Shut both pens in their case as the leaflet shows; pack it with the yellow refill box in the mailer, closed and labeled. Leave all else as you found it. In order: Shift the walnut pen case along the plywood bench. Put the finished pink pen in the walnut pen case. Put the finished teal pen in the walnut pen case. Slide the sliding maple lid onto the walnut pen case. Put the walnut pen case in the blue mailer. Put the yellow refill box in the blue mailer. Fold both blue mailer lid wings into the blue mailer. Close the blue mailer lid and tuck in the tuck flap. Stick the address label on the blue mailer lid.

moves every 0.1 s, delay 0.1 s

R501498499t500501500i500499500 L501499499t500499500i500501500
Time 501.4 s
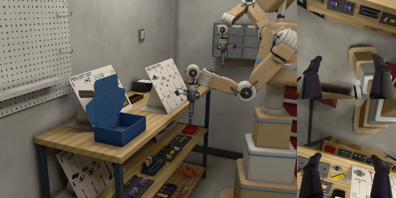C516 R627589782500600500481500402126t500426646i500574647e670490802 L554629629500600500519500598126t500575646i500426647e618592615

R508489502495496502500t500512500i500488500 L489494493497503507500t500488500i500512500
R518474506487489504500 L471487484491508517500i500512500
R520470507484488507500t500511499i500489499e557527523 L466484482489510521500t500489500i500511500
R513478507488493510500t500507499i500490499e544535519 L473486485491509518500t500493500i500511500
R507483507492496511500t500506500i500489500e535539516 L475489487493508515500t500494500i500511500
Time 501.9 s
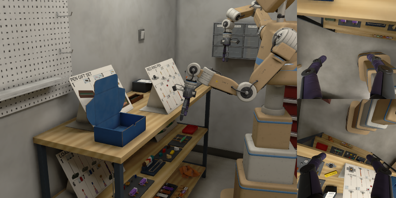C516 R633579784492598482495481402105t500439646i500560647e688497809 L543625623477597489528517595106t500561646i500439647e617591610

R505485506493497511500t500505500i500488500e530535510 L476491488494507514500t500495500i500511500
R504488505494498511500t500506500i500488500e528526504 L479491489494507513500t500494500i500511500
R504491503495499512500t500507500i500495500e530514497 L482489491493508513500t500493500i500504500
R503492502495499512500t500508500i500495500e531501491 L484489493494508512500t500492500i500504500
R503493502495500512500t500508500e531492486 L484489493494507511500t500492500i500503500
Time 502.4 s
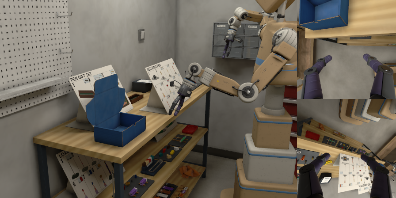C516 R633573787471591469505469405081t500449646i500546647e707513813 L530619618452586482534537586082t500551646i500453647e616590601

R499494501493500515500t500500501i500493500e534498486 L479485494492510514500t500496500i500514499
R495494499491501521500t500511500i500476497e537507484 L474479496489515519500t500499500i500502500
R488496495489501525500t500502500i500499500 L473476499487519521500t500499500
R481498489488500527500t500502499i500506500 L476475501486520520500
R471500482488498525500t500498500i500512501 L481478505486521518500i500497500
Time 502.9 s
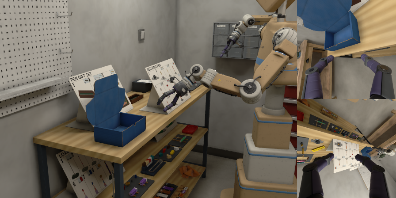C516 R629570786442568456518458411059t500458646i500533646e725515805 L516609616424563483538564567072t500546646i500458647e614585587

R461501476488496522500 L484480509486523518500
R453501475489493518500 L489482512486524517500
R450501478491489512500 L495485513486524516500
R462501484494491507500 L500488514486525515500
R484500492497496503500 L505492515486526513500
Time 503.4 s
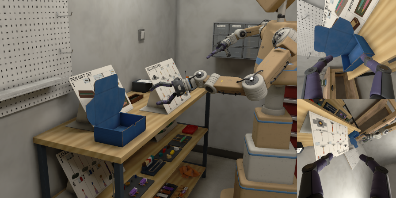C516 R605571775432537436544451425069t500457646i500542647e712528814 L509600623406535507535589529073t500545646i500456647e613577574

L512495514486527512500
L516498513487527510500
L519502511487528508500
L522505508487528507500
L526506504487529506500
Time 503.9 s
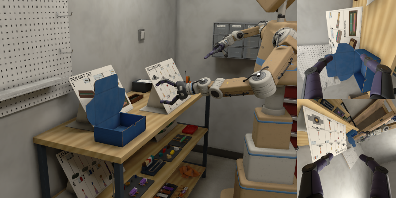C516 R604571774433535435546450426069t500457646i500542647e708529816 L517599632414524545522597490073t500545646i500456647e617571563

L530505500488530504500
L531502497488531502500
L529496493488531501500
L523485492487530500500
L516470494486529499500
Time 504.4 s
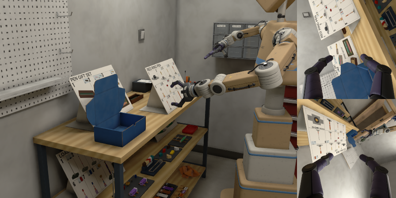C516 R603571774433535435546451426069t500457646i500542647e707529816 L533601632448535578502592460073t500545646i500456647e619559554

L511454499484528499500
L510442505481526500500e466448519
L517443504477523500500e469442522
L528452498475522499500e476442523
L537467489475520498500e486448521
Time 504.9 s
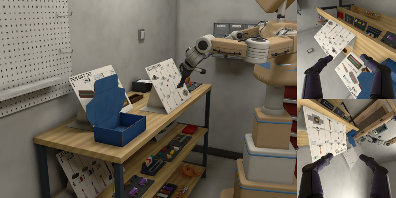C516 R603571774433535435546450426069t500457646i500542647e708530816 L541577631485562577478574436073t500545646i500456647e607536559

L541479479475518496500e494449517
L524494466481504494500e503461507
L496505455491485493500e509480496
L479512449497474493500e507497493
L472514447498470494500e503504495
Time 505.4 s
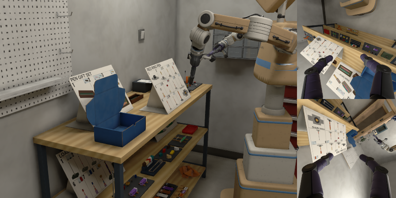C516 R604571774433535435546450426069t500457646i500542647e708530816 L551573614495583555484554417073t500545646i500456647e607515561

L472515449498470494500
L472515448498469494500
L471515448498469495500
L471514449498469495500
L478510463498477496500
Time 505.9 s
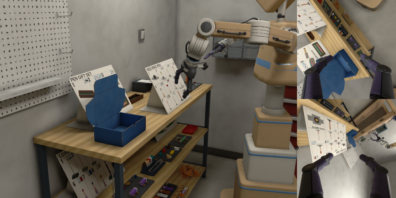C516 R603571774433535435546451426069t500457646i500542647e708530816 L534582585476586545538551423073t500545646i500456647e606519561

L491503485499490499500
L498499497
hold
hold
hold
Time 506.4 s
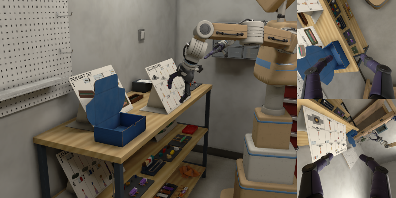C516 R603571774433535435546451426069t500457646i500542647e708529816 L529584578472587541550550429073t500545646i500456647e602520565

hold
L502499501
R502498500 L503498501
R502497500
hold
hold
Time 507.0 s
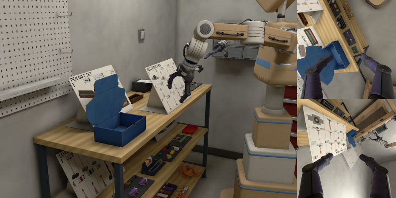C516 R604570774433535435546451426069t500457646i500542647e708529816 L530584578472587540550549429073t500545646i500456647e603520565

hold
B501500498
R501499499 B503498491
B505497483
B508496474
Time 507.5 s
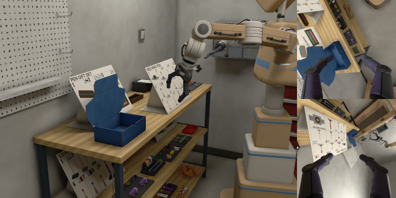C516 R605570775431535436545451425069t500457646i500542647e709529816 L527584581472587541549550428073t500545646i500456647e601520566

B511494466
B513492459
B516491451
B518489444
B519488437
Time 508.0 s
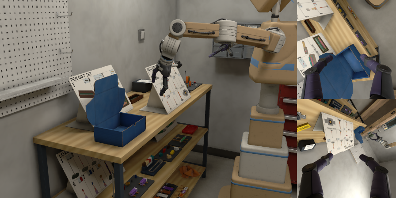C516 R615570791422535447532451419069t500457646i500542647e723529815 L508584612479587545537549421073t500545646i500456647e581520583

B521487432
B523486427
B524485424
B525485421
B525485419
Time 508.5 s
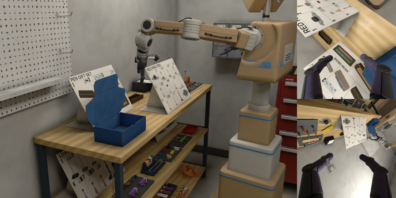C516 R638570815411535470510451414069t500457646i500542647e748529809 L487584670492587549515549414073t500545646i500456647e551520622

B525484418
B525484420
B525484419
L502499500 B524485422
B523486426
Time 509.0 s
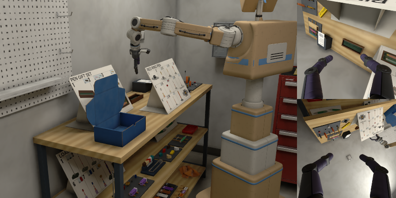C516 R672570832406535499483451415069t500457646i500542647e775529793 L484584741507587549488549414073t500545646i500456647e529520676

B522487430
B520487435
B519488440
B517490447
B514492454
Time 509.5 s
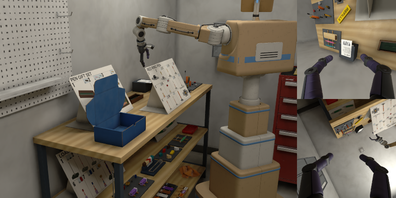C516 R703570839409535522462450422069t500457646i500542647e793529774 L498584798519587545466549420073t500545646i500456647e525520724

B512493461
B510494468
B507496478
B505498485
hold
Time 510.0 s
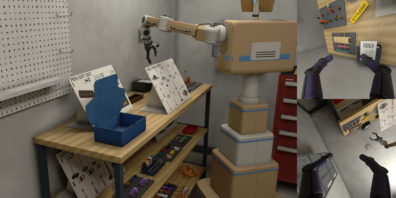C516 R717571839412535533453450427069t500457646i500542647e800529762 L509584822524587543457549424073t500545646i500456647e528520750

hold
hold
hold
hold
L494510483496489499500
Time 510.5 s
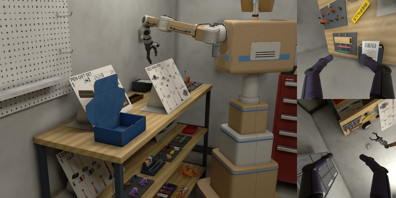C516 R718570839413535534452451427069t500457646i500542647e800529762 L510584824525587543456549425073t500545646i500456647e528520752

L486520466492478498500
L481522459492474497500
L482522460492473497500
L483523462491474497500
L483523462491474497500
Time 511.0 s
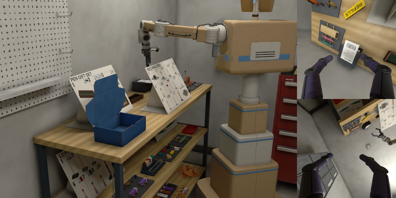C516 R718570839413535534452451427069t500457646i500542647e800529762 L501595806511592538494539408073t500545646i500456647e521526736

L484522463491474497500
L483524461490473497500
L483523461491474497500
L483523462491474497500
L482523462491474497500
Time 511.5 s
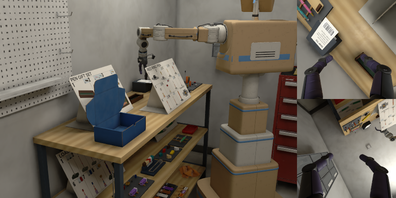C516 R718570839413535534452451427069t500457646i500542647e800529762 L491609785501597524542522412073t500545646i500456647e519531725

L482523462491474498500
L483523462491474498500
L482523462491474497500
L482523463491474497500
L484521465491476498500
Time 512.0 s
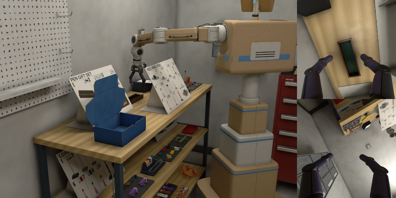C516 R718570839413535534452451427069t500457646i500542647e800529762 L481623764499600507581505442073t500545646i500456647e519535725

L490512478494486499500
hold
hold
L502498500500500501500
hold
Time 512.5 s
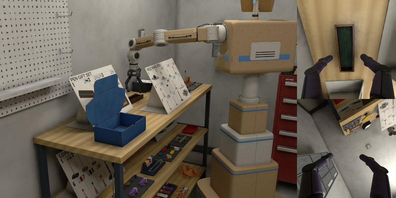C516 R718570839413535534452451427069t500457646i500542647e800529762 L477628757500600500590500457073t500545646i500456647e520539732

hold
hold
hold
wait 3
L500509500e502503506
L500519500
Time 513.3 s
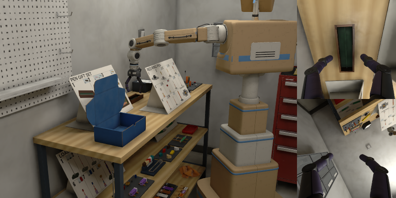C516 R718570839413535534452451427069t500457646i500542647e800529762 L477628757500600500590500457073t500545646i500456647e520539731

L500520500
L499517500
L499515499
L500511499
L501505498
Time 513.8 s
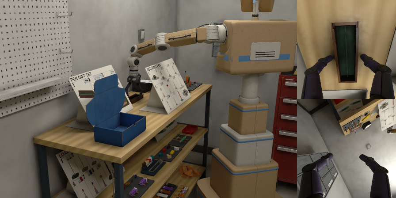C516 R718570839413535534452451427069t500457646i500542647e800529762 L476638757500600500590500457073t500545646i500456647e522545737

hold
L501499499
hold
Lt500495500i500506500
Lt500489500i500512500
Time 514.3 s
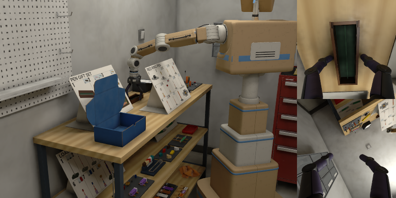C516 R718570839413535534452451427069t500457646i500542647e800529762 L476640757500600500590500457073t500545646i500456647e522547737

Lt500489500i500512500
Lt500488500i500512500
Lt500498499i500501499
Lt500493498i500510498
Lt500487497i500521495
Lt500483496i500527493
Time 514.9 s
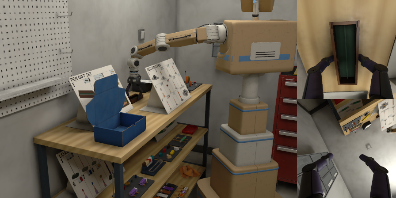C516 R718570839413535534452451427069t500457646i500542647e800529762 L476640757500600500590500457055t500535646i500464647e522547737

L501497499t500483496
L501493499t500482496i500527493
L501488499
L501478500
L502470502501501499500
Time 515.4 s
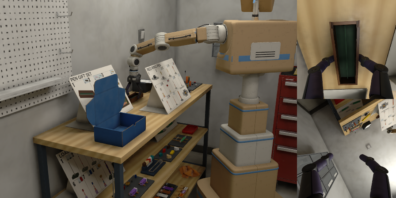C516 R718570839413535534452451427069t500457646i500542647e800529762 L476637757500600500590500457052t500535646i500466647e522545736

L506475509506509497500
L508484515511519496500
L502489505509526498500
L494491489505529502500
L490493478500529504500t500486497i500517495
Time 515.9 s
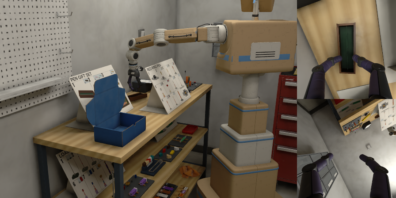C516 R718570839413535534452451427069t500457646i500542647e800529762 L477627761505599511573504432018t500520643i500486642e520539731

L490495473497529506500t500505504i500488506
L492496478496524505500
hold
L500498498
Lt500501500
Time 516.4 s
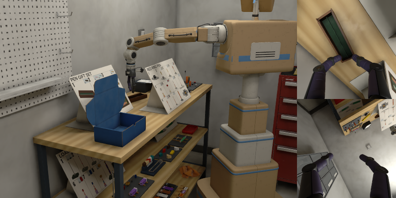C516 R718570839413535534452451427069t500457646i500542647e800529762 L473625751502600506542505409028t500523646i500478647e519537727

L501499499500500500500i500499500
hold
hold
L507502511498488500500t500508500i500492500
L514505522497476500500t500520500i500481500
L516506526496472501500t500520500i500480500
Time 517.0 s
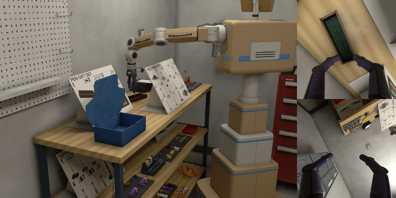C516 R718570839413535534452451427069t500457646i500542647e800529762 L474626753502600505548504413032t500525646i500476647e519537729

L515505525496473501500
L510502514498484500500
L504500504
L501499499500499500500
hold
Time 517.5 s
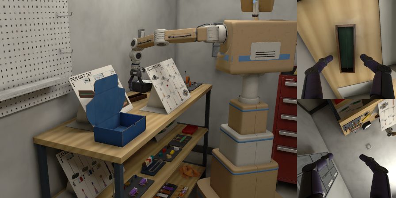C516 R718570839413535534452451427069t500457646i500542647e800529762 L479629763500600500576500435072t500545646i500456647e521539734

hold
hold
hold
L500498498
hold
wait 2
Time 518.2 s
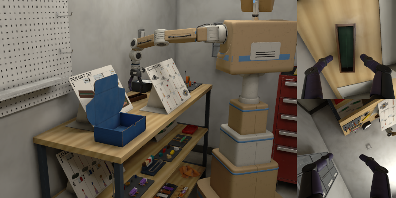C516 R718570839413535534452451427069t500457646i500542647e800529762 L479629763500600500576500435072t500545646i500456647e521539735

L501508499
L501517499
L500519499
L500516499
L501513499
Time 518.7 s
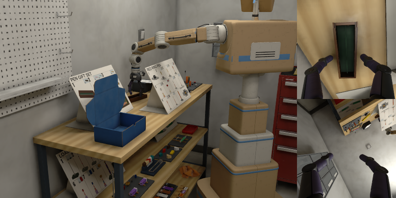C516 R718570839413535534452451427069t500457646i500542647e800529762 L479636763500600500576500435072t500545646i500456647e522543737

L501510499
L501505499
hold
hold
hold
Lt500488500i500511500
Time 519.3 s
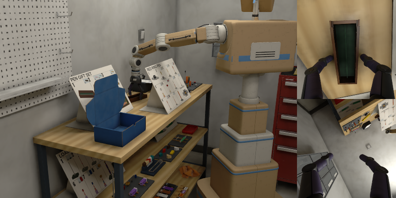C516 R718570839413535534452451427069t500457646i500542647e800529762 L479640763500600500576500435072t500545646i500456647e523546739

Li500512500
Lt500488500i500512500
Lt500495500i500508500
Lt500494498i500509498
Lt500487496i500519495
Lt500482495i500526492
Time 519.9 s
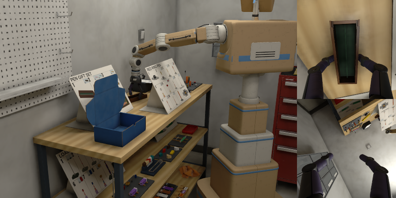C516 R718570839413535534452451427069t500457646i500542647e800529762 L479640763500600500576500435054t500535646i500465647e523546739

Li500525493
Lt500481496i500526493
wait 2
L501494499
L501489499500502500500
L501485500500510500500
L501484501500519500500
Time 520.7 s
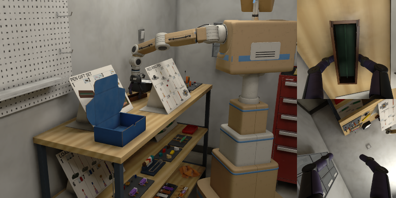C516 R718570839413535534452451427069t500457646i500542647e800529762 L479638763500600500575500434052t500534646i500466647e522545738

L502488502500525500500
L502494502500528500500
L502496502500528500500
L503497502500528500500
L503497502500528500500
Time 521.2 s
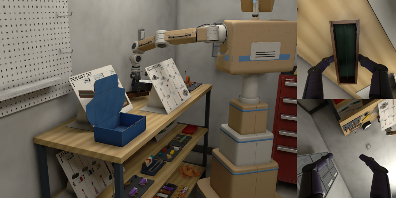C516 R718570839413535534452451427069t500457646i500542647e800529762 L480633764500600500538500408052t500534646i500466647e522541737

L503497502500528500500
L503497502500529500500e500493501
L503498502500529500500
L505498502500529500500
L506498503500528500500
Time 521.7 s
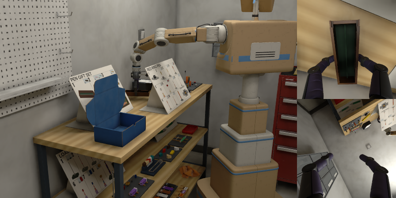C516 R718570839413535534452451427069t500457646i500542647e800530762 L481633766500600500484500401052t500534646i500466647e521538737

L507498503500528500500
L508498503500528500500e501500498
L508498503501528500500e499501497
L507498502500528500500
L507498503500529500500
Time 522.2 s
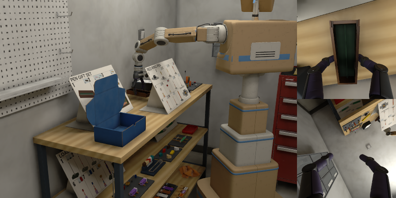C516 R718570839413535534452451427069t500457646i500542647e800529762 L484633768500600500436500423052t500534646i500466647e521537736

L508498504500529500500
L509498504500529500500
L510499505500529500500
L511499506501528500500
L512498507500528500500e500503501
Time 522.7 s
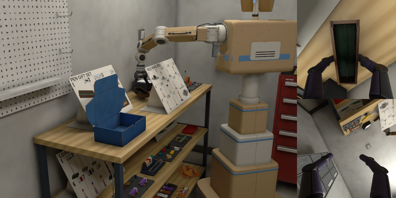C516 R718570839413535534452451427069t500457646i500542647e800529762 L488633771500600500405500469052t500534646i500466647e521535735

L512498508500528500500
L512499508500528500500
L512499510500527500500
L513499514500525500500
L516499521500521500500
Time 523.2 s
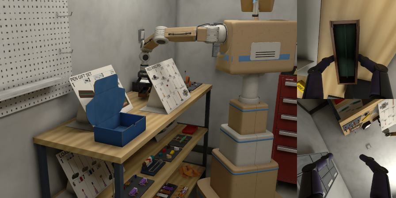C516 R718570839413535534452451427069t500457646i500542647e800529762 L495633776500600500402500521052t500534646i500466647e521535736

L517500525500515500500
L511500516500508500500
hold
L500498499
hold
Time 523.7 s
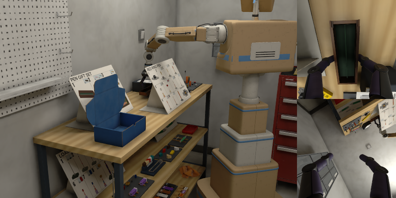C516 R718571839413535534452450427069t500457646i500542647e800529762 L501633785500600499410500544052t500534646i500466647e523536743

L500500499
L500506500
L500512500
L500513499
L500510499
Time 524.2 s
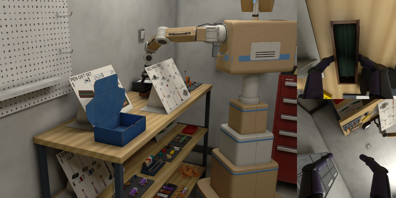C516 R718570839413535534452451427069t500457646i500542647e800529762 L500637785500600499410500544052t500534646i500466647e524537745

hold
L501500499
hold
hold
Lt500486497i500520495
L500497499t500495499i500507499
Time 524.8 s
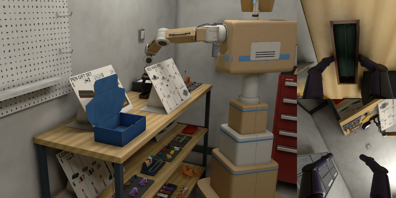C516 R718570839413535534452451427069t500457646i500542647e800529762 L500640785500600500410500544052t500534646i500466647e524539746

Lt500501500i500499500
L501497499t500503500i500497500
L501495499t500505500i500496500
L500491499t500509500i500492500
L500480499t500507500i500494500
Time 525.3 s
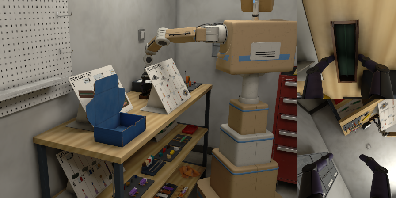C516 R718570839413535534452451427069t500457646i500542647e800529762 L500638785500600500410500544060t500538646i500462647e524539745

L501470499t500504500
L501477499i500499500
hold
hold
hold
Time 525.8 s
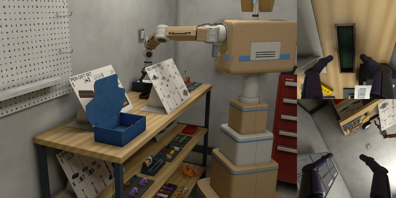C516 R718570839413535534452451427069t500457646i500542647e800529762 L500629785500600500410500544071t500544646i500457647e523534742

hold
hold
L485481502508491500500t500488500i500512500
L469464505515481499500
L463458505517477499500t500488500i500512500
L465460506516478499500t500488500i500512500
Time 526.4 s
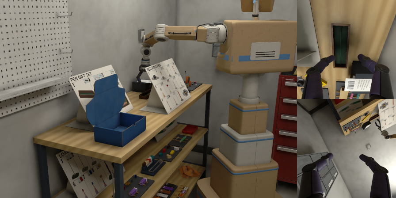C516 R718570839412535534452450427069t500457646i500542647e800529762 L494622787500599510405497531055t500535646i500464647e521532737

L479476504509487500500t500488500i500512500
L494491501503495500500t500489500i500512500
Lt500495499i500507498
L501499499t500497500i500504500
Lt500494498i500508497 B500499499
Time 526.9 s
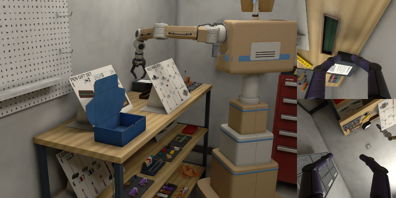C516 R718570839413535534452450427069t500457646i500542647e800530762 L484611789497597525401495509023t500520646i500480647e520530731

Lt500497499i500504499 B503494489
Lt500492497i500512496 B509484472
Lt500503501i500497502 B513475457
B514472451
B514474454
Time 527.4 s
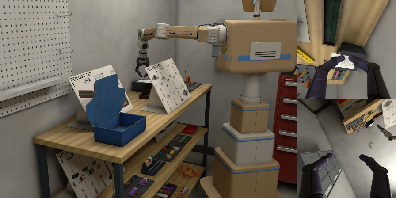C516 R731570839416535541447451431069t500457646i500542647e808530756 L494612807499597525402495517008t500513644i500489644e526530747

B510481468
B506491483
B508501487
B517505476
B527507465
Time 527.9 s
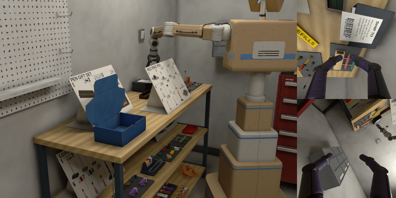C516 R750570837420534550440451437069t500457646i500542647e816529746 L511611831502597525404494528019t500518646i500482647e535530769

B533509458
B532509457
B527507463
B518505477
hold
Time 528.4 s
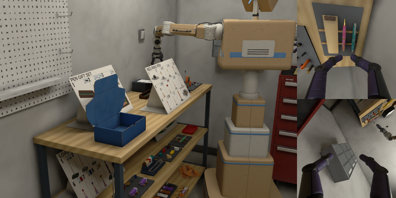C516 R758571842428535560431450447069t500457646i500542647e811529741 L521612871505597524409495541020t500518646i500482647e536530804

hold
hold
hold
hold
hold
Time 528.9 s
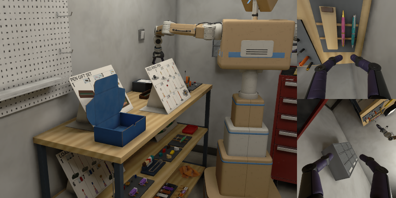C516 R760570841429535562430451448069t500457646i500542647e810529741 L523611874506597524410495543020t500518646i500482647e536530808

hold
hold
hold
hold
L498514490496502501500
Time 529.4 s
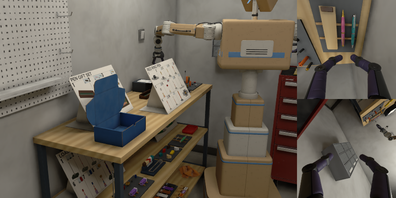C516 R760570841429535562430451448069t500457646i500542647e810529741 L522612874506597524410495543020t500518646i500482647e536530808

L495529482492504501500
L493534479490504501500
L493532479491504501500
L497518488495502501500
L499505494498501500500
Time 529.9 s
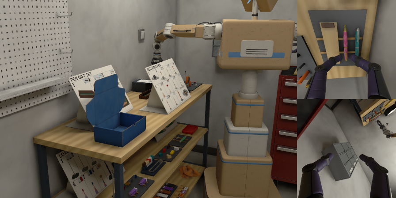C516 R760570842429535562430451448069t500457646i500542647e810529741 L520626866505599511413499549020t500518646i500482647e540535814

hold
hold
L500508499
L500518499
L500519499
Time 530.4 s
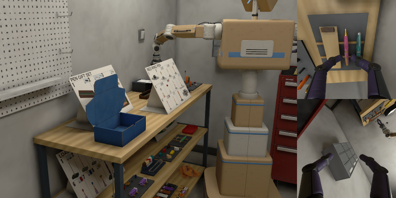C516 R760570841429535562430451448069t500457646i500542647e810529741 L519629865506599509413500549020t500518646i500482647e541537815

L500515499
L499513498
L500510499
L501505499
hold
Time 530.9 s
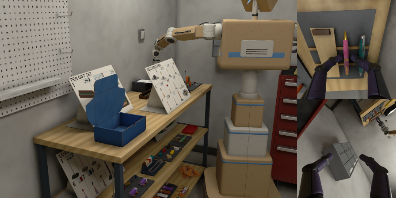C516 R760570841429535562430451448069t500457646i500542647e810529741 L519638865506599509413501549020t500518646i500482647e544543817

hold
hold
Lt500496500i500505500
hold
Lt500496500i500505500
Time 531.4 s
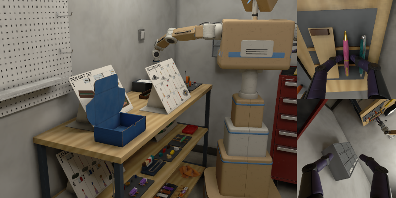C516 R760570841429535562430451448069t500457646i500542647e810529741 L519639865506599509413500549016t500517646i500484647e544543817

Lt500496501i500505500
Lt500498501i500501500
Lt500498499i500505498
L500498499t500495497i500509496
L500494499
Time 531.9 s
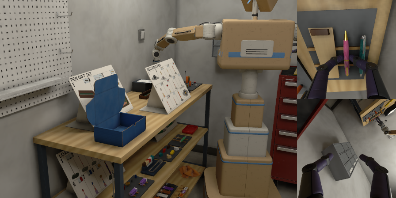C516 R760570841429535562430451448069t500457646i500542647e810529741 L519639865505599509413500549011t500514646i500487647e544543817

L501488499t500494498i500510497
L501477498t500494498
L501469495500498500500
L503471489500487498500
L506477483500476496500
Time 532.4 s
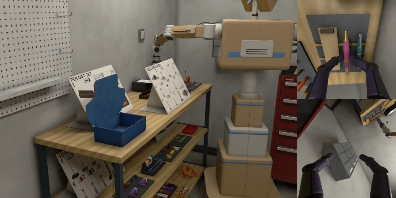C516 R760570842429535562430451448069t500457646i500542647e810529741 L519628864505599510411500546009t500514646i500488647e540537813

L506480479501472495500
L506482478501470495500
L505484477501470495500
L504485476501470495500
L502488475502470496500
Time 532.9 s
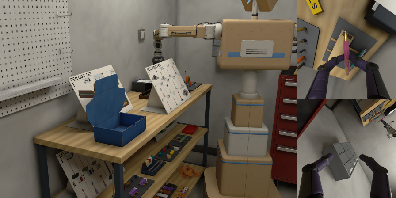C516 R760570841429535562430451448069t500457646i500542647e810529741 L522619854506599515400507498009t500514646i500488647e530534794

L501490475504470498500
L499493475505470500500
Re501500501 L498495474504469500500e497508464
L497496474504470500500
L496497474505470500500
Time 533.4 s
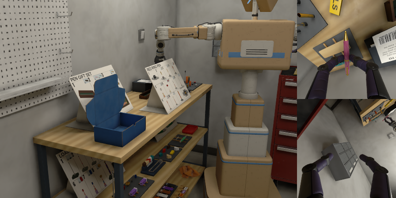C516 R760570841429535562430451448069t500457646i500542647e810529741 L521615840496597524421512440009t500514646i500488647e526535773

L495497474505469501500
L495498474504469501500e502497476
L495498474502470502500e502491487
Re500498500 L495499474499470503500e500485497
Re500499499 L493500474498470504500e499481505
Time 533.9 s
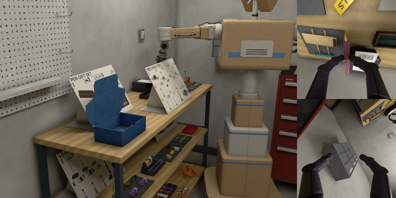C516 R760570841429535562430451448069t500457646i500542647e810529741 L518614826479595523465515407009t500514646i500488647e527535759

L493501474498469505500e499483511
L493502474498469505500e499486514
L492503475498470504500e499487517
L490504475498470504500e499490519
Re500503499 L489505474497469504500e499493518
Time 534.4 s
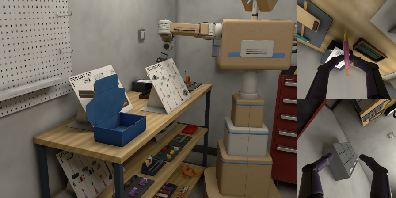C516 R760570841429535562430451448069t500457646i500542647e810529742 L513616811463593502521511403009t500514646i500488647e527527764

L486508472496470501500e500495515
L483511469496469499500e501495514
L481513470496470499500
L480515470495469498500
L479515470496470498500
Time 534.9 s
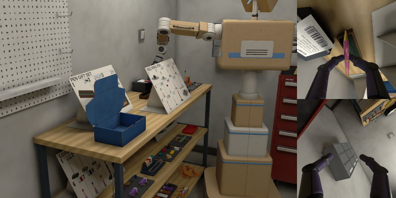C516 R760570841429535562430451448069t500457646i500542647e810530741 L505622795469592475571504429009t500514646i500488647e527524772

L480514471496472499500
L488507483498484500500
L496502494499494500500
hold
hold
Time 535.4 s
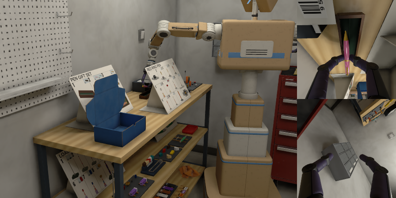C516 R759570841429535562430451448069t500457646i500542647e810530741 L498627786482591462590500457009t500514646i500488647e527529776

L501505500499501501500
L501512500497501502500
L500512500
L500510500499500501500
L500508499
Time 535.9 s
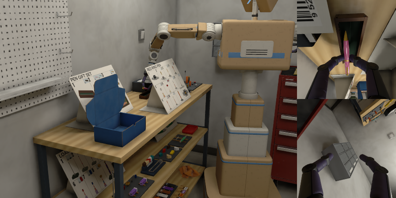C516 R759570842429535562430451448069t500457646i500542647e810530741 L498632786480589459590500456009t500514646i500488647e527532780

L501506499
L501503499500501500500
hold
L500500499
hold
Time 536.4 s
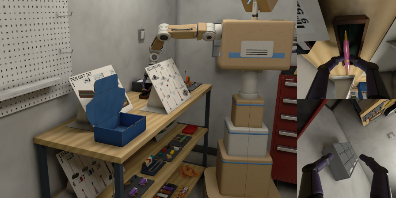C516 R760570841429535562430451448069t500457646i500542647e810530741 L498634786479589459590500455009t500514646i500489647e527534781

Lt500495498i500506497
Lt500498499i500502499
L500499499t500501500i500499500
L500498499t500503500i500497500
L500497500t500505500i500494500
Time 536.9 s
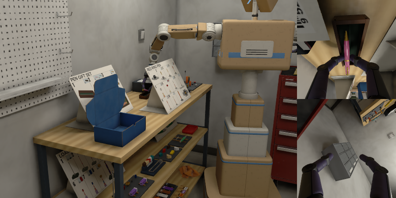C516 R760570841429535562430451448069t500457646i500542647e810530741 L498634786479589459589500455010t500515646i500488647e527534781

L500496499i500495500
L500492499t500501500i500495500
L500480499i500498500
L500470499
L501477499
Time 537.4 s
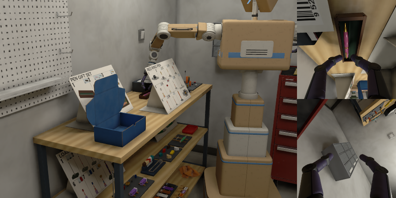C516 R759570842429535562430451448069t500457646i500542647e810530741 L498628786479589459589500455020t500519646i500482647e527532779

hold
hold
L500499499
L501496502502500499500
L505485519511503494500
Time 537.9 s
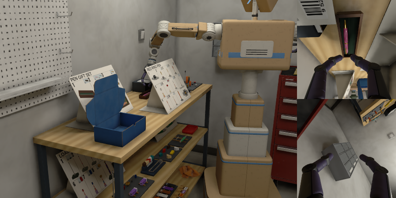C516 R759570842429535562430451448069t500457646i500542647e810530741 L498625786480589459589500455020t500518646i500482647e527529777

L511474538520507488500
L517471546523508485500e503473482
L521475550523507484500
L523486553520505485500
L523497553516502486500
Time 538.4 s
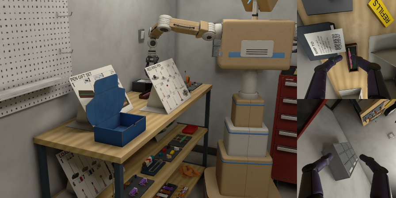C516 R760570841429535562430451448069t500457646i500542647e810530741 L507613809499600494584498445020t500518646i500482647e527520770

L522506556512499489500
L518512556508497493500
L513514556505497498500
L508515558504496502500
L503515558504496507500
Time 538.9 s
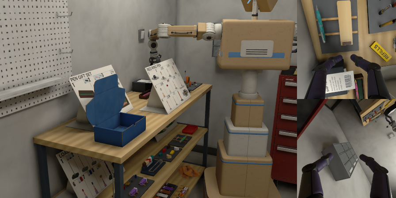C516 R759570842429535562430451448069t500457646i500542647e810530741 L517619841512599511585495447020t500518646i500482647e527533784

L497514558505495511500e518523543
L489513555507494514500e518515538
L483512551508494516500e519514533
L488507529506496511500
L494501510503498506500
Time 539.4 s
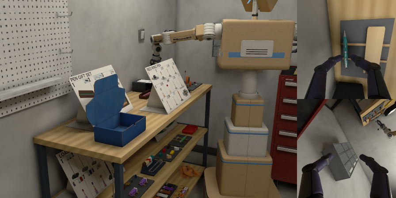C516 R760570842429535562430451448069t500457646i500542647e810530741 L513627869493598521588515455020t500518646i500482647e537545807

hold
L499499498
L500501499
L500509500500501500500
L501517500
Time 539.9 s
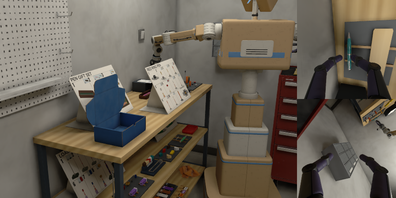C516 R760570841429535562430451448069t500457646i500542647e810530741 L511628872488597523588521457020t500518646i500482647e538546808

L500517499
L500515499
L500513499501501500500
L501511498
L500505498
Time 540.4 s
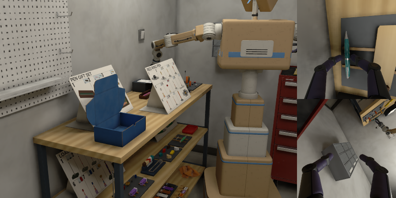C516 R760570841429535562430451448069t500457646i500542647e810530741 L512638872489597523587521455020t500518646i500482647e540551810

hold
hold
Lt500501500
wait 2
Lt500496500i500505500
hold
Lt500495500i500505500
Lt500495500i500505500
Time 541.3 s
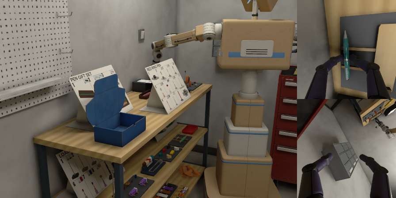C516 R760570841429535562430451448069t500457646i500542647e810530741 L511638872489597523587521455013t500515646i500485647e541552810

Lt500499500i500501500
Lt500497499i500506498
Lt500496498i500509496
L500494499
L501487499t500494498i500509497
L501477496
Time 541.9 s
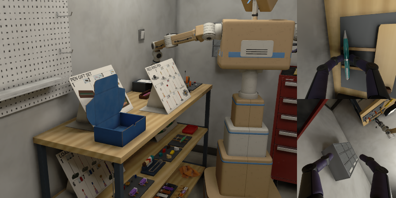C516 R760570842429535562430451448069t500457646i500542647e810530741 L511638872489597523587521455010t500514646i500488646e540551810

L501468490499500500500
L501467472497499500500i500508497
L502470453496499499500
L503474443495500499500
L502477439494500499500
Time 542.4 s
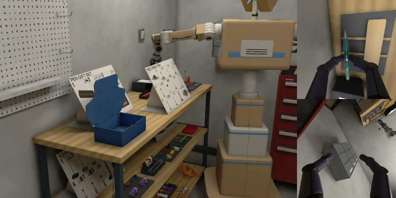C516 R759570842429535562430451448069t500457646i500542647e810530741 L512623861488597520587520456009t500514646i500488647e532542797

L500481438494499498500
L499485438493499498500
L498491439492499498500e500470467
L496495439492499498500e502476468
L494497437492499498500
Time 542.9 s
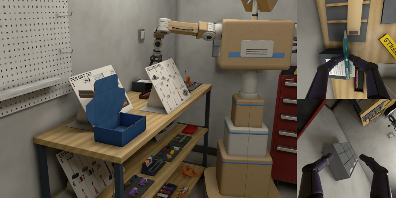C516 R760570841429535562430451448069t500457646i500542647e810530741 L511615828489599509588514455009t500514646i500488646e527523774

L493500437491499498500
L492507438491499498500
L489513442491499499500
L486524450491499499500
L484532458491499499500
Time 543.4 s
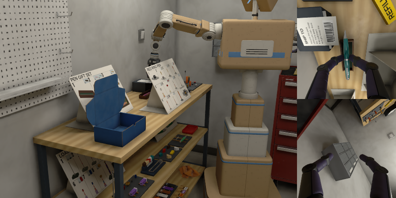C516 R760570841429535562430451448069t500457646i500542647e810530741 L507618795491599493589505455009t500514646i500488646e529513761

L489522476494499500500
L496507491
hold
hold
L501498500
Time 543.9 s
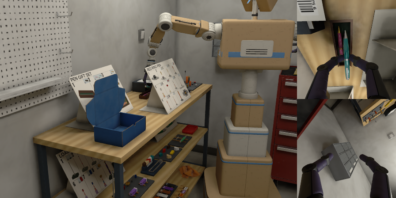C516 R759570842429535562430451448069t500457646i500542647e810530741 L502627783492598484590500456009t500514646i500488646e528517764

hold
L500499500
L501499501
hold
hold
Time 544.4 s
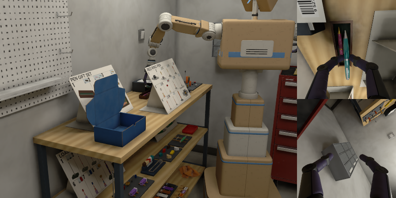C516 R759570841429535562430451448069t500457646i500542647e810530741 L503627784492598484590500456009t500514646i500488646e528517764

L500499499
hold
L500502499
L500509499500501500500
L500512499
L500510499t500493497i500507498
L500509498
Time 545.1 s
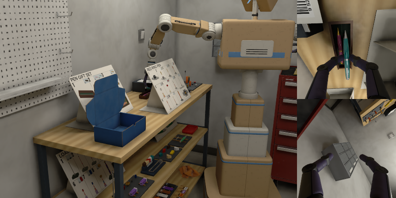C516 R760570841429535562430451448069t500457646i500542647e810530741 L503630784492598484589500455009t500514646i500488646e528519766

L501508499
L501505499
L500501500
hold
Lt500495498i500509496
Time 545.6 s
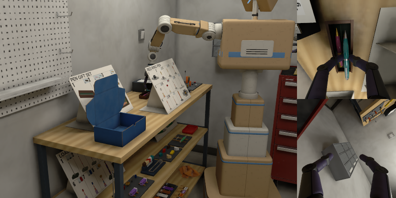C516 R760570841429535562430451448069t500457646i500542647e810530741 L503634783492598484590500455009t500513646i500487647e527521768

hold
hold
Lt500497499i500505499
L500499500t500499500i500501500
Lt500502500i500498500
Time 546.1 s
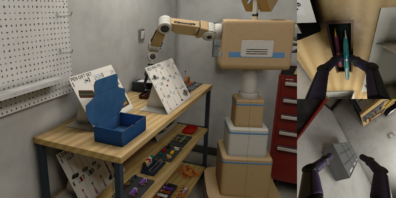C516 R760570841429535562430451448069t500457646i500542647e810530741 L503634783492598484589500455010t500513646i500487647e527521768

L500498500t500504500i500496500
L501496499t500505500i500496500
L501492499t500503500i500496500
L500480499
L500470498i500499499
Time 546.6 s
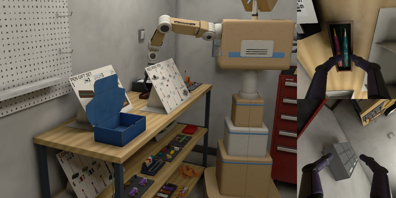C516 R759570841429535562430451448069t500457646i500542647e810530741 L503633784492598484589500455019t500518646i500482647e527520767

L500478499
hold
hold
L500499499
L501496501501500499500t500507500i500494500
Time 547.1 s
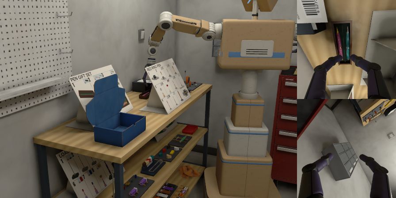C516 R760570841429535562430451448069t500457646i500542647e810530741 L502625784492598485589500455020t500518646i500482646e529515764

L504481514504501497500t500519500i500482500
L508467528508501496500t500520500i500480500
L513471539510501495500
L516483547510502494500
L518494552509502495500
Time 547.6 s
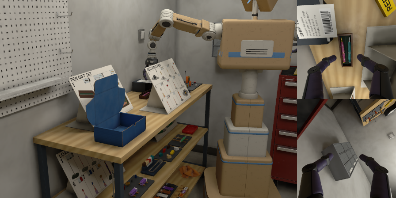C516 R760570841429535562430451448069t500457646i500542647e810530741 L506615795497600494589500454057t500538646i500464646e530512761

L518499552508501495500
L519503551508501495500
L519506550508501496500
L519509550507501497500
L519512549507501497500
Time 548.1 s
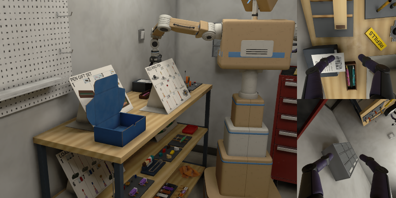C516 R759570842429535562430451448069t500457646i500542647e810530741 L516615824506599509587499452062t500539646i500461646e527520771

L519516547506501497500
L519520546506501498500
L519521545506501498500
L518520542505500498500
L511512526
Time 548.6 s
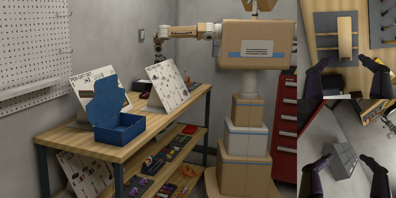C516 R759570842429535562430451448069t500457646i500542647e810530741 L527625851512597520586499450062t500539646i500461646e528537788

L504503508
hold
hold
L500499499
hold
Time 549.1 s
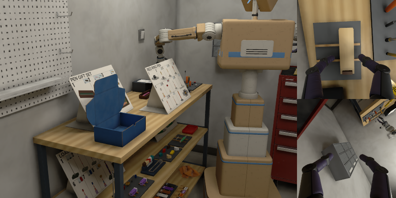C516 R760570841429535562430451448069t500457646i500542647e810530741 L530629858513597522587500450062t500539646i500461646e530541793

L500504499
L500513499
L501518499501501500500
L501517498
L500515498
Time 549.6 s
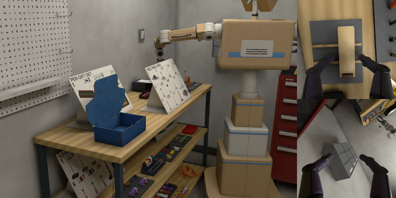C516 R760570841429535562430451448069t500457646i500542647e810530741 L530634858513597522586500450062t500539646i500461646e531544794

L500512499
L500508499
hold
hold
hold
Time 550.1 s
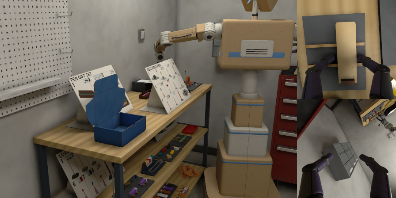C516 R760570841429535562430451448069t500457646i500542647e810530741 L530639858513597523586500449061t500539646i500461646e532546795

Lt500494501i500506501
Lt500488500i500512500
hold
L500501499t500487500i500512500
Lt500498500i500502500
Lt500495499i500507499
Lt500492497i500513497
Li500512497
L500500499t500491498i500513498
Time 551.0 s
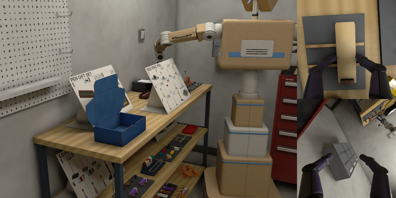C516 R760570841429535562430450448069t500457646i500542647e810530741 L530639858513597523586500449047t500531646i500468646e532547795

L500496499t500491498
L500491499
L501481499
L499472498
L489466495501498501500
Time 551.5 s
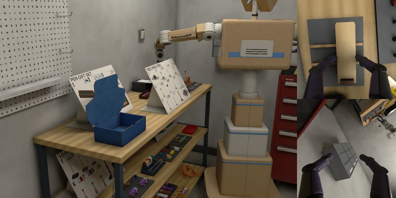C516 R759570842429535562430451448069t500457646i500542647e810530741 L530634858513597523586500449046t500531646i500468647e531544794

L478462492502495502500
L471462489502493502500
L469464488502493502500
L480477492502496502500
hold
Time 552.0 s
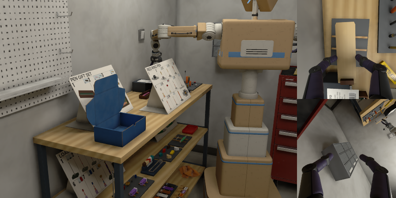C516 R760570841429535562430451448069t500457646i500542647e810530741 L517615854507596527591506458046t500531646i500468647e528534786

L500498499
hold
hold
hold
L500499498
L500498497
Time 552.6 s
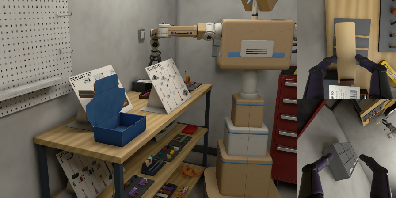C516 R759570841429535562430451448069t500457646i500542647e810530741 L516615853506596528591506459046t500531646i500468647e528533785

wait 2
L501499499
hold
B496500504
B484500514
B469499527
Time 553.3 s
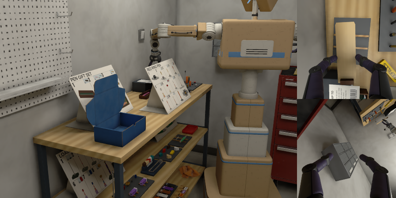C516 R759571842429535561431450448069t500457646i500542647e810530741 L516615852506596527591506459046t500531646i500468647e527532783

B457498537
B451497542
B454497540
B461498534
B475499522
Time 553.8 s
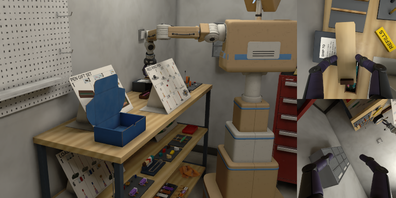C516 R747570829422535552438451439069t500457646i500542647e811530738 L504614808502596528596506471046t500531646i500468647e525532742

B490502510
L500500504499500500500 B492508512
B485518522
Li500513497 B477526531
B474531537
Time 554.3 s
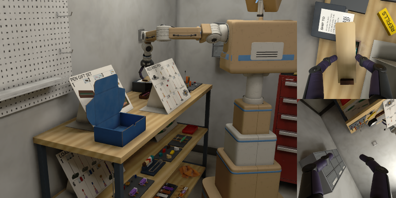C516 R737571828418535545443450435069t500457646i500542647e807530739 L497614788500596527597506478046t500531646i500468647e521533722

B472533540
B475529535
B480523528
B489513517
hold
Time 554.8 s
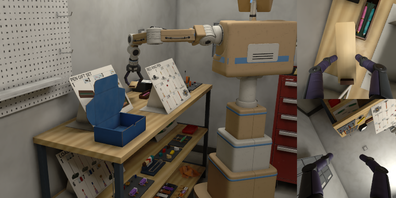C516 R708570819413535535452451428069t500457646i500542647e790530742 L475615748497596528599506491046t500531646i500468647e509532688

hold
hold
hold
hold
hold
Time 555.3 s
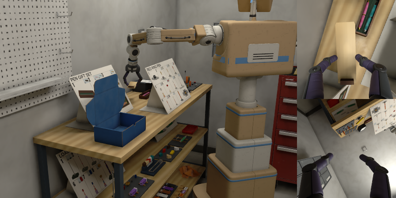C516 R707571819412535533453450427069t500457646i500542647e789530742 L475614746496596528600506492046t500531646i500468647e509533686

hold
hold
R501499499 L506517496498510499500
L510536493497521498500
L512543492496525497500
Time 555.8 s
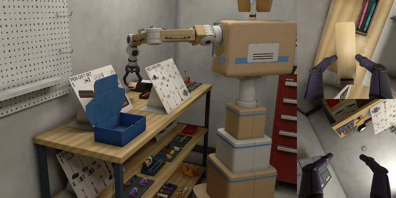C516 R707570819412535534452451427069t500457646i500542647e789530742 L475617745499596527599505487046t500531646i500468647e509534687

L511538493496523497500
L507523495498514499500
L503506498
hold
L501498499499500500500
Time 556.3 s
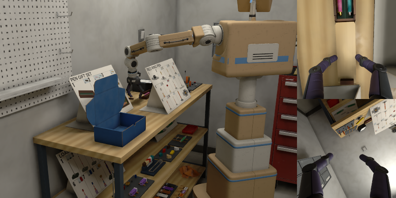C516 R707570819412535534452451427069t500457646i500542647e789530742 L480634743510597521590500456046t500531646i500468647e509543694

hold
hold
L502500501
L504501504500499501500
L504503505
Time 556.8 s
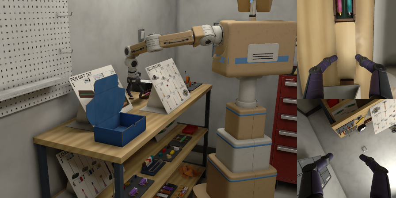C516 R707570819412535534452451427069t500457646i500542647e789530742 L480634743510597520590500456046t500531646i500468647e509543695

L503503504
L503504504
L503504504
L503502502498500501500
L503499501497500502500
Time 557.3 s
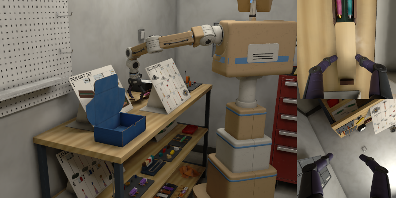C516 R707570819412535534452451427069t500457646i500542647e789530742 L482637746509598520590500457046t500531646i500468647e509545697

L501498502
L499499502499500500500
L501499501
L503498501
L504499503
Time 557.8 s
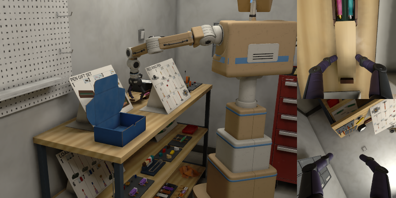C516 R707570819412535534452451427069t500457646i500542647e789530742 L482637747508598517590500457046t500531646i500468647e509546699

L505499507
L507499511
L508499514
L509498517
L511498520
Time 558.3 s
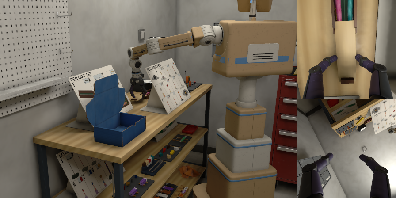C516 R707570819412535534452451427069t500457646i500542647e789530742 L485637752508598516590500457046t500531646i500468647e510548702

L512499521
L511499521
L507498513
hold
hold
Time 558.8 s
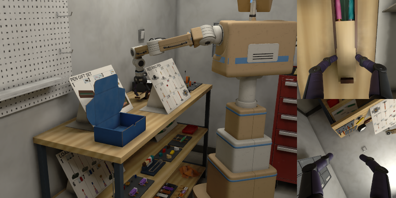C516 R707570819412535534452451427069t500457646i500542647e789530742 L490637763508598516590500457046t500531646i500468647e511550709

hold
hold
hold
L501499500t500496499i500507498
Lt500499500i500501500
L501499500t500502500i500498500
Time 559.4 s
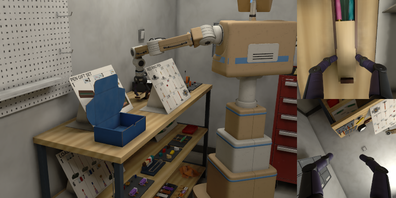C516 R707570819412535534452451427069t500457646i500542647e789530742 L490637763508598517590500457046t500531646i500468647e511550709

L501498500t500504500i500496500
L501498499t500511500i500490500
L499498495t500513500i500488500
L490497477502500499500t500509500i500491500
L480496460504501498500
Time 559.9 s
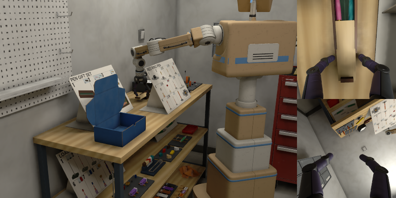C516 R707570819412535534452451427069t500457646i500542647e789530742 L490637762508598516590500457065t500541646i500459647e511550709

L474495454505501498500i500499500
L472495459505500498500
L477497480
L482499497501500499500
L488503504499500498500e506506547
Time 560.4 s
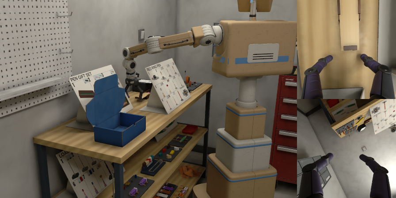C516 R707570818412535534452451427069t500457646i500542647e789530742 L476636744511597524590500456073t500545646i500455647e509547699

L489499509499500500500e509503551
L491493517e510501540
L500496521
L507498523500500501500
L511499524
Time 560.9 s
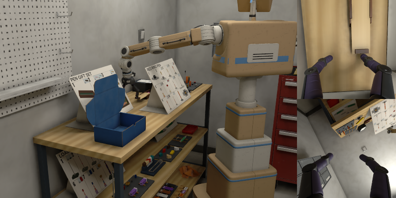C516 R707570819412535534452451427069t500457646i500542647e789530742 L472635751512597523590499456073t500545646i500455647e513548720

L513499523
L513499523
L513499523
L512498521
L508498514
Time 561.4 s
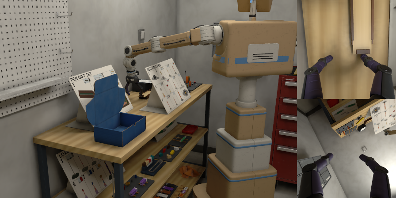C516 R707570819412535534452451427069t500457646i500542647e789530742 L478636764512597523590500456073t500545646i500455647e516549727

L505498508
L504497505
L505494503e498498497
L505488500e491494483
L511483501e485493471
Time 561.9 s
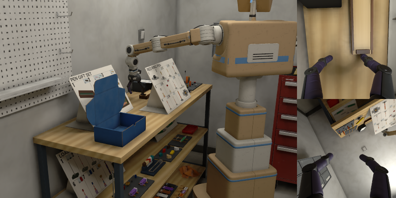C516 R707570819412535534452451427069t500457646i500542647e789530742 L481635770511597523590500456073t500545646i500455647e517548729

L526480512e487496470
L531482517e494498482
L520489511
hold
L502499499
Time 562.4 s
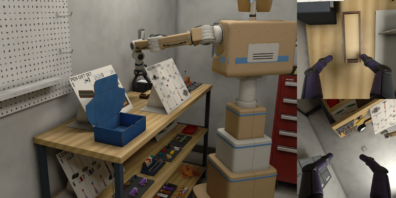C516 R707570819412535534452451427069t500457646i500542647e789529742 L490627775511597523590501456073t500545646i500455647e512546717

hold
hold
L516505515
L530512529
L527518526
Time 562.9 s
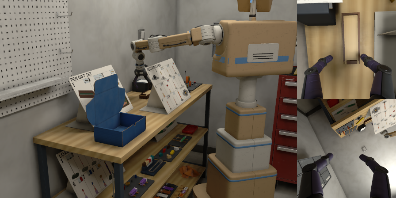C516 R707570819412535534452451427069t500457646i500542647e789529742 L493628778511597523590500456073t500545646i500455647e512547718

L515522514
L506520504
L502515499
L500508499
hold
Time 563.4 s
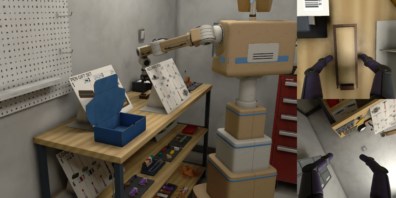C516 R707570819412535534452451427069t500457646i500542647e789529742 L501639785511597523590500456073t500545646i500455647e516553725

hold
hold
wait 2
L500499498
hold
hold
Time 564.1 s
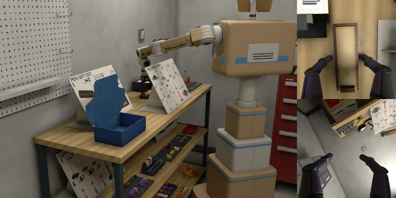C516 R707570819412535534452451427069t500457646i500542647e789529742 L501640786511597523590500456073t500545646i500455647e517553725

hold
Lt500488500i500511500
Li500512500
Lt500488500i500512500
Lt500496500i500512500
Lt500496499i500506499
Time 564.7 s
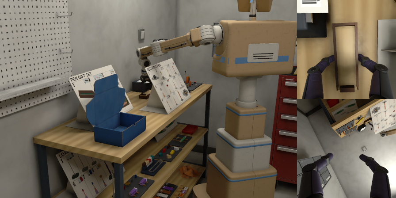C516 R707570819412535534452451427069t500457646i500542647e789529742 L501640785511597523590500456054t500536647i500465648e517553725

Lt500490497i500515496
Lt500482496i500524493
Lt500482496i500525493
L501495498t500481496i500526493
L501491498
L499485497
L498479493
L496472489500502501500
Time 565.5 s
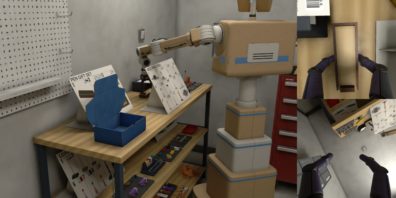C516 R707570819412535534452451427069t500457646i500542647e789529742 L500637785511597523590500456052t500534646i500466647e516552723

L495466487500504503500
L494463486501506504500
L494462486501507505500e492480482
L494459490501507505500e493473488
L493455496501507505500e496473496
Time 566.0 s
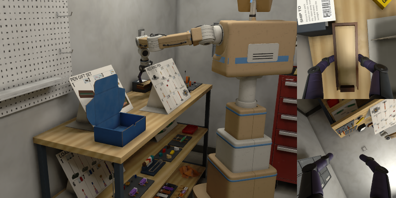C516 R707570819412535534452451427069t500457646i500542647e789530742 L497619779507597524586507449052t500534646i500466647e510543713

L493452500501508505500e498474502
Re500500501 L494450505501508506500e501469507
L494450507500507506500e504464510
L493449508500507506500e506461510
L492450507501507506500e508461509
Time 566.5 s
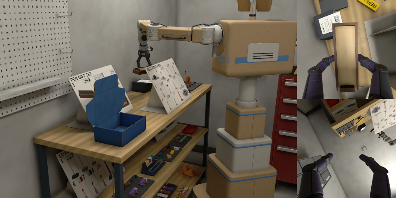C516 R707570819412535534452451427069t500457646i500542647e789530742 L493594780500597526576516437052t500534646i500466647e510526713

L493449507501508506500e511460512
L493449507501507506500e514462512
L492448507501507506500e518461514
L492448507501507506500e522462517
L493450507501507506500e524467520
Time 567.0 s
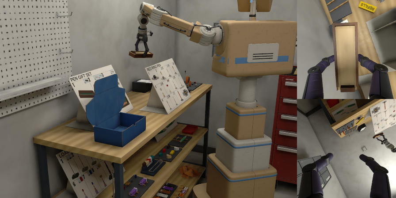C516 R707570819412535534452451427069t500457646i500542647e789530742 L488566784494596528564525428052t500534646i500466647e516505718

L495460505501506506500e521475517
L499480502e511489509
Le503498504
hold
hold
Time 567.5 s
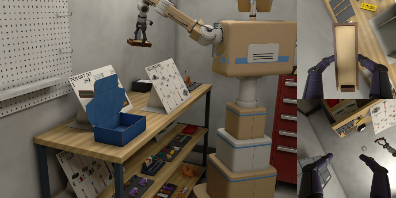C516 R707570819412535534453450427069t500457646i500542647e789530742 L486551787490595530557530423052t500534646i500466647e524495723

hold
hold
L501500498
hold
hold
hold
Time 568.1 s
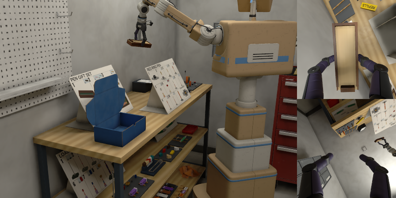C516 R707570819412535534452451427069t500457646i500542647e789530742 L486551787489595530557530424052t500534646i500466647e523495723

B498502504
B495506515
B490512530
B484518545
B479523556
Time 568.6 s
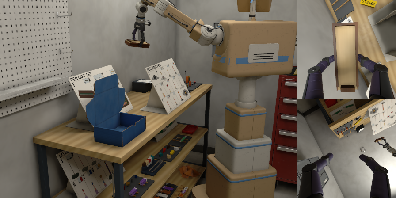C516 R701571819411535529456450425069t500457646i500542647e786530745 L481551776488595529560530426052t500534646i500466647e521495714

B476526565
B475527568
B474527570
B476525564
L502498500 B480522556
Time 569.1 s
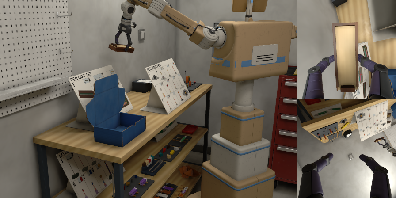C516 R663570810406535507475451417069t500457646i500542647e764530760 L460551716481595526576530443052t500534646i500466647e514495666

B484518544
B489513530
B495506515
B500505510
B504511519
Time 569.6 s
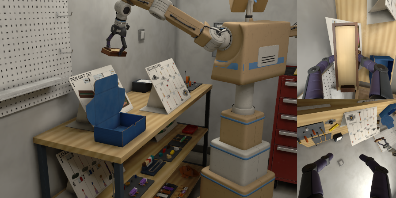C516 R642570802407535494488451414069t500457646i500542647e749530767 L455552679478595523584530455052t500534646i500466647e516495638

B506520534
B507528547
B509535557
B510539565
B510542570
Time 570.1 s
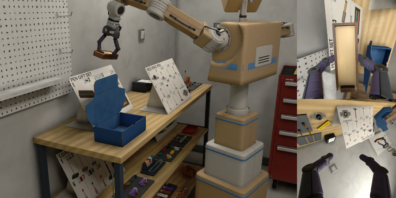C516 R613570796408535480500451413069t500457646i500542647e724530776 L445552648475595519589530467052t500534646i500466647e511496615

B509540567
B509538563
B508532554
B506525541
B505517528
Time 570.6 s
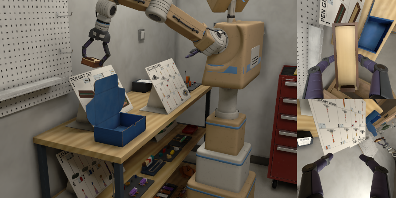C516 R566570776416535459521451416069t500457646i500542647e679530784 L439552591471595513595530490052t500534646i500466647e512495576

hold
hold
hold
hold
hold
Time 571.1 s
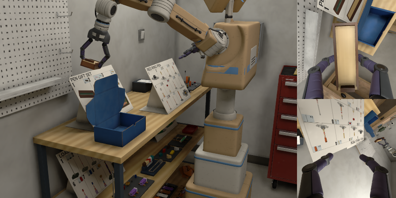C516 R558571772418535455525450417069t500457646i500542647e670530784 L440551581470595511595531494052t500534646i500466647e513495568

hold
hold
hold
L510501507510504501500
L518506515518509502500
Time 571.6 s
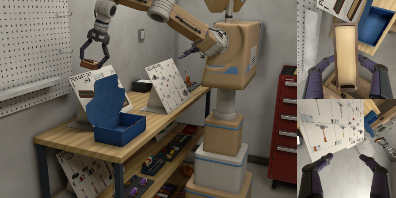C516 R558570771418535455525451417069t500457646i500542647e670530784 L440551581470595511595530494052t500534646i500466647e513495569

L526517520514512498500
L530529525506514493500
L532536528500514490500
L534538525496514488500
L536540520494514488500
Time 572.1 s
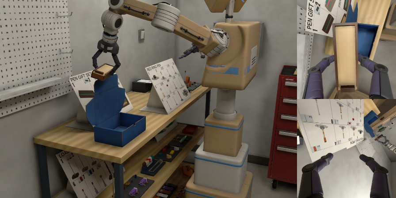C516 R558570771418535455525451417069t500457646i500542647e670530784 L453564593483593532595525479052t500534646i500466647e516505555

L537541516492513488500e490506510
L537542513492513487500e488505514
L535542511493513487500e486509516
L534544510493513488500e486512516
L531546509495511490500e486515516
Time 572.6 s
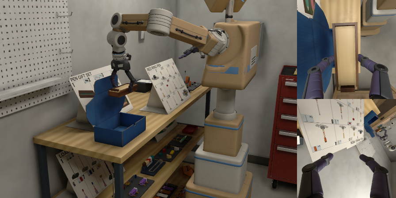C516 R558570771418535455525451417069t500457646i500542647e670530784 L473587602511598519589499454052t500534646i500466647e510510560

L520549509499507493500
L505547507503502498500
L481535498506494505500e497528494
L464521490508487510500e503527486
L473509490506489508500
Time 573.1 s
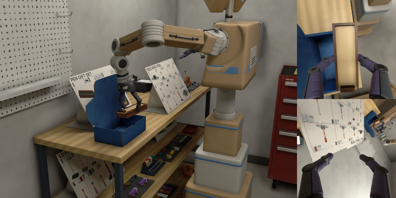C516 R558571771418535455525450417069t500457646i500542647e670530784 L478612606520597517585491447052t500534646i500465647e505522564

L489502495
hold
L500497500
hold
hold
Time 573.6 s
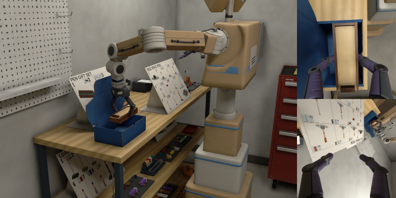C516 R558570771418535455525450417069t500457646i500542647e670530784 L471615604512597523590500455052t500534646i500466647e506526561

L500497499
L500497499
hold
hold
L501509499
L500520498
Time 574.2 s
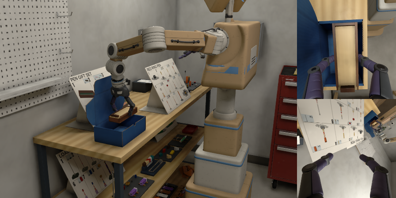C516 R558570771418535455525450417069t500457646i500542647e670530784 L470615603512597523590500456052t500534646i500466647e506525561

L499526499
L498527500
L498528501
L497526501
L498521501
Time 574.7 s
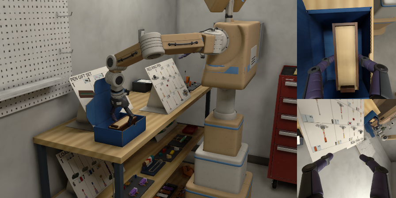C516 R558570771418535455525451417069t500457646i500542647e670530784 L469629604512597523590500455052t500534646i500466647e503533565

L499514501
L500510500
L500507500
L500503500
hold
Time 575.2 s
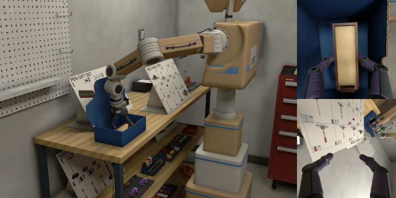C516 R558570771418535455525451417069t500457646i500542647e670530784 L468638604512597523589500455052t500534646i500466647e502538569

hold
hold
Lt500491498i500514497
Lt500499500i500501500
L501497499t500502500i500498500
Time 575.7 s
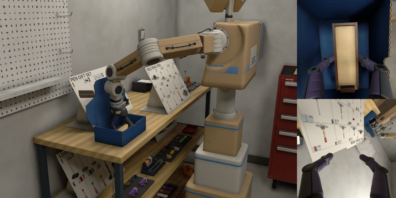C516 R558570771418535455525451417069t500457646i500542647e670530784 L468638604512597523590500455052t500534646i500465647e502538569

L501496499t500504500i500496500
L501495500t500509500i500492500
L501491499
L504475498t500506500i500496500
L507459497e505477485
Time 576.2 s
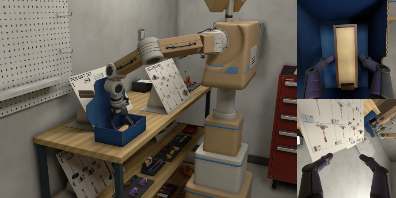C516 R558570771418535455525450417069t500457646i500542647e670530784 L468636604511597523590500456068t500542646i500458647e502537568

L509452496t500500499e508474485
L509454495t500499500e508476487
L505471497
hold
hold
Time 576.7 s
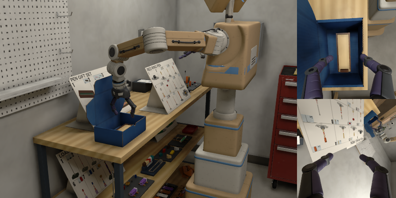C516 R558570771418535455525450417069t500457646i500542647e670530784 L471616603511597524590501456070t500544646i500457647e507526560

hold
hold
hold
hold
L502499500
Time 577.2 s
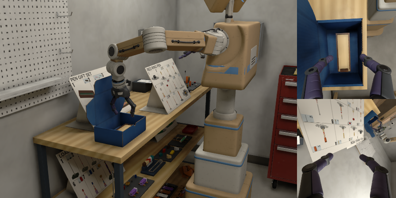C516 R558570771418535455525451417069t500457646i500542647e670530784 L471615603511597523590500456070t500543646i500457647e506526560

hold
hold
hold
R503501522506498494500t500488500i500512500
R506504545512496488500t500476500i500524500
R504510551515496485500t500474500i500530500
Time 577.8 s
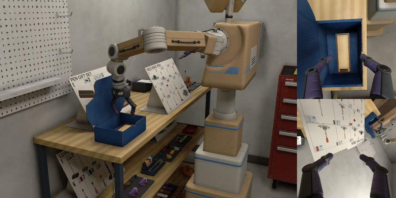C516 R559571775420539455524453415074t500454647i500544647e669530785 L471616603512597523590500456070t500543646i500457647e506526560

R501518548516496483500t500482500
R498527540516496483500
R496534533516496483500t500495499
R495540529516495482500
R494543526516495482500t500499499
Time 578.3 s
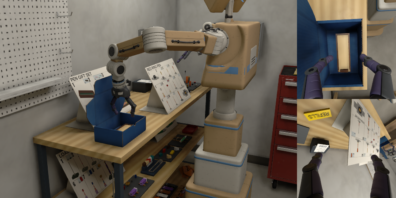C516 R559582798436568463520469407126t500427647i500574647e648533793 L471616603512597523590500455070t500543646i500457647e506526560

R492545522516496483500
R491547517515496485500e455505500
R490549511514497486500e459509496
R489549506513498488500e461513495
R488551502512497489500
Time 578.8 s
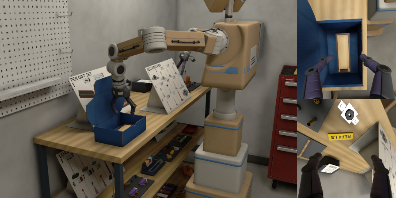C516 R555611812465592482523490403126t500426646i500574647e623537795 L471616603511597523590500456070t500543646i500457647e507526560

R488548500510497491500
R493530499507499494500
hold
R501500499
hold
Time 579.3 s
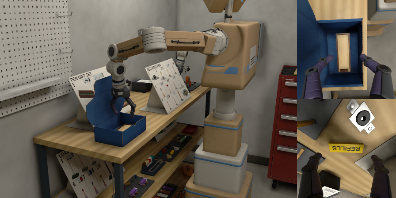C516 R550630813479597494525499403126t500426646i500574647e610544791 L471616603512597523590500455070t500543646i500457647e507526560

hold
hold
hold
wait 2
R501498498
hold
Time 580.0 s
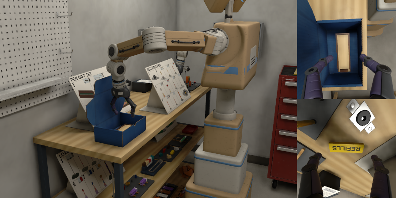C516 R550630813478597494525500403126t500426646i500574647e610544791 L471616603512597523590500456070t500543646i500457647e507526560

R501499499
hold
R502504499
R502513500
R502518500500499500500
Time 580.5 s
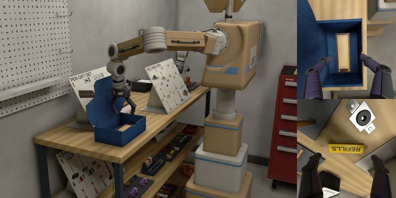C516 R550632813478597494525500403126t500426646i500574647e609544791 L471616603512597523590500456070t500543646i500457647e507526560

R501517500
R501514499
R501512499
R502507499
R502502499
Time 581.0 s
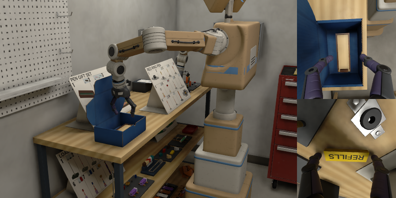C516 R550641813479598494526500403126t500426646i500574647e606549789 L471616603512597523590500456070t500543646i500457647e507526560

hold
R501499499
hold
hold
Rt500512501i500488500
Rt500513500
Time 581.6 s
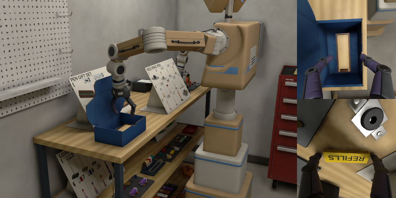C516 R550642813479597494526500403126t500426646i500574647e606550789 L471616603512597523590500456070t500543646i500457647e507526560

Rt500511500i500490499
Rt500508499i500490499
Rt500498501i500496501
Rt500502502i500489503
Rt500508503i500483504
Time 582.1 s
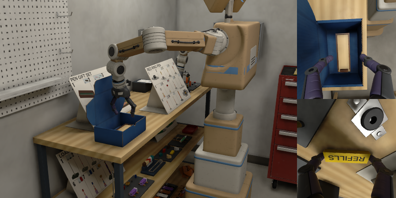C516 R550642813479597494526500403112t500435646i500564646e606550789 L471616603512597523590500456070t500543646i500457647e507526560

Rt500511503
R501496499t500514502i500481502
R501492499
R503483499
R505473498t500512501
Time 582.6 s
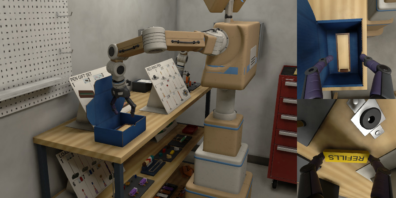C516 R550639813479598494526500403109t500436647i500562647e606549789 L471616603512597523590500456070t500543646i500457647e507526560

R518473492
R539481484
R552488476
R553492470
R550493464
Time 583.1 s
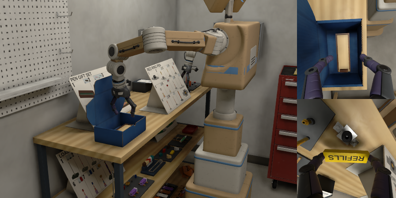C516 R567629805478597495526501403109t500436646i500562647e628543795 L471615603512597523590500456070t500543646i500457647e507526560

R545493459
R540492455
R536492452
R528492447
R517492442
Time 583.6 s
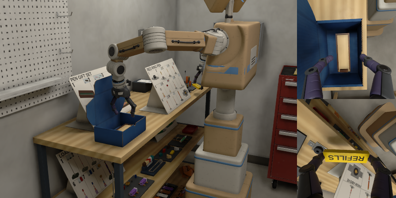C516 R589625782478597495526501403109t500436646i500562647e653537792 L471616603512597523590500456070t500543646i500457647e506526560

R508494453
R503497477
hold
hold
hold
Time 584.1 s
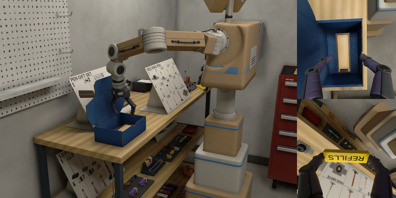C516 R592623766478597495526500403109t500436646i500562647e653537792 L471616603512597523590500455070t500543646i500457647e506526560

B500502501
B500508503
B499516505
B499525508
B498533511
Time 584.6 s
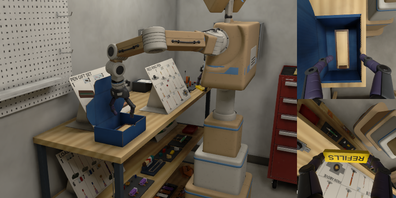C516 R589624762479597494527500404109t500436646i500562647e650537789 L470615597511597523590500456070t500543646i500457647e506526556

B498540513
B498547516
B497554518
R500498498 B496558519
B496562520
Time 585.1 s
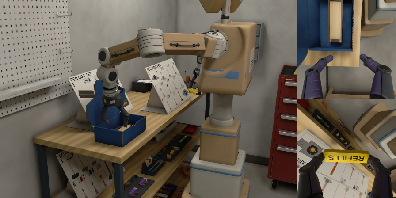C516 R573623737479597492533500405109t500436646i500562647e634537770 L464616566510597524592500462070t500543646i500457647e503526529

B496566521
B496568522
B496569523
B496567523
B496565522
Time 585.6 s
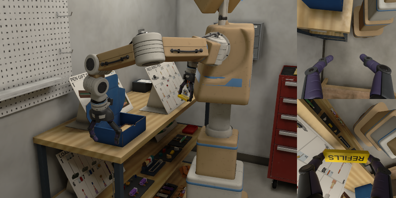C516 R555623704480597491540500408109t500436646i500562647e612537738 L459616525508597525595500469070t500543646i500457647e500526488

B496563520
B497559519
B497555518
B497550516
B498542514
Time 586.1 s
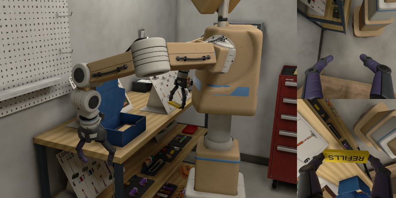C516 R538623665481598490547500412109t500436646i500562647e593537707 L457616479506597525597500477070t500543646i500457647e501526448

B498535512
B498528509
B499519506
B500511504
hold
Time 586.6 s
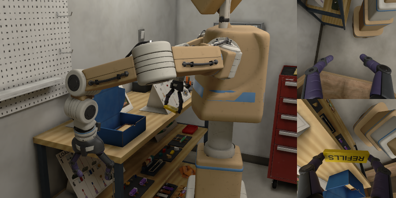C516 R532623648481598489550500414109t500436646i500562647e584537690 L458616459505597526598500480070t500543646i500457647e503526428

hold
hold
hold
hold
hold
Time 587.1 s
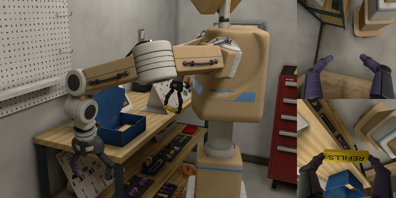C516 R532623648481597489550500414109t500436646i500562647e583537689 L458616459505597525598500481070t500543646i500457647e503526427

hold
hold
R480490488500509500500
R459481476500517500500
R449480470500521500500e423506486
R448484469500522500500e421492477
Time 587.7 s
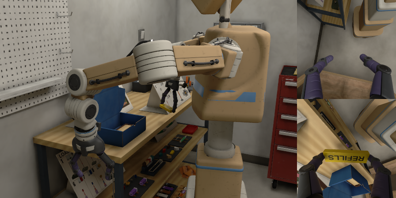C516 R523620644479597491539499408109t500436646i500562647e571541688 L458615459505597525598500481070t500543646i500457647e503526427

R450488470501521500500e426480470
R449490469501522500500e430473462
R449492469500522500500e439469456 Le498500503
R450495470500522501500e449469452
R450497471500522501500e456481448
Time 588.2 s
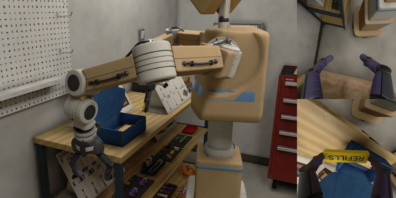C516 R494614627479598500499500400109t500436646i500562647e532530671 L458616459505597525598500480070t500543646i500457647e503526427

R449500471500522501500e461495444
R449506471500521501500
R453509472500520501500
R473506483499512501500
R493502494
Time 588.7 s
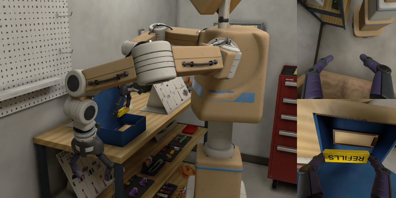C516 R467615613480598509462501407109t500436646i500562647e512527641 L458616459505597525598500481070t500543646i500457647e503526427

hold
R503500501500500501500
R502500500500500501500
hold
hold
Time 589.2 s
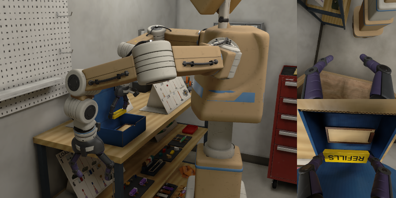C516 R463617610480597510456500410109t500436646i500562647e511528638 L458616459505597525598500480070t500543646i500457647e503526427

hold
hold
R502499502
R502499503
hold
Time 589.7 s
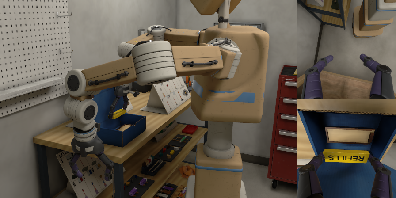C516 R463617610480597510456500410109t500436646i500562647e512528639 L458616459505597526598500480070t500543646i500457647e503526427

hold
hold
R499509503
R496520505
R493524506
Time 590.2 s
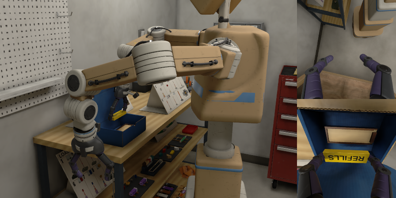C516 R462620611480597510456500410109t500436646i500562647e511530639 L458616459505597526598500480070t500543646i500457647e503526427

R493526506
R495527504
R497527503
R499523502
R501517501
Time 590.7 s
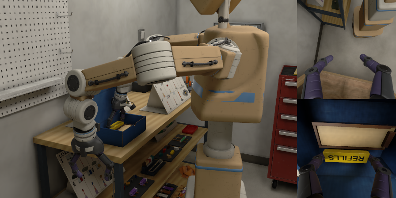C516 R459635613480598510456500410109t500436646i500562647e511540635 L458616459505597526598500480070t500543646i500457647e503526427

R502511501
R502508501
hold
hold
hold
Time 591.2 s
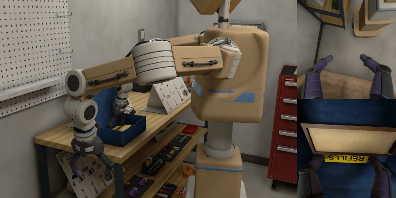C516 R458641613480597510456500410109t500436646i500562647e511544633 L458616459505597526598500480070t500543646i500457647e503526427

Rt500509502i500485502
Rt500504501i500494501
R502497501t500499500i500501500
Rt500497500i500503500
R501495501t500495500i500505500
R502491500t500493500i500507500
R506475498t500495500e499482504
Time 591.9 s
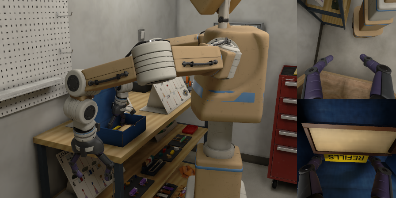C516 R458640613480597510456500410116t500433646i500565647e511544634 L458616459505597526598500480070t500543646i500457647e503526427

R510459497t500498500e499470508
R513452496e500470509
R512454496500500499500e501473507
R508470498
hold
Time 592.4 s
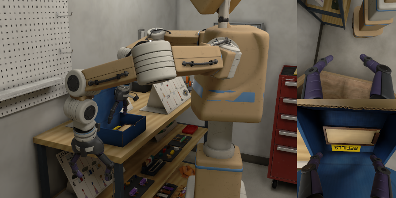C516 R463620611479597510456500410126t500428646i500571647e512530639 L458616459505597526598500480070t500543646i500457647e503525427

hold
hold
hold
hold
R502498500
hold
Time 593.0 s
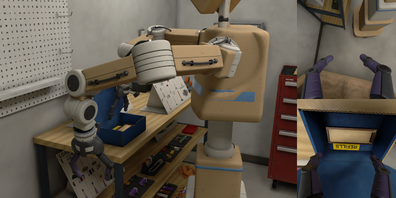C516 R463618611480597510456500410126t500428646i500571647e512529639 L458616459505597526598500480070t500543646i500457647e503525427

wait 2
B500500495
B502501482
B503501465
B504501451
B506501442
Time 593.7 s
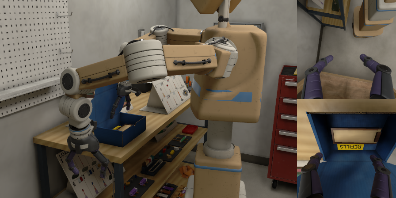C516 R466617617481597511451500413126t500428646i500571647e516529642 L452616465506597525597500475070t500543646i500457647e496525431

B506501440
B505501445
R502498499 B504500458
B502500474
hold
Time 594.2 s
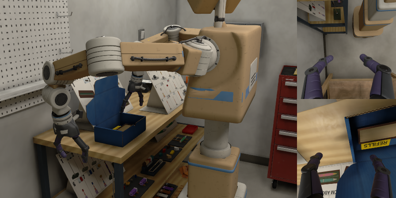C516 R480618637483597515435500424126t500428646i500571647e534529652 L436616491512597523590500456070t500543646i500457647e472525449

hold
hold
hold
hold
hold
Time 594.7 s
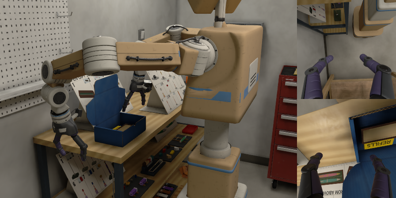C516 R481618638483597515433500426126t500428646i500571647e535529652 L435616493512597523589500455070t500543646i500457647e470525451

hold
R499491503501487501500t500505500i500496500 L502494513501512504500t500495500i500505500
R496483507501474501500t500512500i500489500 L501490525501524507500t500488500i500512500
R495480509501469501500i500489500 L502488530501529508500t500488500i500512500
R495480509501470502500t500509499i500490499 L502489530502529508500t500488500i500512500
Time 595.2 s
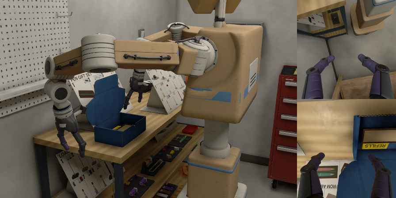C516 R479613640479597512454501411111t500436647i500564647e537526655 L435613500511597522576506435056t500536646i500464647e469524453

R495480507501469502500t500506499i500490499 L502489529502529508500t500496500i500505500
R495480507502469501500t500505500i500489500 L501489529502528508500t500494499i500508498
R495480508502470502500t500505500i500488500 L501489529502528508500t500495500i500505500e494488522
R495480508501469502500t500506500i500488500e506486503 L502489529502528508500i500505500
R495481508501469501500t500508500i500488500 L502488529502528508500t500497499i500505499
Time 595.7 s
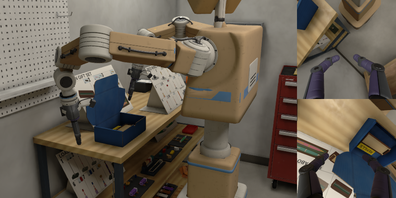C516 R476604643473596502505503400088t500445646i500550647e543519660 L435609515508598520534517408035t500526646i500474646e465519464

R495480508501470501500t500508500i500488500 L501489529502528508500t500490497i500516495
R495480507501469502500t500508500i500488500 L501489529502529508500t500500501i500501500
R494479507502469502500t500508500i500488500 L502489529502529508500t500502501
R494480508502469502500t500508500i500488500 L502489529502528509500e497497522
R494481507501471502500t500511500i500495500 L501489528502528509500
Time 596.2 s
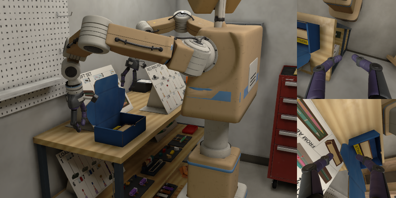C516 R471592648474596487564507424055t500458646i500530647e545512660 L435603532504598521473521406027t500522646i500479646e463514475

R497488504501483501500t500512500i500495500 L502489528502528508500
R501495501501494500500t500512500i500497500 L501489529502528508500
Rt500501500 L502489528502528508500
Rt500503499i500491498 L502489528502529508500
Rt500501500i500498500 L502489528502528508500
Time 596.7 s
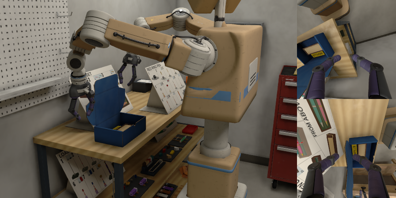C516 R470589649477596482579508439035t500472646i500524647e543509656 L435598547501597523430517431029t500523646i500478646e463510486

Rt500507499i500494498 L501489528502528509500
Rt500503501i500503501 L501489528502528509500
Rt500502500i500498500 L501490528502528508500
Ri500504501 L501490527502528508500
Rt500501500 L501489527502528508500
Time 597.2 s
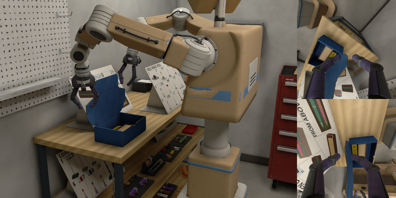C516 R470589649477596483579508439028t500476646i500520646e543509656 L435593563499597526402505478029t500523646i500478646e466507499

L501488528502529509500e506504527
L501490526502526508500e506507524
L502494515502516505500
hold
R501498498
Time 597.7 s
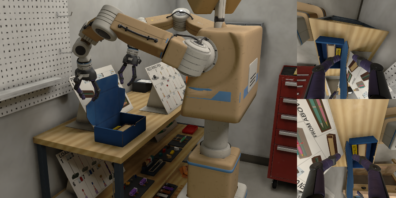C516 R470589649477596482579508439029t500477646i500523646e543509656 L435589577499596529404492525029t500523646i500478646e469507510

hold
R501500499t500504500i500496500 L501500499t500496500i500503500
R500506498t500503499i500495499 L501506501t500496499i500506499
R498512497t500503500i500497500 L500512503t500497500i500503500
R496515496t500503499i500495499 L500515504t500495499i500507498
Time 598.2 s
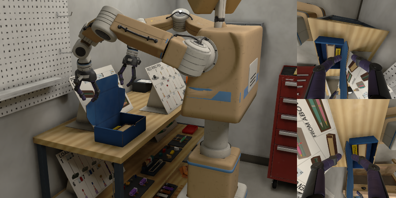C516 R470591649477596482579508439023t500480645i500519646e542510656 L434591577499596529404492525023t500520645i500481646e469508511

R496515496t500499501i500501501 L500515504500500500500t500501500i500499500
R497515496t500503499i500494498 L500515504t500496499i500507498
R497513497t500500501i500502501 L501514503t500502501i500497502
R499508497 L501508501t500501501
Ri500503501
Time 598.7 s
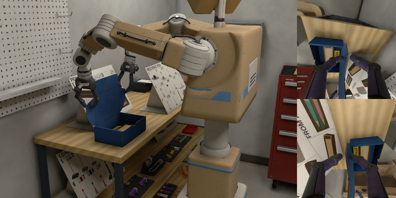C516 R467599648477596482579508439019t500481646i500517646e539516654 L434599580500596529404492525018t500518645i500484646e468514515

Rt500499500 L502498499i500498500
hold
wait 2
R502499499t500505500i500495500 Lt500495500i500505500
hold
Rt500505500 Lt500495500
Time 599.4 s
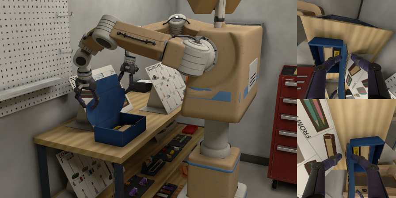C516 R467599647477596482579508439020t500481646i500518646e538516654 L434599580499596529404492525021t500519646i500482646e468515515

Rt500505500i500495500 Lt500495500i500505500
Rt500505500i500495500 Lt500495500i500505500
Rt500505500i500495500 Lt500495500i500505500
Rt500505500i500495500 Lt500495500i500505500
Rt500505500i500495500 Lt500495500i500505500
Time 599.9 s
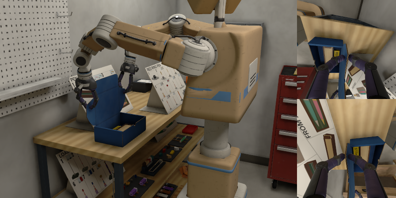C516 R467599647477596482579508439005t500490646i500511647e538516654 L434599580499596529404492525005t500510646i500489647e468514515

Rt500501500i500499500 Lt500499500i500505500
Rt500504497i500492496 Lt500496498i500507497
Rt500509495i500485492 Lt500491495i500514493
Rt500513493i500481490 Lt500486493i500519490
R503498499499506500500t500512494 L502499498500494499500i500518490
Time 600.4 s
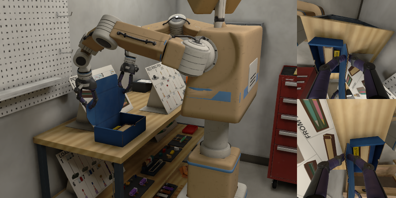C516 R467600647477596482579508439000t500492645i500508646e538516654 L434599580500596529404492525000t500508646i500493647e468515515

R505498498497516500500 L504499497501484497500t500486493i500518490
R506498497495522499500 L506499497502477496500
R506498497494524499500 L506498497503475495500i500518491
R505498496494525499500 L506498497503476495500
R506499495494525499500e505503507 L507499497503476495500
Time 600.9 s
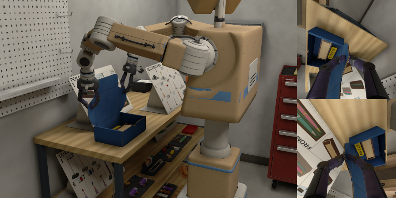C516 R468599647472595484554501416000t500493645i500508646e542518659 L435599579495595532400498491000t500507646i500492646e466515511

R508499493494525499500 L510499497504475494500
R509499491494525500500 L512499498504475494500
R509499490493525500500 L514500498504475494500
R509499490492524500500 L514500499504475495500
R509500488492524500500 L514500500504475494500
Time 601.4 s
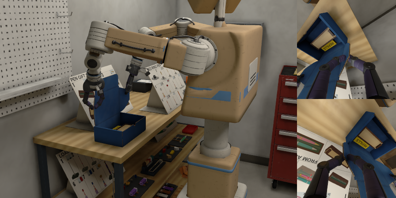C516 R472600643466593487510490401000t500492645i500508646e547520664 L440600578489593534416510447000t500507646i500492646e464518504

R509501487493525500500 L515501501505475494500e499504498
R509501486493524500500 L516502501505476494500e499505499
R508502485492524501500 L516502502505476494500
R508504484492524501500 L517504502506476495500
R509506483493522502500 L519506502506478496500t500488495i500520490
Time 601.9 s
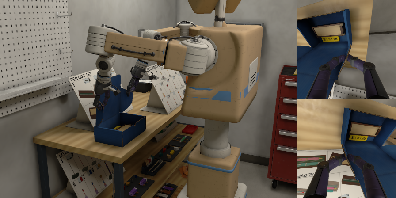C516 R476601636460591491465476409000t500493645i500508646e549524668 L448601580482592536450523417000t500507645i500492647e463521502

R510509481494521504500 L521509502507480497500
R512512480495519505500e498511498 L523513502507481499500
R513517482498514507500 L522517501506486503500
R514520486504506509500 L520521498504494509500
R514522489509498511500 L517523495503502514500e503515512
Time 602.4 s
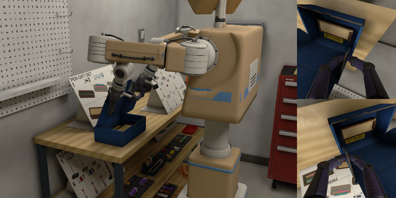C516 R482608627450586500441466427000t500493645i500508646e549530668 L459608581469587539478534409000t500506646i500492647e463528505

R513523492513492512500 L513523493502507518500
R512523495515489513500 L510523493501510520500
R510522496516488513500 L509523494500512521500
R509517499514491510500 L507517494499510518500
R505506500507496505500 L503507496
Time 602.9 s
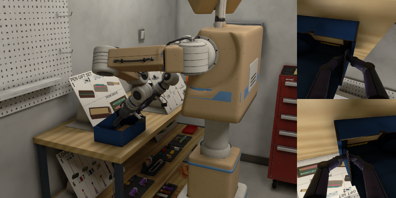C516 R486619624432573510460474412000t500493645i500507646e550543668 L464619578450573548456526414000t500506646i500492647e465538511

hold
R501499499
hold
hold
L502498499500501501500t500490495i500516492
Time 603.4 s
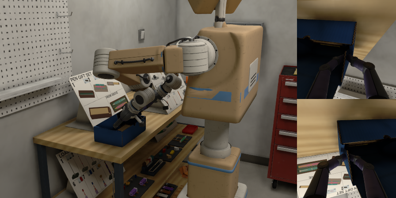C516 R487621625429569512464478410000t500493645i500507646e552546669 L464621577447569549451522416000t500507646i500492647e465541512

L502497499t500496498i500506497
L506496497500503500500t500501500i500499500
L511494494501505500500t500503500i500497500
L514493490502507500500t500504500i500495500
L516493486502509500500t500515499i500485500
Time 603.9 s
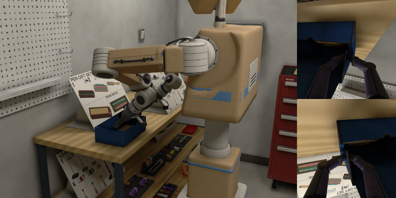C516 R487621625429569511464477410000t500493645i500508646e552546669 L467619576449568553446523419003t500510647i500491647e465540510

L510494484502510499500t500528499i500475500
L501495483502510499500t500532500i500469500
L495494483503510499500t500521500e494490454
Re500500501 L493493484504510498500e496502448
L492493485505510498500e500505449
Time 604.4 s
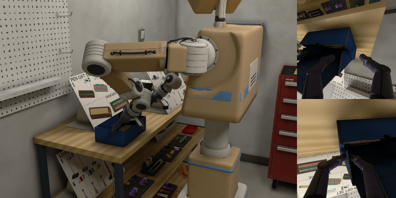C516 R487621625429569511464477410000t500493645i500508646e552546669 L470618568459567561435525429065t500542646i500461647e461533494

L482488492504514497500e503496450
L468482501503517495500e505488455
L459479509501518493500e505488472
L455477516499517492500e501493493
L463484528498513490500
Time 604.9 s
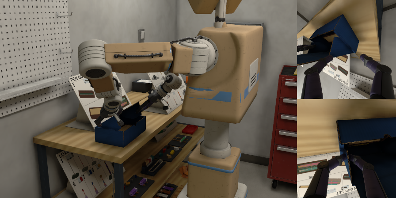C516 R487621625429569512464478410000t500493645i500507646e552546669 L454610568486566573420535452072t500544646i500456647e462531471

L474495541498509488500
L486505549498507487500
L495511549498505486500
L499515548498503487500
L501517546498502488500
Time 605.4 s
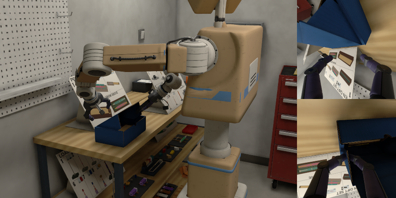C516 R487621625429569511464478410000t500493645i500508646e552546669 L444611592514569571424553463072t500544646i500456647e461534493

L507520533499501492500
L513525518
L511523505
L506516499
L503509498
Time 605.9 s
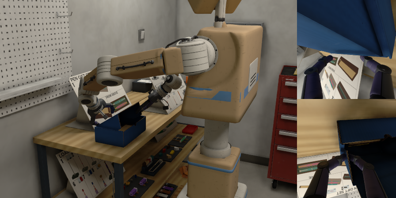C516 R487621625429569511464478410000t500493645i500508646e552546669 L448623604522568570429560464072t500544646i500456647e467547514

hold
hold
hold
R501498498t500507497i500488494
Rt500502499i500497499
R502498499t500499500i500501500
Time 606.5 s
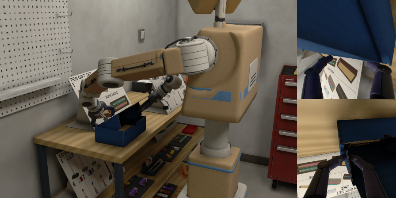C516 R487621625429569512464478410000t500493645i500508646e552546669 L448625604521568570429560463072t500544646i500456647e468549515

R503497498t500497500i500504500
R508495495501498500500t500493500i500507500
R514493492501496501500t500490500i500509500e503495504
R517491491500494501500t500491500e507491507 L502499498
R518489488498493499500t500495501e506488506 Li500501500
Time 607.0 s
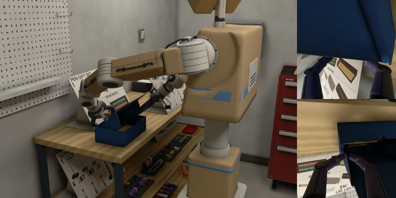C516 R491619623428569510467478408012t500486645i500514646e553545669 L448625604521568570429560463073t500544646i500455647e468549515

R516485483495494494500t500499501e491478496
R514481480493496488500
R513479479492497485500
R513476477490498482500
R513474472490497479500 Li500502500
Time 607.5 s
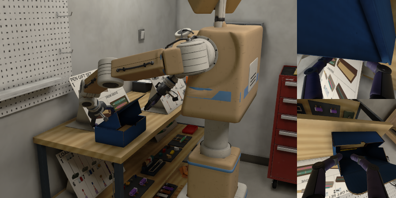C516 R499612614438578495473472408020t500481646i500518646e549532668 L448625604521568570429560463073t500544646i500455647e468549515

R504479468492498477500
R493485463495500476500
R487489461496501476500
R486489461497501475500 Li500502500
R486490464497501476500
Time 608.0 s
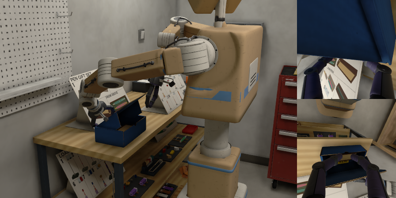C516 R500603596475595482462473411020t500481646i500518646e538518654 L448625604521568570429560463073t500544646i500455647e468549515

R485489469496501476500e477495449
R482485485494501477500e483495453 Li500503500
R480481498491500480500e488495457
R487486502493500489500 Li500503500
hold
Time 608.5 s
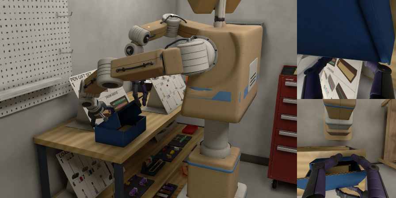C516 R491596584517595473452484414020t500481646i500518646e527515629 L448625604521568570429560463073t500544646i500455647e468549515

R502499501500501500500 Li500504500
hold
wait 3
R502499501
Li500504500
hold
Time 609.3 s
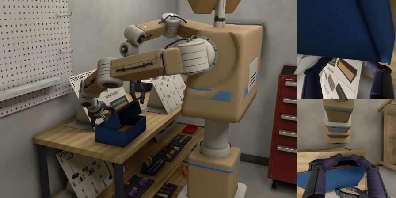C516 R490595585519594471451483414020t500481646i500518646e527514627 L448625604521568570429560463072t500544646i500456647e468549514

hold
R496501504499500498500
R490502507498500497500
R493505504
R500510500
R504515499501500501500
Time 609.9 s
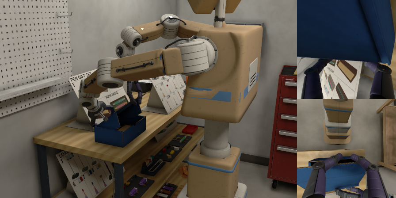C516 R487596586522592469451483415020t500482646i500519646e525516622 L448624604521568570429560463071t500544646i500457647e468549514

R506517500501500502500i500499501
R505518500502500504500 Li500501500
R504517501503500506500t500499500
R502517501503500508500i500499500 Li500499500
R499517502504500508500
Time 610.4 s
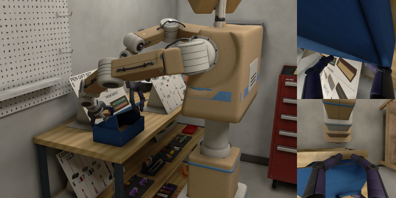C516 R489605585518594472452484414020t500481646i500518647e525521627 L448624604521568570429560463070t500546646i500459646e468549515

R495517503504501509500 Li500498500
R491518505504501509500 Lt500496500
R487520508505501509500 Lt500494500i500498500
R484519510506502510500t500501500i500501500 Lt500493500
R483514510505502512500 Lt500494500
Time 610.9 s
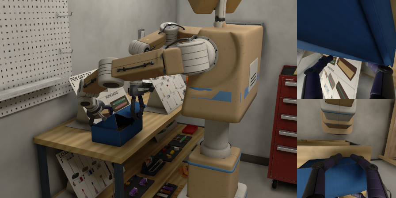C516 R487615586503598479456483412020t500481646i500517647e526526631 L446624604521567571429560464074t500548646i500457646e468549515

R485510510506501513500 Lt500495500
R485507510506501513500 Li500503501
R486505508505501511500
R491501506503501507500 Lt500499500i500505502
Lt500501500i500506502
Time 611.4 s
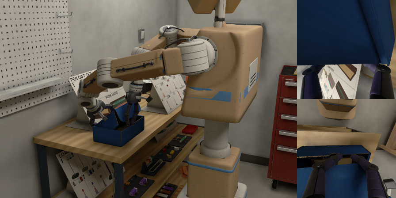C516 R478622590482598489458483411019t500482646i500518647e526529632 L447623604521567571430561463073t500542646i500452646e468549514

Li500507502
Ri500500499 Lt500502500i500508501
Rt500495500i500503499 L507504500499502502500t500504500i500506501
R499499502t500494501i500504500 L507505499499504504500t500504500
Rt500493501i500505500 L508506498500506507500t500504500i500506501
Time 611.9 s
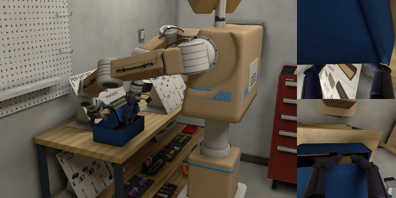C516 R477622591480598491458483411019t500483645i500518646e526529632 L447623604522566572430561464074t500544646i500453647e468549514

Rt500493502 L508505497500507508500t500502500i500507500
Rt500493502 L508505496500508508500
R502499500t500493502i500500501 L507504496501508509500
R504499499t500499500i500497499 L506504495501508509500
R507499498t500505499i500491498 L507504494501509509500
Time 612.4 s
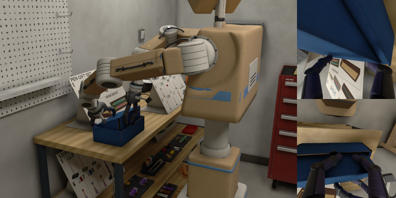C516 R477622591480598490458483411026t500480645i500523646e526529632 L448625604521567571420553473076t500547646i500455647e467549513

R510498496t500509497i500485495e500497502 L507504494501510509500
R514495493t500508498i500488496e501493503 L506504494502510510500
R519491492t500503499i500495498 L505503494503511512500
R522486495t500492503i500510504 L504504493503512513500i500503500
R520480501 L503501495503511512500t500499500i500502500
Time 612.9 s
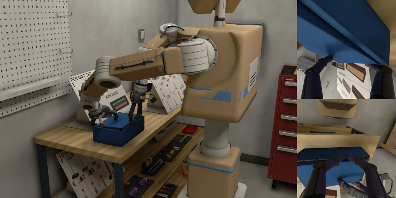C516 R483621588480597491458483411005t500487643i500509642e526526633 L450627601522567571409540490074t500547646i500456647e466548511

R518478506 L503503496501507508500
R516478511 L502500499i500501499
R514480515i500502500 L499486501
R513482518 L496470500i500500499
R514483519 L495458492i500498500
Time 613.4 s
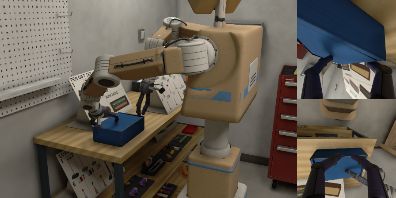C516 R492610592479597490458482411025t500479646i500520647e531518641 L450625600521568570405530500073t500546646i500457646e466546510

R513487517 L499458483i500497501
R508493510 L501472486
R503497503
L501498499
hold
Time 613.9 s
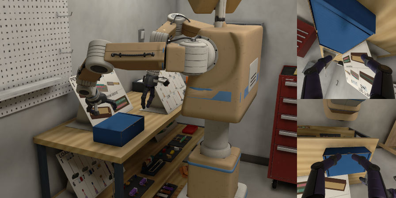C516 R497605599480597490458482411026t500479646i500521647e535515649 L449610595521568570404529500076t500546646i500454647e462533502

hold
hold
L502498500
L502498501
hold
hold
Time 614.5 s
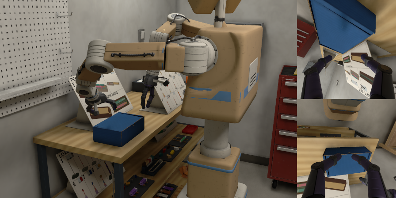C516 R497605599480597490458483411026t500479646i500521647e535515649 L449610596521568570404529500076t500546646i500454647e462533503

hold
B500498500
B500493502
B499485505
B498476507
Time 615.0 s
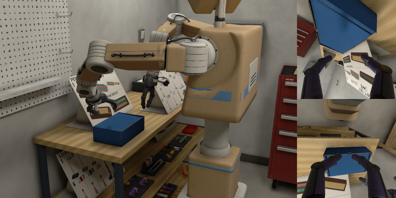C516 R497605600480598491459483411026t500479646i500521647e536515650 L449610597521568570404530500076t500546646i500454647e463533504

B498469509
R502498501 B498462511
B498455513
B497448515
B497444516
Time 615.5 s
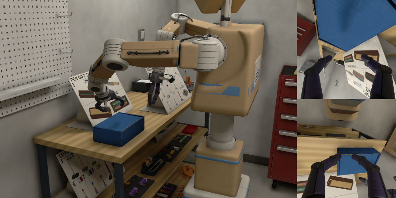C516 R505604616480597490462483409026t500479646i500521647e541515665 L458610610518568571405529496076t500546646i500454647e474533516

B497439518
B497435519
B496433520
B496432520
B497430520
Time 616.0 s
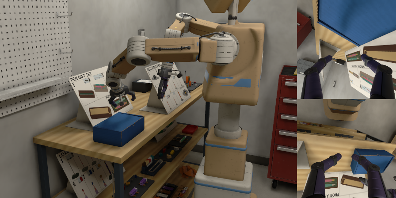C516 R517604642481597488469483407026t500479646i500521647e549515692 L470610633513568572405529489076t500546646i500454647e492533539

R501499500 B497429521
B496432520
B496433520
B497437519
B497439518
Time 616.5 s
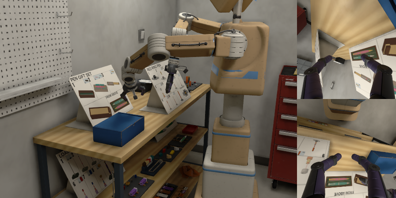C516 R528604671482597487476482404026t500479646i500521647e556515723 L482610658507568573406529482076t500546646i500454647e511533566

B497444516
B497451514
B498458512
B498464510
B498471509
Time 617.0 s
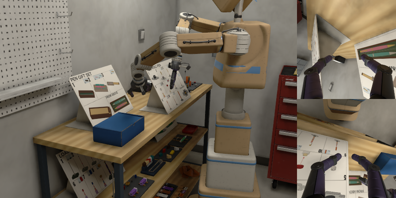C516 R534604692483597486482482403026t500479646i500521647e559515748 L489610677503568573407529477076t500546646i500454647e524533588

B499479506
B499487504
hold
hold
hold
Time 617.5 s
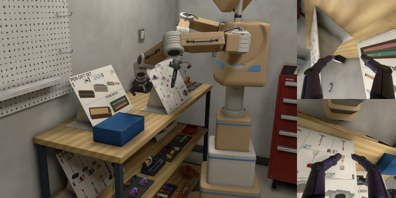C516 R536605699483597485483482403026t500479646i500521647e560515756 L491610683502568573408529475076t500546646i500454647e528533596

hold
hold
R497477501494491506500
R491455501488481512500
R487447506486478516500
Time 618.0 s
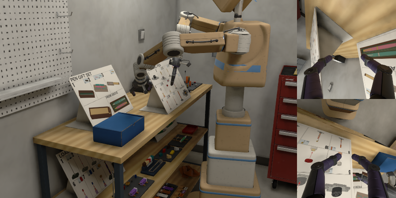C516 R534598698479595478494476403026t500479646i500521647e562513759 L491610682502568573408529475076t500546646i500454647e528533596

R484449511487481519500
R479450518489484522500e534498548
R477453524491487523500e536503544
R475458530493490523500e536510541
R474463536495493523500
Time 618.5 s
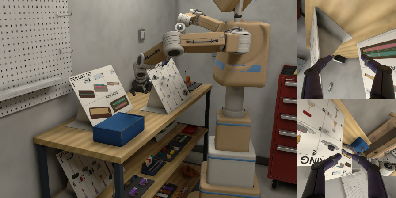C516 R522571707457575451536464414026t500479646i500521647e579510786 L491610682502568573408529475076t500546646i500454647e528533596

R475470542498497523500
R476476545500500522500
R477482549501502520500
R479487552503503518500
R482493554505505517500
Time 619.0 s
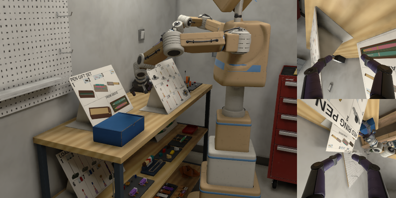C516 R508557732432552448550481415026t500479646i500521647e598518801 L491610682502568573408529475076t500546646i500454647e528533596

R484497554507506516500e523511510
R488502554508506513500
R491506554509507511500
R494511555511508511500
R497514553512508509500
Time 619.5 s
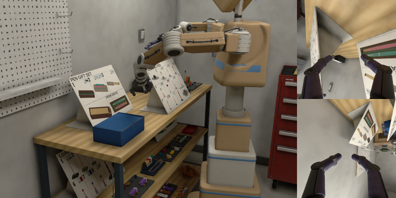C516 R500558763416539464542506409026t500479646i500521647e611526807 L491610682502568573408529475076t500546646i500454647e528533596

R500517552513507507500
R503519552514507506500
R506522550515507505500
R508525549517507504500
R511528547518505503500
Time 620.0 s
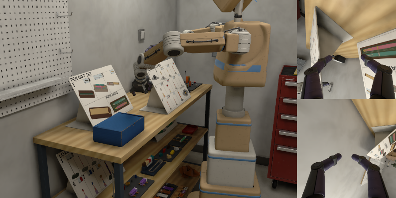C516 R501570793408536485528534410026t500479646i500521647e620532809 L491610683502568573408529475076t500546646i500454647e528533596

R514531546520504502500
R516534541522503500500
R518538536524502498500e498505500
R519544529526499497500
R519547520527496496500
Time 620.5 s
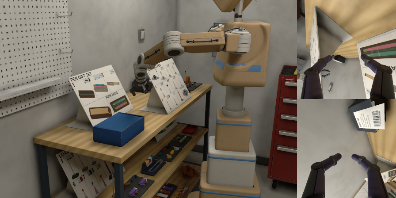C516 R508590817408538504525568431026t500479646i500521647e624536809 L491610682502568573408529475076t500546646i500454647e528533596

R518551505526492495500
R515551490525490495500
R512550477521488496500
R509544470516488497500
R506526479509493498500
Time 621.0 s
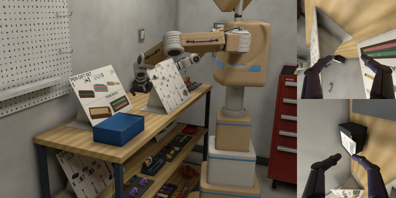C516 R516618815410543506540587473026t500479646i500521647e617544808 L491610682502568573408529475076t500546646i500454647e528533596

hold
R501498498500499500500
hold
hold
hold
hold
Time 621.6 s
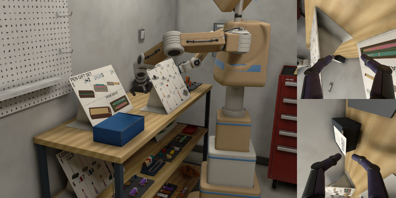C516 R517623811410544504542588479026t500479646i500521647e615547807 L491610682502568573408529475076t500546646i500454647e528533596

R500498498
R500497498
hold
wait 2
R493502503
R486506507
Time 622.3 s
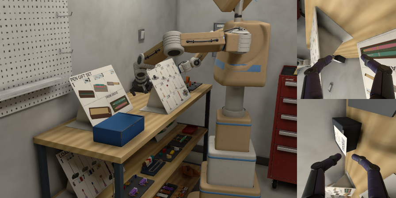C516 R517622811410544504542588479026t500479646i500521647e615547807 L491610682502568573408529475076t500546646i500454647e528533596

R485505507
R487503506500501500500
R489500505
R491498505
R494498502
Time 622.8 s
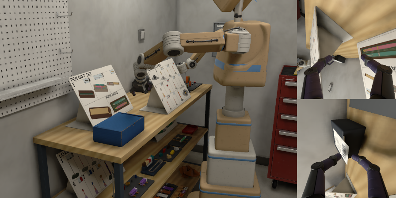C516 R509625815410544504542588478026t500479646i500521647e608551804 L491610683502568573408529475076t500546646i500454647e528533596

hold
hold
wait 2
Rt500505500i500495500
hold
Rt500505500i500495500
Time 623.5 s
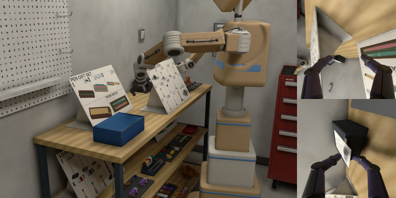C516 R507625816410544504542588478024t500480646i500520647e606552803 L491610682502568573408529475076t500546646i500454647e528533596

Rt500505500i500495500
Rt500505500i500495500
Rt500505500i500495500
Rt500505500i500495500
Rt500505500i500495500
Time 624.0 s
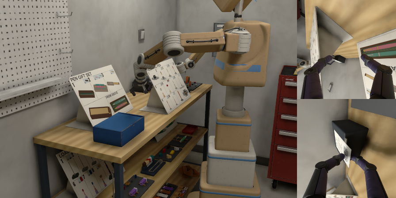C516 R507625816410544504542588478009t500487646i500513647e606552803 L491610683502568573408529475076t500546646i500454647e528533596

Rt500505500i500495500
Rt500504500i500495500
Rt500502499i500498499
Rt500504497i500493496
R502497499t500506496i500490494
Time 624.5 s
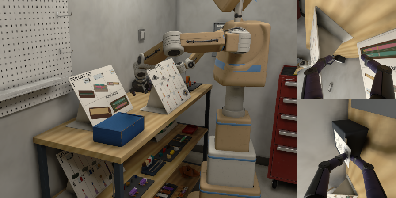C516 R507625816410544504542588478000t500493647i500509647e606552803 L491610682502568573408529475076t500546646i500454647e528533596

R504495497i500491496
R507492496
R510487494500500499500t500507498
R508480493499500499500
R505471490498499497500
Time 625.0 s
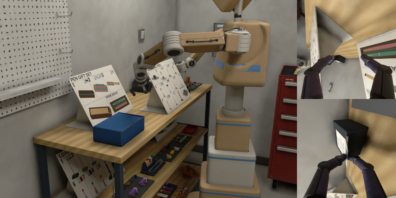C516 R509623815410544505542588478000t500494645i500507646e609549805 L491610683502568573408529475076t500546646i500454647e528533596

R503461488498499495500
R502456487498499494500
R498453487498498495500
R490451487500493499500
R482448484502488502500
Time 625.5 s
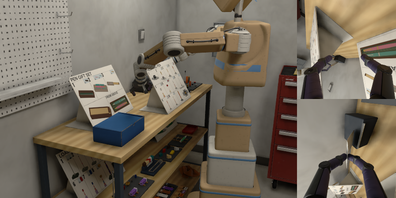C516 R510603809414551502549584476000t500494646i500507646e619537809 L491610682502568573408529475076t500546646i500454647e528533596

R481451474503485504500
R484459464504485505500
R486463455504485505500e487489498 Le499502503
R489469452503486504500
R492473447503486504500
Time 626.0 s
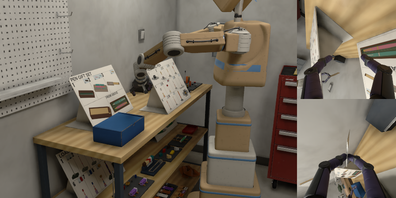C516 R501580794413545483547588493000t500494646i500507646e617531809 L491610683502568573408529475076t500546646i500454647e528533596

R495480444503488504500
R498486443503489504500
R501492445502490503500
R502495467501495502500
R502497488
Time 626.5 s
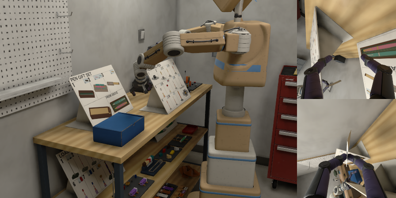C516 R498571764416541466541591508000t500494646i500507646e610529807 L491610682502568573408529475076t500546646i500454647e528533596

R501498498500499500500
hold
hold
hold
B501504500
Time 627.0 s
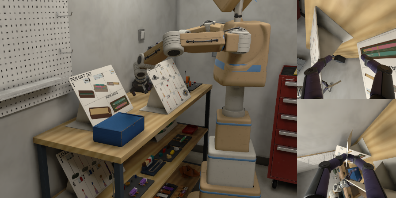C516 R498570761416541464540591509000t500494646i500507646e609529807 L491610683502568573408529475076t500546646i500454647e528533596

B503512500
B506522500
B508531500
B510538499
B512546499
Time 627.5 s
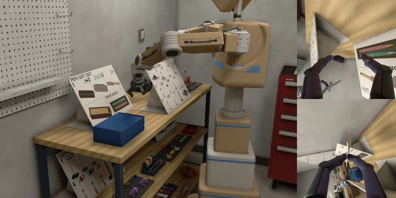C516 R494570753416541464540591509000t500494646i500507646e604528798 L487610674502568573408529475076t500546646i500454647e524534587

B513552500
B515557500
B517562500
B517564500
B517567499
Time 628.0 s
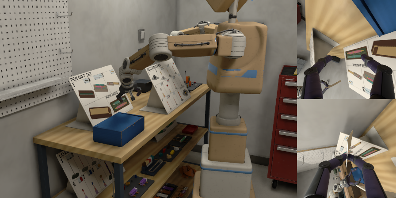C516 R481570726416541464540591509000t500494646i500507646e591529771 L474610647502568573408529475076t500546646i500454647e511533560

R502498498 B517565499
B517565500
B516563500
B515560500
B514555500
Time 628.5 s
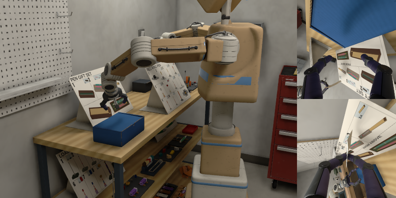C516 R465570693416541465540591509000t500494646i500507646e576529738 L457610614502568573408529475076t500546646i500454647e495533528

B513548500
B511541500
B508533500
B506525499
B504515500
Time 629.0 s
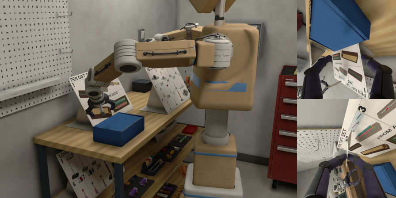C516 R454570669416541465540591509000t500494646i500507646e565529715 L446610591502568573408529476076t500546646i500454647e483533504

B502507500
hold
hold
hold
hold
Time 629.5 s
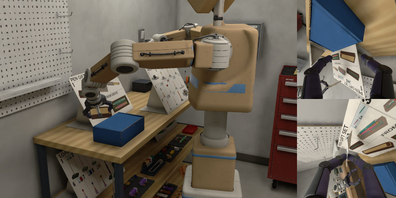C516 R453570666416541465540591509000t500494646i500507646e563529711 L444610588502568573408529476076t500546646i500454647e481533501

hold
R506510478501488497500 L516495505490505506500t500489500i500510500
R511523459502476493500 L531492512480510512500t500488500i500511500e501467526
R513527454502472492500 L535492513476512515500t500488500i500511500e505463538
R513527453502471492500 L533493512477512514500t500488500i500512500
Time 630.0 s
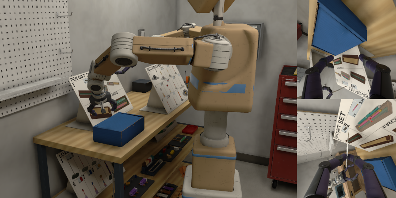C516 R455576657426545451542589518000t500494646i500507646e559529710 L451609590501578562404518479061t500538646i500461647e481526506

R513527450502471492500 L521494506484508510500t500488500i500512500
R513527451502472492500 Lt500488500i500513500
R512528448503471492500 Lt500495500i500506500
R511527450503471492500 L501499498t500497500i500506500
R512527450502471492500 Lt500496499i500506498
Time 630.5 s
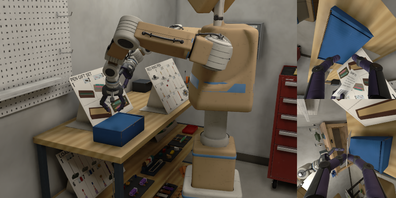C516 R462592630468556423538581544000t500494646i500507646e537530699 L459607593495590544401500488029t500522646i500476647e484515517

R512524455502474493500 Lt500499500i500502500
R509514471501484496500 Li500501500
hold
R502499499
hold
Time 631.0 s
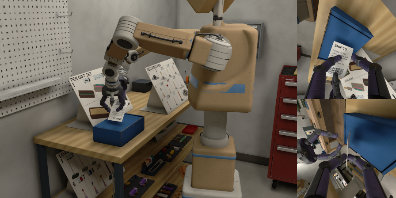C516 R467603612504559419527577558000t500494646i500507646e520534680 L459607593495590544401500489024t500521646i500480647e484515518

R501499499501500500500
hold
L501499498
L500500497
hold
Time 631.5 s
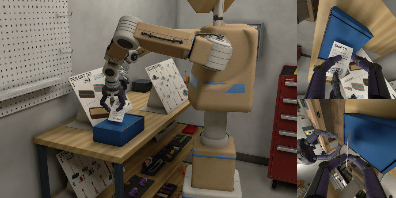C516 R467603612504560420527576558000t500494646i500507646e520534679 L459607593495590544401500488024t500521646i500480647e484515517

L501499498
hold
hold
R502503499 L502500500
R502508498 L502502500
R502511499 L502504501e498511501
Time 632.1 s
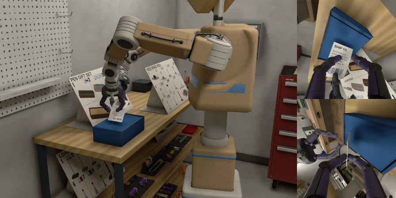C516 R467603612504560420527576558000t500494646i500507646e520534679 L459608593495590544401500488024t500521646i500480647e484516517

R502511501 L502504501e498511501
R502510502 L502504500e499508502
R503509502 L503504501
R504509503 L504508504
R504508505 L505514507
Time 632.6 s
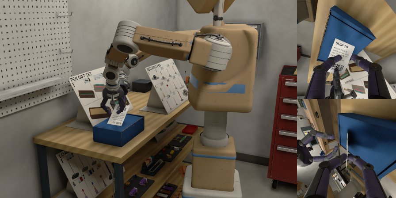C516 R468610613504560420527577558000t500494646i500507646e520538678 L460611594495590544401500489024t500521646i500480647e484519518

R504508505 L506518509
R504509504 L506519510
R504509504 L505516507
R504509503 L504511503
R503509503 L502508499
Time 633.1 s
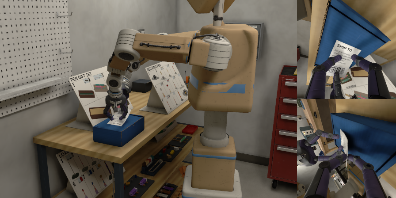C516 R469616616504560420527577558000t500494646i500507646e520542679 L462620599495590544401500489024t500521646i500480647e484527523

R503508503 L501507498
R503504501 L501504498
R502501500
hold
hold
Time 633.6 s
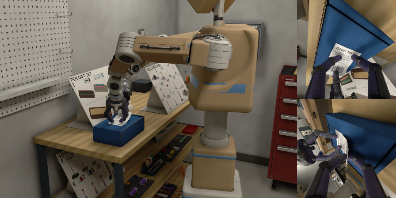C516 R470619617504560420527577558000t500494646i500507646e521544678 L462623599495590544401500489024t500520646i500480647e484529524

hold
hold
hold
R501498498
Lt500501501i500501500
hold
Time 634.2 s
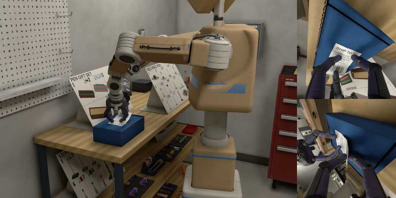C516 R470620617504560420527577558000t500494646i500507646e521544678 L462623599495590544401500488024t500520646i500480647e484529524

hold
R502499499t500503499i500496499 Lt500502501
Rt500501500i500499500
Rt500498500i500502500
Rt500496500i500504500
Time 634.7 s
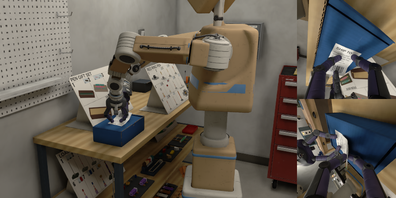C516 R470620617504560420527577558000t500494646i500508647e521544678 L462623599494590544401500488024t500520646i500480647e484529524

Rt500490500i500509500
Rt500491500i500510500
Ri500510500 Lt500503501
Rt500498500i500507500
Ri500505500
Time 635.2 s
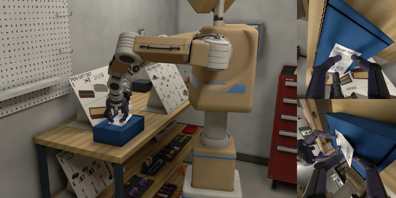C516 R470620617504560420527577558015t500484646i500516646e521544678 L462623599495590544401500488024t500520646i500480647e484529524

hold
hold
R503499505i500504501 Li500501500
R505498509 Lt500503501
R507498512 Li500501500
R507498513502500499500
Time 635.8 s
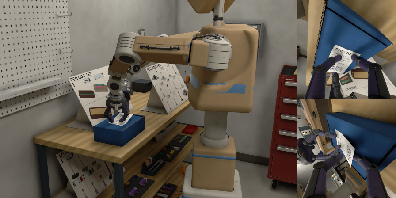C516 R471619618504560420527577558018t500484646i500519647e521544679 L462623599495589544401500489023t500520646i500480647e484529524

R508495515505500497500i500502501
R509491517509500496500i500501500
R512481513512500495500 L501502497
R516471509513500494500i500498500 Li500499500
R521461503513500494500i500498500
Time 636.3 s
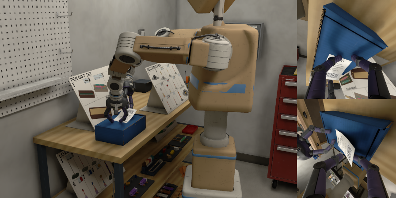C516 R476614627507570429532566568020t500484646i500520647e523535683 L462623599495590544401499489023t500520646i500481646e484529524

R522457498511500495500i500498500
R516470497507499496500i500498500 Lt500504502
hold
Ri500498500
Ri500498499
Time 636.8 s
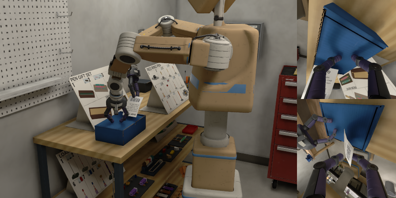C516 R483601627512578439536554576017t500484646i500518647e526519686 L462623599494590544401499489024t500520646i500480647e484529524

Lt500504501
hold
R501498498
hold
R500498498i500501500 Lt500505501
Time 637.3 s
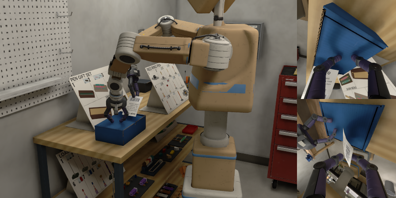C516 R483601627512578438536554576015t500484646i500516646e526519686 L462623599494590544401499489024t500520646i500480647e484529524

hold
hold
Ri500501500
hold
L501500497t500504502
R499499497 L500491496
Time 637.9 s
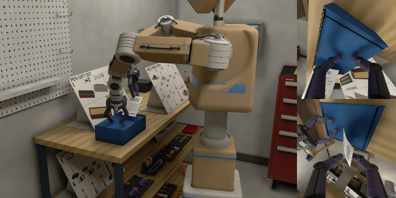C516 R483601627512578438536554576016t500484646i500517646e526519686 L462623599495590544401500489024t500521646i500480647e484529524

R497498496 L499479494t500504502
R492498493501500500500 L499469494t500499500
R488498489502500499500i500500501 L500467494t500497499
R483498484503500499500 L500473494
R479498479504500499500 L499483495t500498499
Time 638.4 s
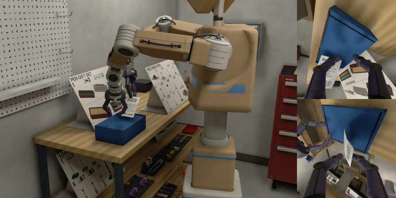C516 R479601624513578439536553577017t500484646i500517646e523519681 L461612597495590544401500488026t500523647i500480647e484521520

R480501477503500499500 L500492496
R483504477502500499500 L501497498
R489508482502501500500 L502500500
R495512489502501500500i500499499 L502502501
R500513497 L502504502
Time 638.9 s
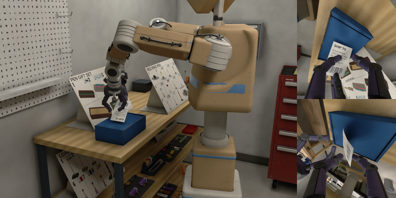C516 R469603614515581444537548579017t500484646i500517647e514522665 L461608596495590544401500489024t500521646i500480647e484518519

R503514503501500500500 L503505503
R505514507 L504506504
R506514508502500500500 L504508505
R505513507503500499500i500501500 L504511507
R504512505504500498500 L505514509e502511513
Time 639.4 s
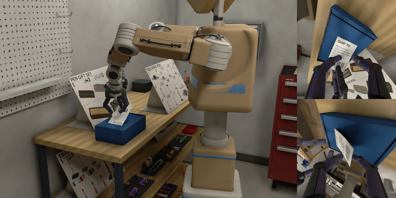C516 R469612615516582445538546580016t500484646i500516646e513527664 L462612598495590544401500489024t500521646i500480647e484521521

R504511503505500498500 L506516509e503511515
R503509502505500499500 L506514509e502513512
R502507501504500499500 L505511506e502513509
R502504500 L504508503
R502502499 L502507501
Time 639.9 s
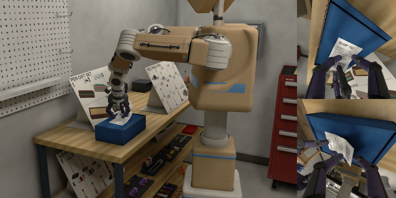C516 R470618618519586452539538584017t500484646i500517646e512529660 L464620603495590544401500489024t500521646i500480647e485527527

R502501499 L501505500
L501504499
L501504499
Ri500500501
hold
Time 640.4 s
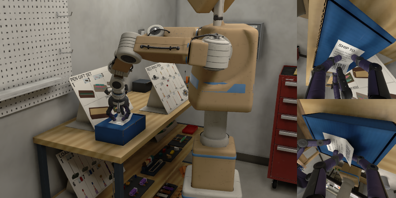C516 R470619617519586452539538584016t500484646i500517646e512530659 L464623604495590544401500488024t500520646i500480646e485529528

hold
hold
hold
Li500501501
R502499500
hold
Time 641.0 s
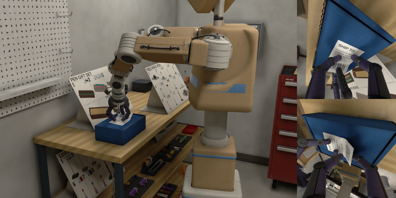C516 R470619618519586452539538584017t500484646i500517647e512530659 L464623604494590544401500488024t500520646i500479646e485530528

Ri500499500 L502503499t500501501
hold
Lt500501501
hold
R502498501
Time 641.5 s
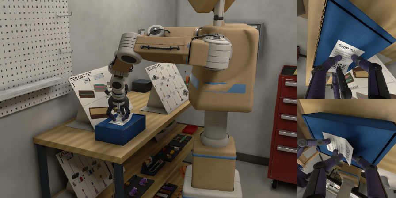C516 R470619618519586452539538584016t500484646i500516647e512530659 L464623604495590544401500489024t500520646i500480647e485530528

R503498503
R504499505 Lt500502501
R504499505
R504498505
R504498505
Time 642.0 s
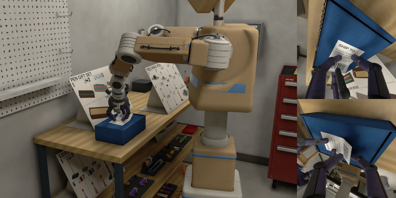C516 R471619619519586452539538584016t500484646i500516647e512530661 L464623604495590544401500489024t500520646i500480647e485530528

R504499505 Li500500499
R504499505
R503498504
R503498504
R504499505 Li500500501
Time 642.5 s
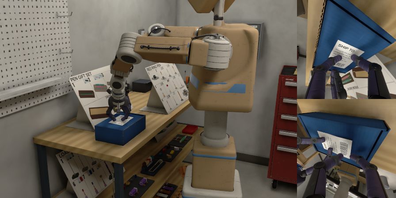C516 R472619622519586452539538584016t500484646i500516647e513529664 L464623604494590544401499488023t500520646i500480646e485530528

R504499505e500505502
R503498503e500506500 Lt500503502
hold
Lt500503501i500499500
Lt500504501
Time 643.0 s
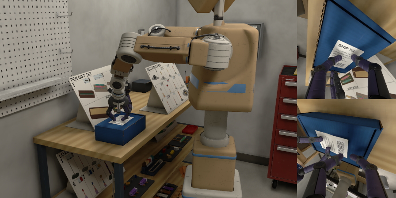C516 R473619625519586452539538584016t500484646i500516647e514530666 L464623604494590544401499488023t500520646i500480647e485529528

hold
R503496503499500500500
R506491508496500502500
R508486511494500503500
R510483512493500503500 Lt500504502
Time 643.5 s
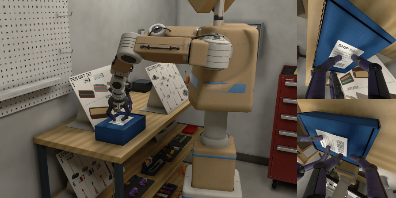C516 R474618625519585451539539583016t500484646i500516647e515529669 L464623604494590544401499488023t500520646i500480646e485530528

R512480509494500503500 L503500499500500499500
R516477504495500502500 L503495500501500499500t500505502
R518474501495500502500 L505492507503500499500
R519473501495500502500 L511493518504500500500t500500499
R515479501496500501500 L513500520503500500500t500497498
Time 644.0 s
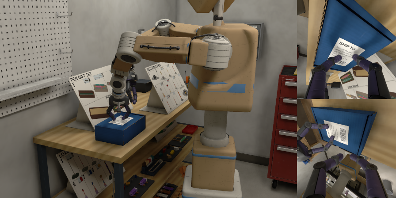C516 R481606630513580441536552578016t500484646i500516647e524523684 L465621605495589546401500488028t500524648i500480646e485529528

R508490500 L508506511
R502497498 L503507503t500498499
L500504499t500499500
L501500498501500500500
L502494498503500500500
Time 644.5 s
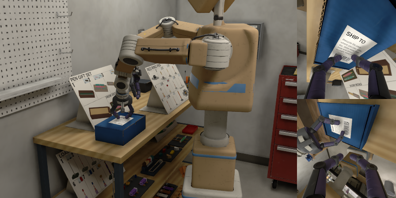C516 R484601630512578438536555576016t500484646i500516647e528520689 L468623612494587548401500488023t500520645i500480646e487532532

L505492505505500501500t500501501
L510494517506500501500
L511500518505500500500
L507505511503500500500
L503506503
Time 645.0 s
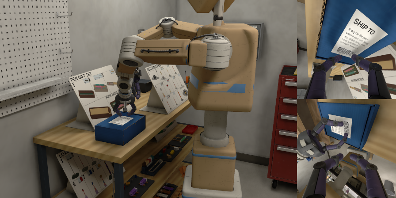C516 R485601630512578438536555576016t500484646i500516647e528520689 L471622617494583555401501488025t500521646i500480646e487534532

L502504499
L502498498
L501489497
L500485497e499488500
L501491497
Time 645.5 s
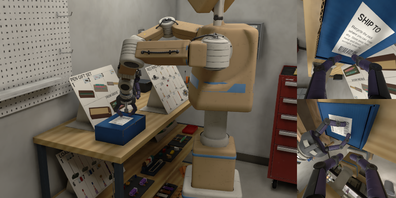C516 R485601630512578438536555576016t500484646i500516647e528520689 L471621618493583556401500488025t500521646i500480646e487534532

hold
hold
hold
R500496507t500489500i500511500 L501488490t500512500i500488500
R500493516t500478500i500522500 L501478481t500517500i500482500
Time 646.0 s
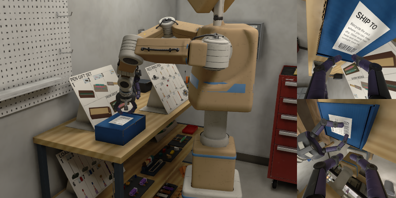C516 R485601631512578438536555576016t500484646i500516647e528520689 L472619618494583555401500488025t500521646i500480646e487532532

R500492519 L501476478
R501492519 L501476479
R500492519 L501476479
R500492519i500502499 L501476479t500501500
R500492519 L501476478
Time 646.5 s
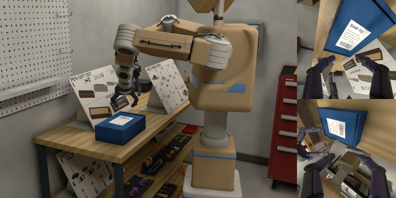C516 R484598642512578438536555576059t500462646i500538647e531518691 L471606606493583556401500488059t500538646i500463646e484521520

R500492519 L501476478
R500492519 L501476479500501500500
R501493517 L501478481e503483483
R501495510 L501486487
hold
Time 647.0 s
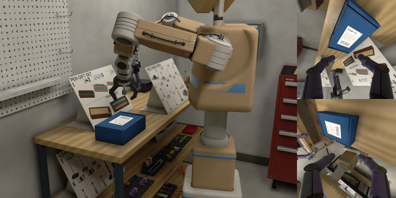C516 R483594653512578438536555576059t500462646i500538646e532515692 L471594596493583556401500488059t500538646i500462646e484512508

hold
hold
hold
hold
hold
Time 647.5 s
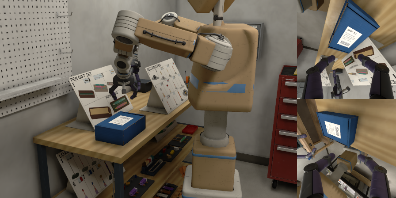C516 R483594653512578438536555576059t500462646i500538646e532515691 L471594596494583556401500489059t500538646i500462646e484511507

hold
hold
hold
hold
hold
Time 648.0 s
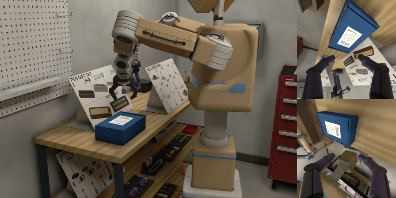C516 R483594653512578438536555576059t500462646i500538646e532515691 L471594596494583556401500489059t500538646i500462646e484511507

done
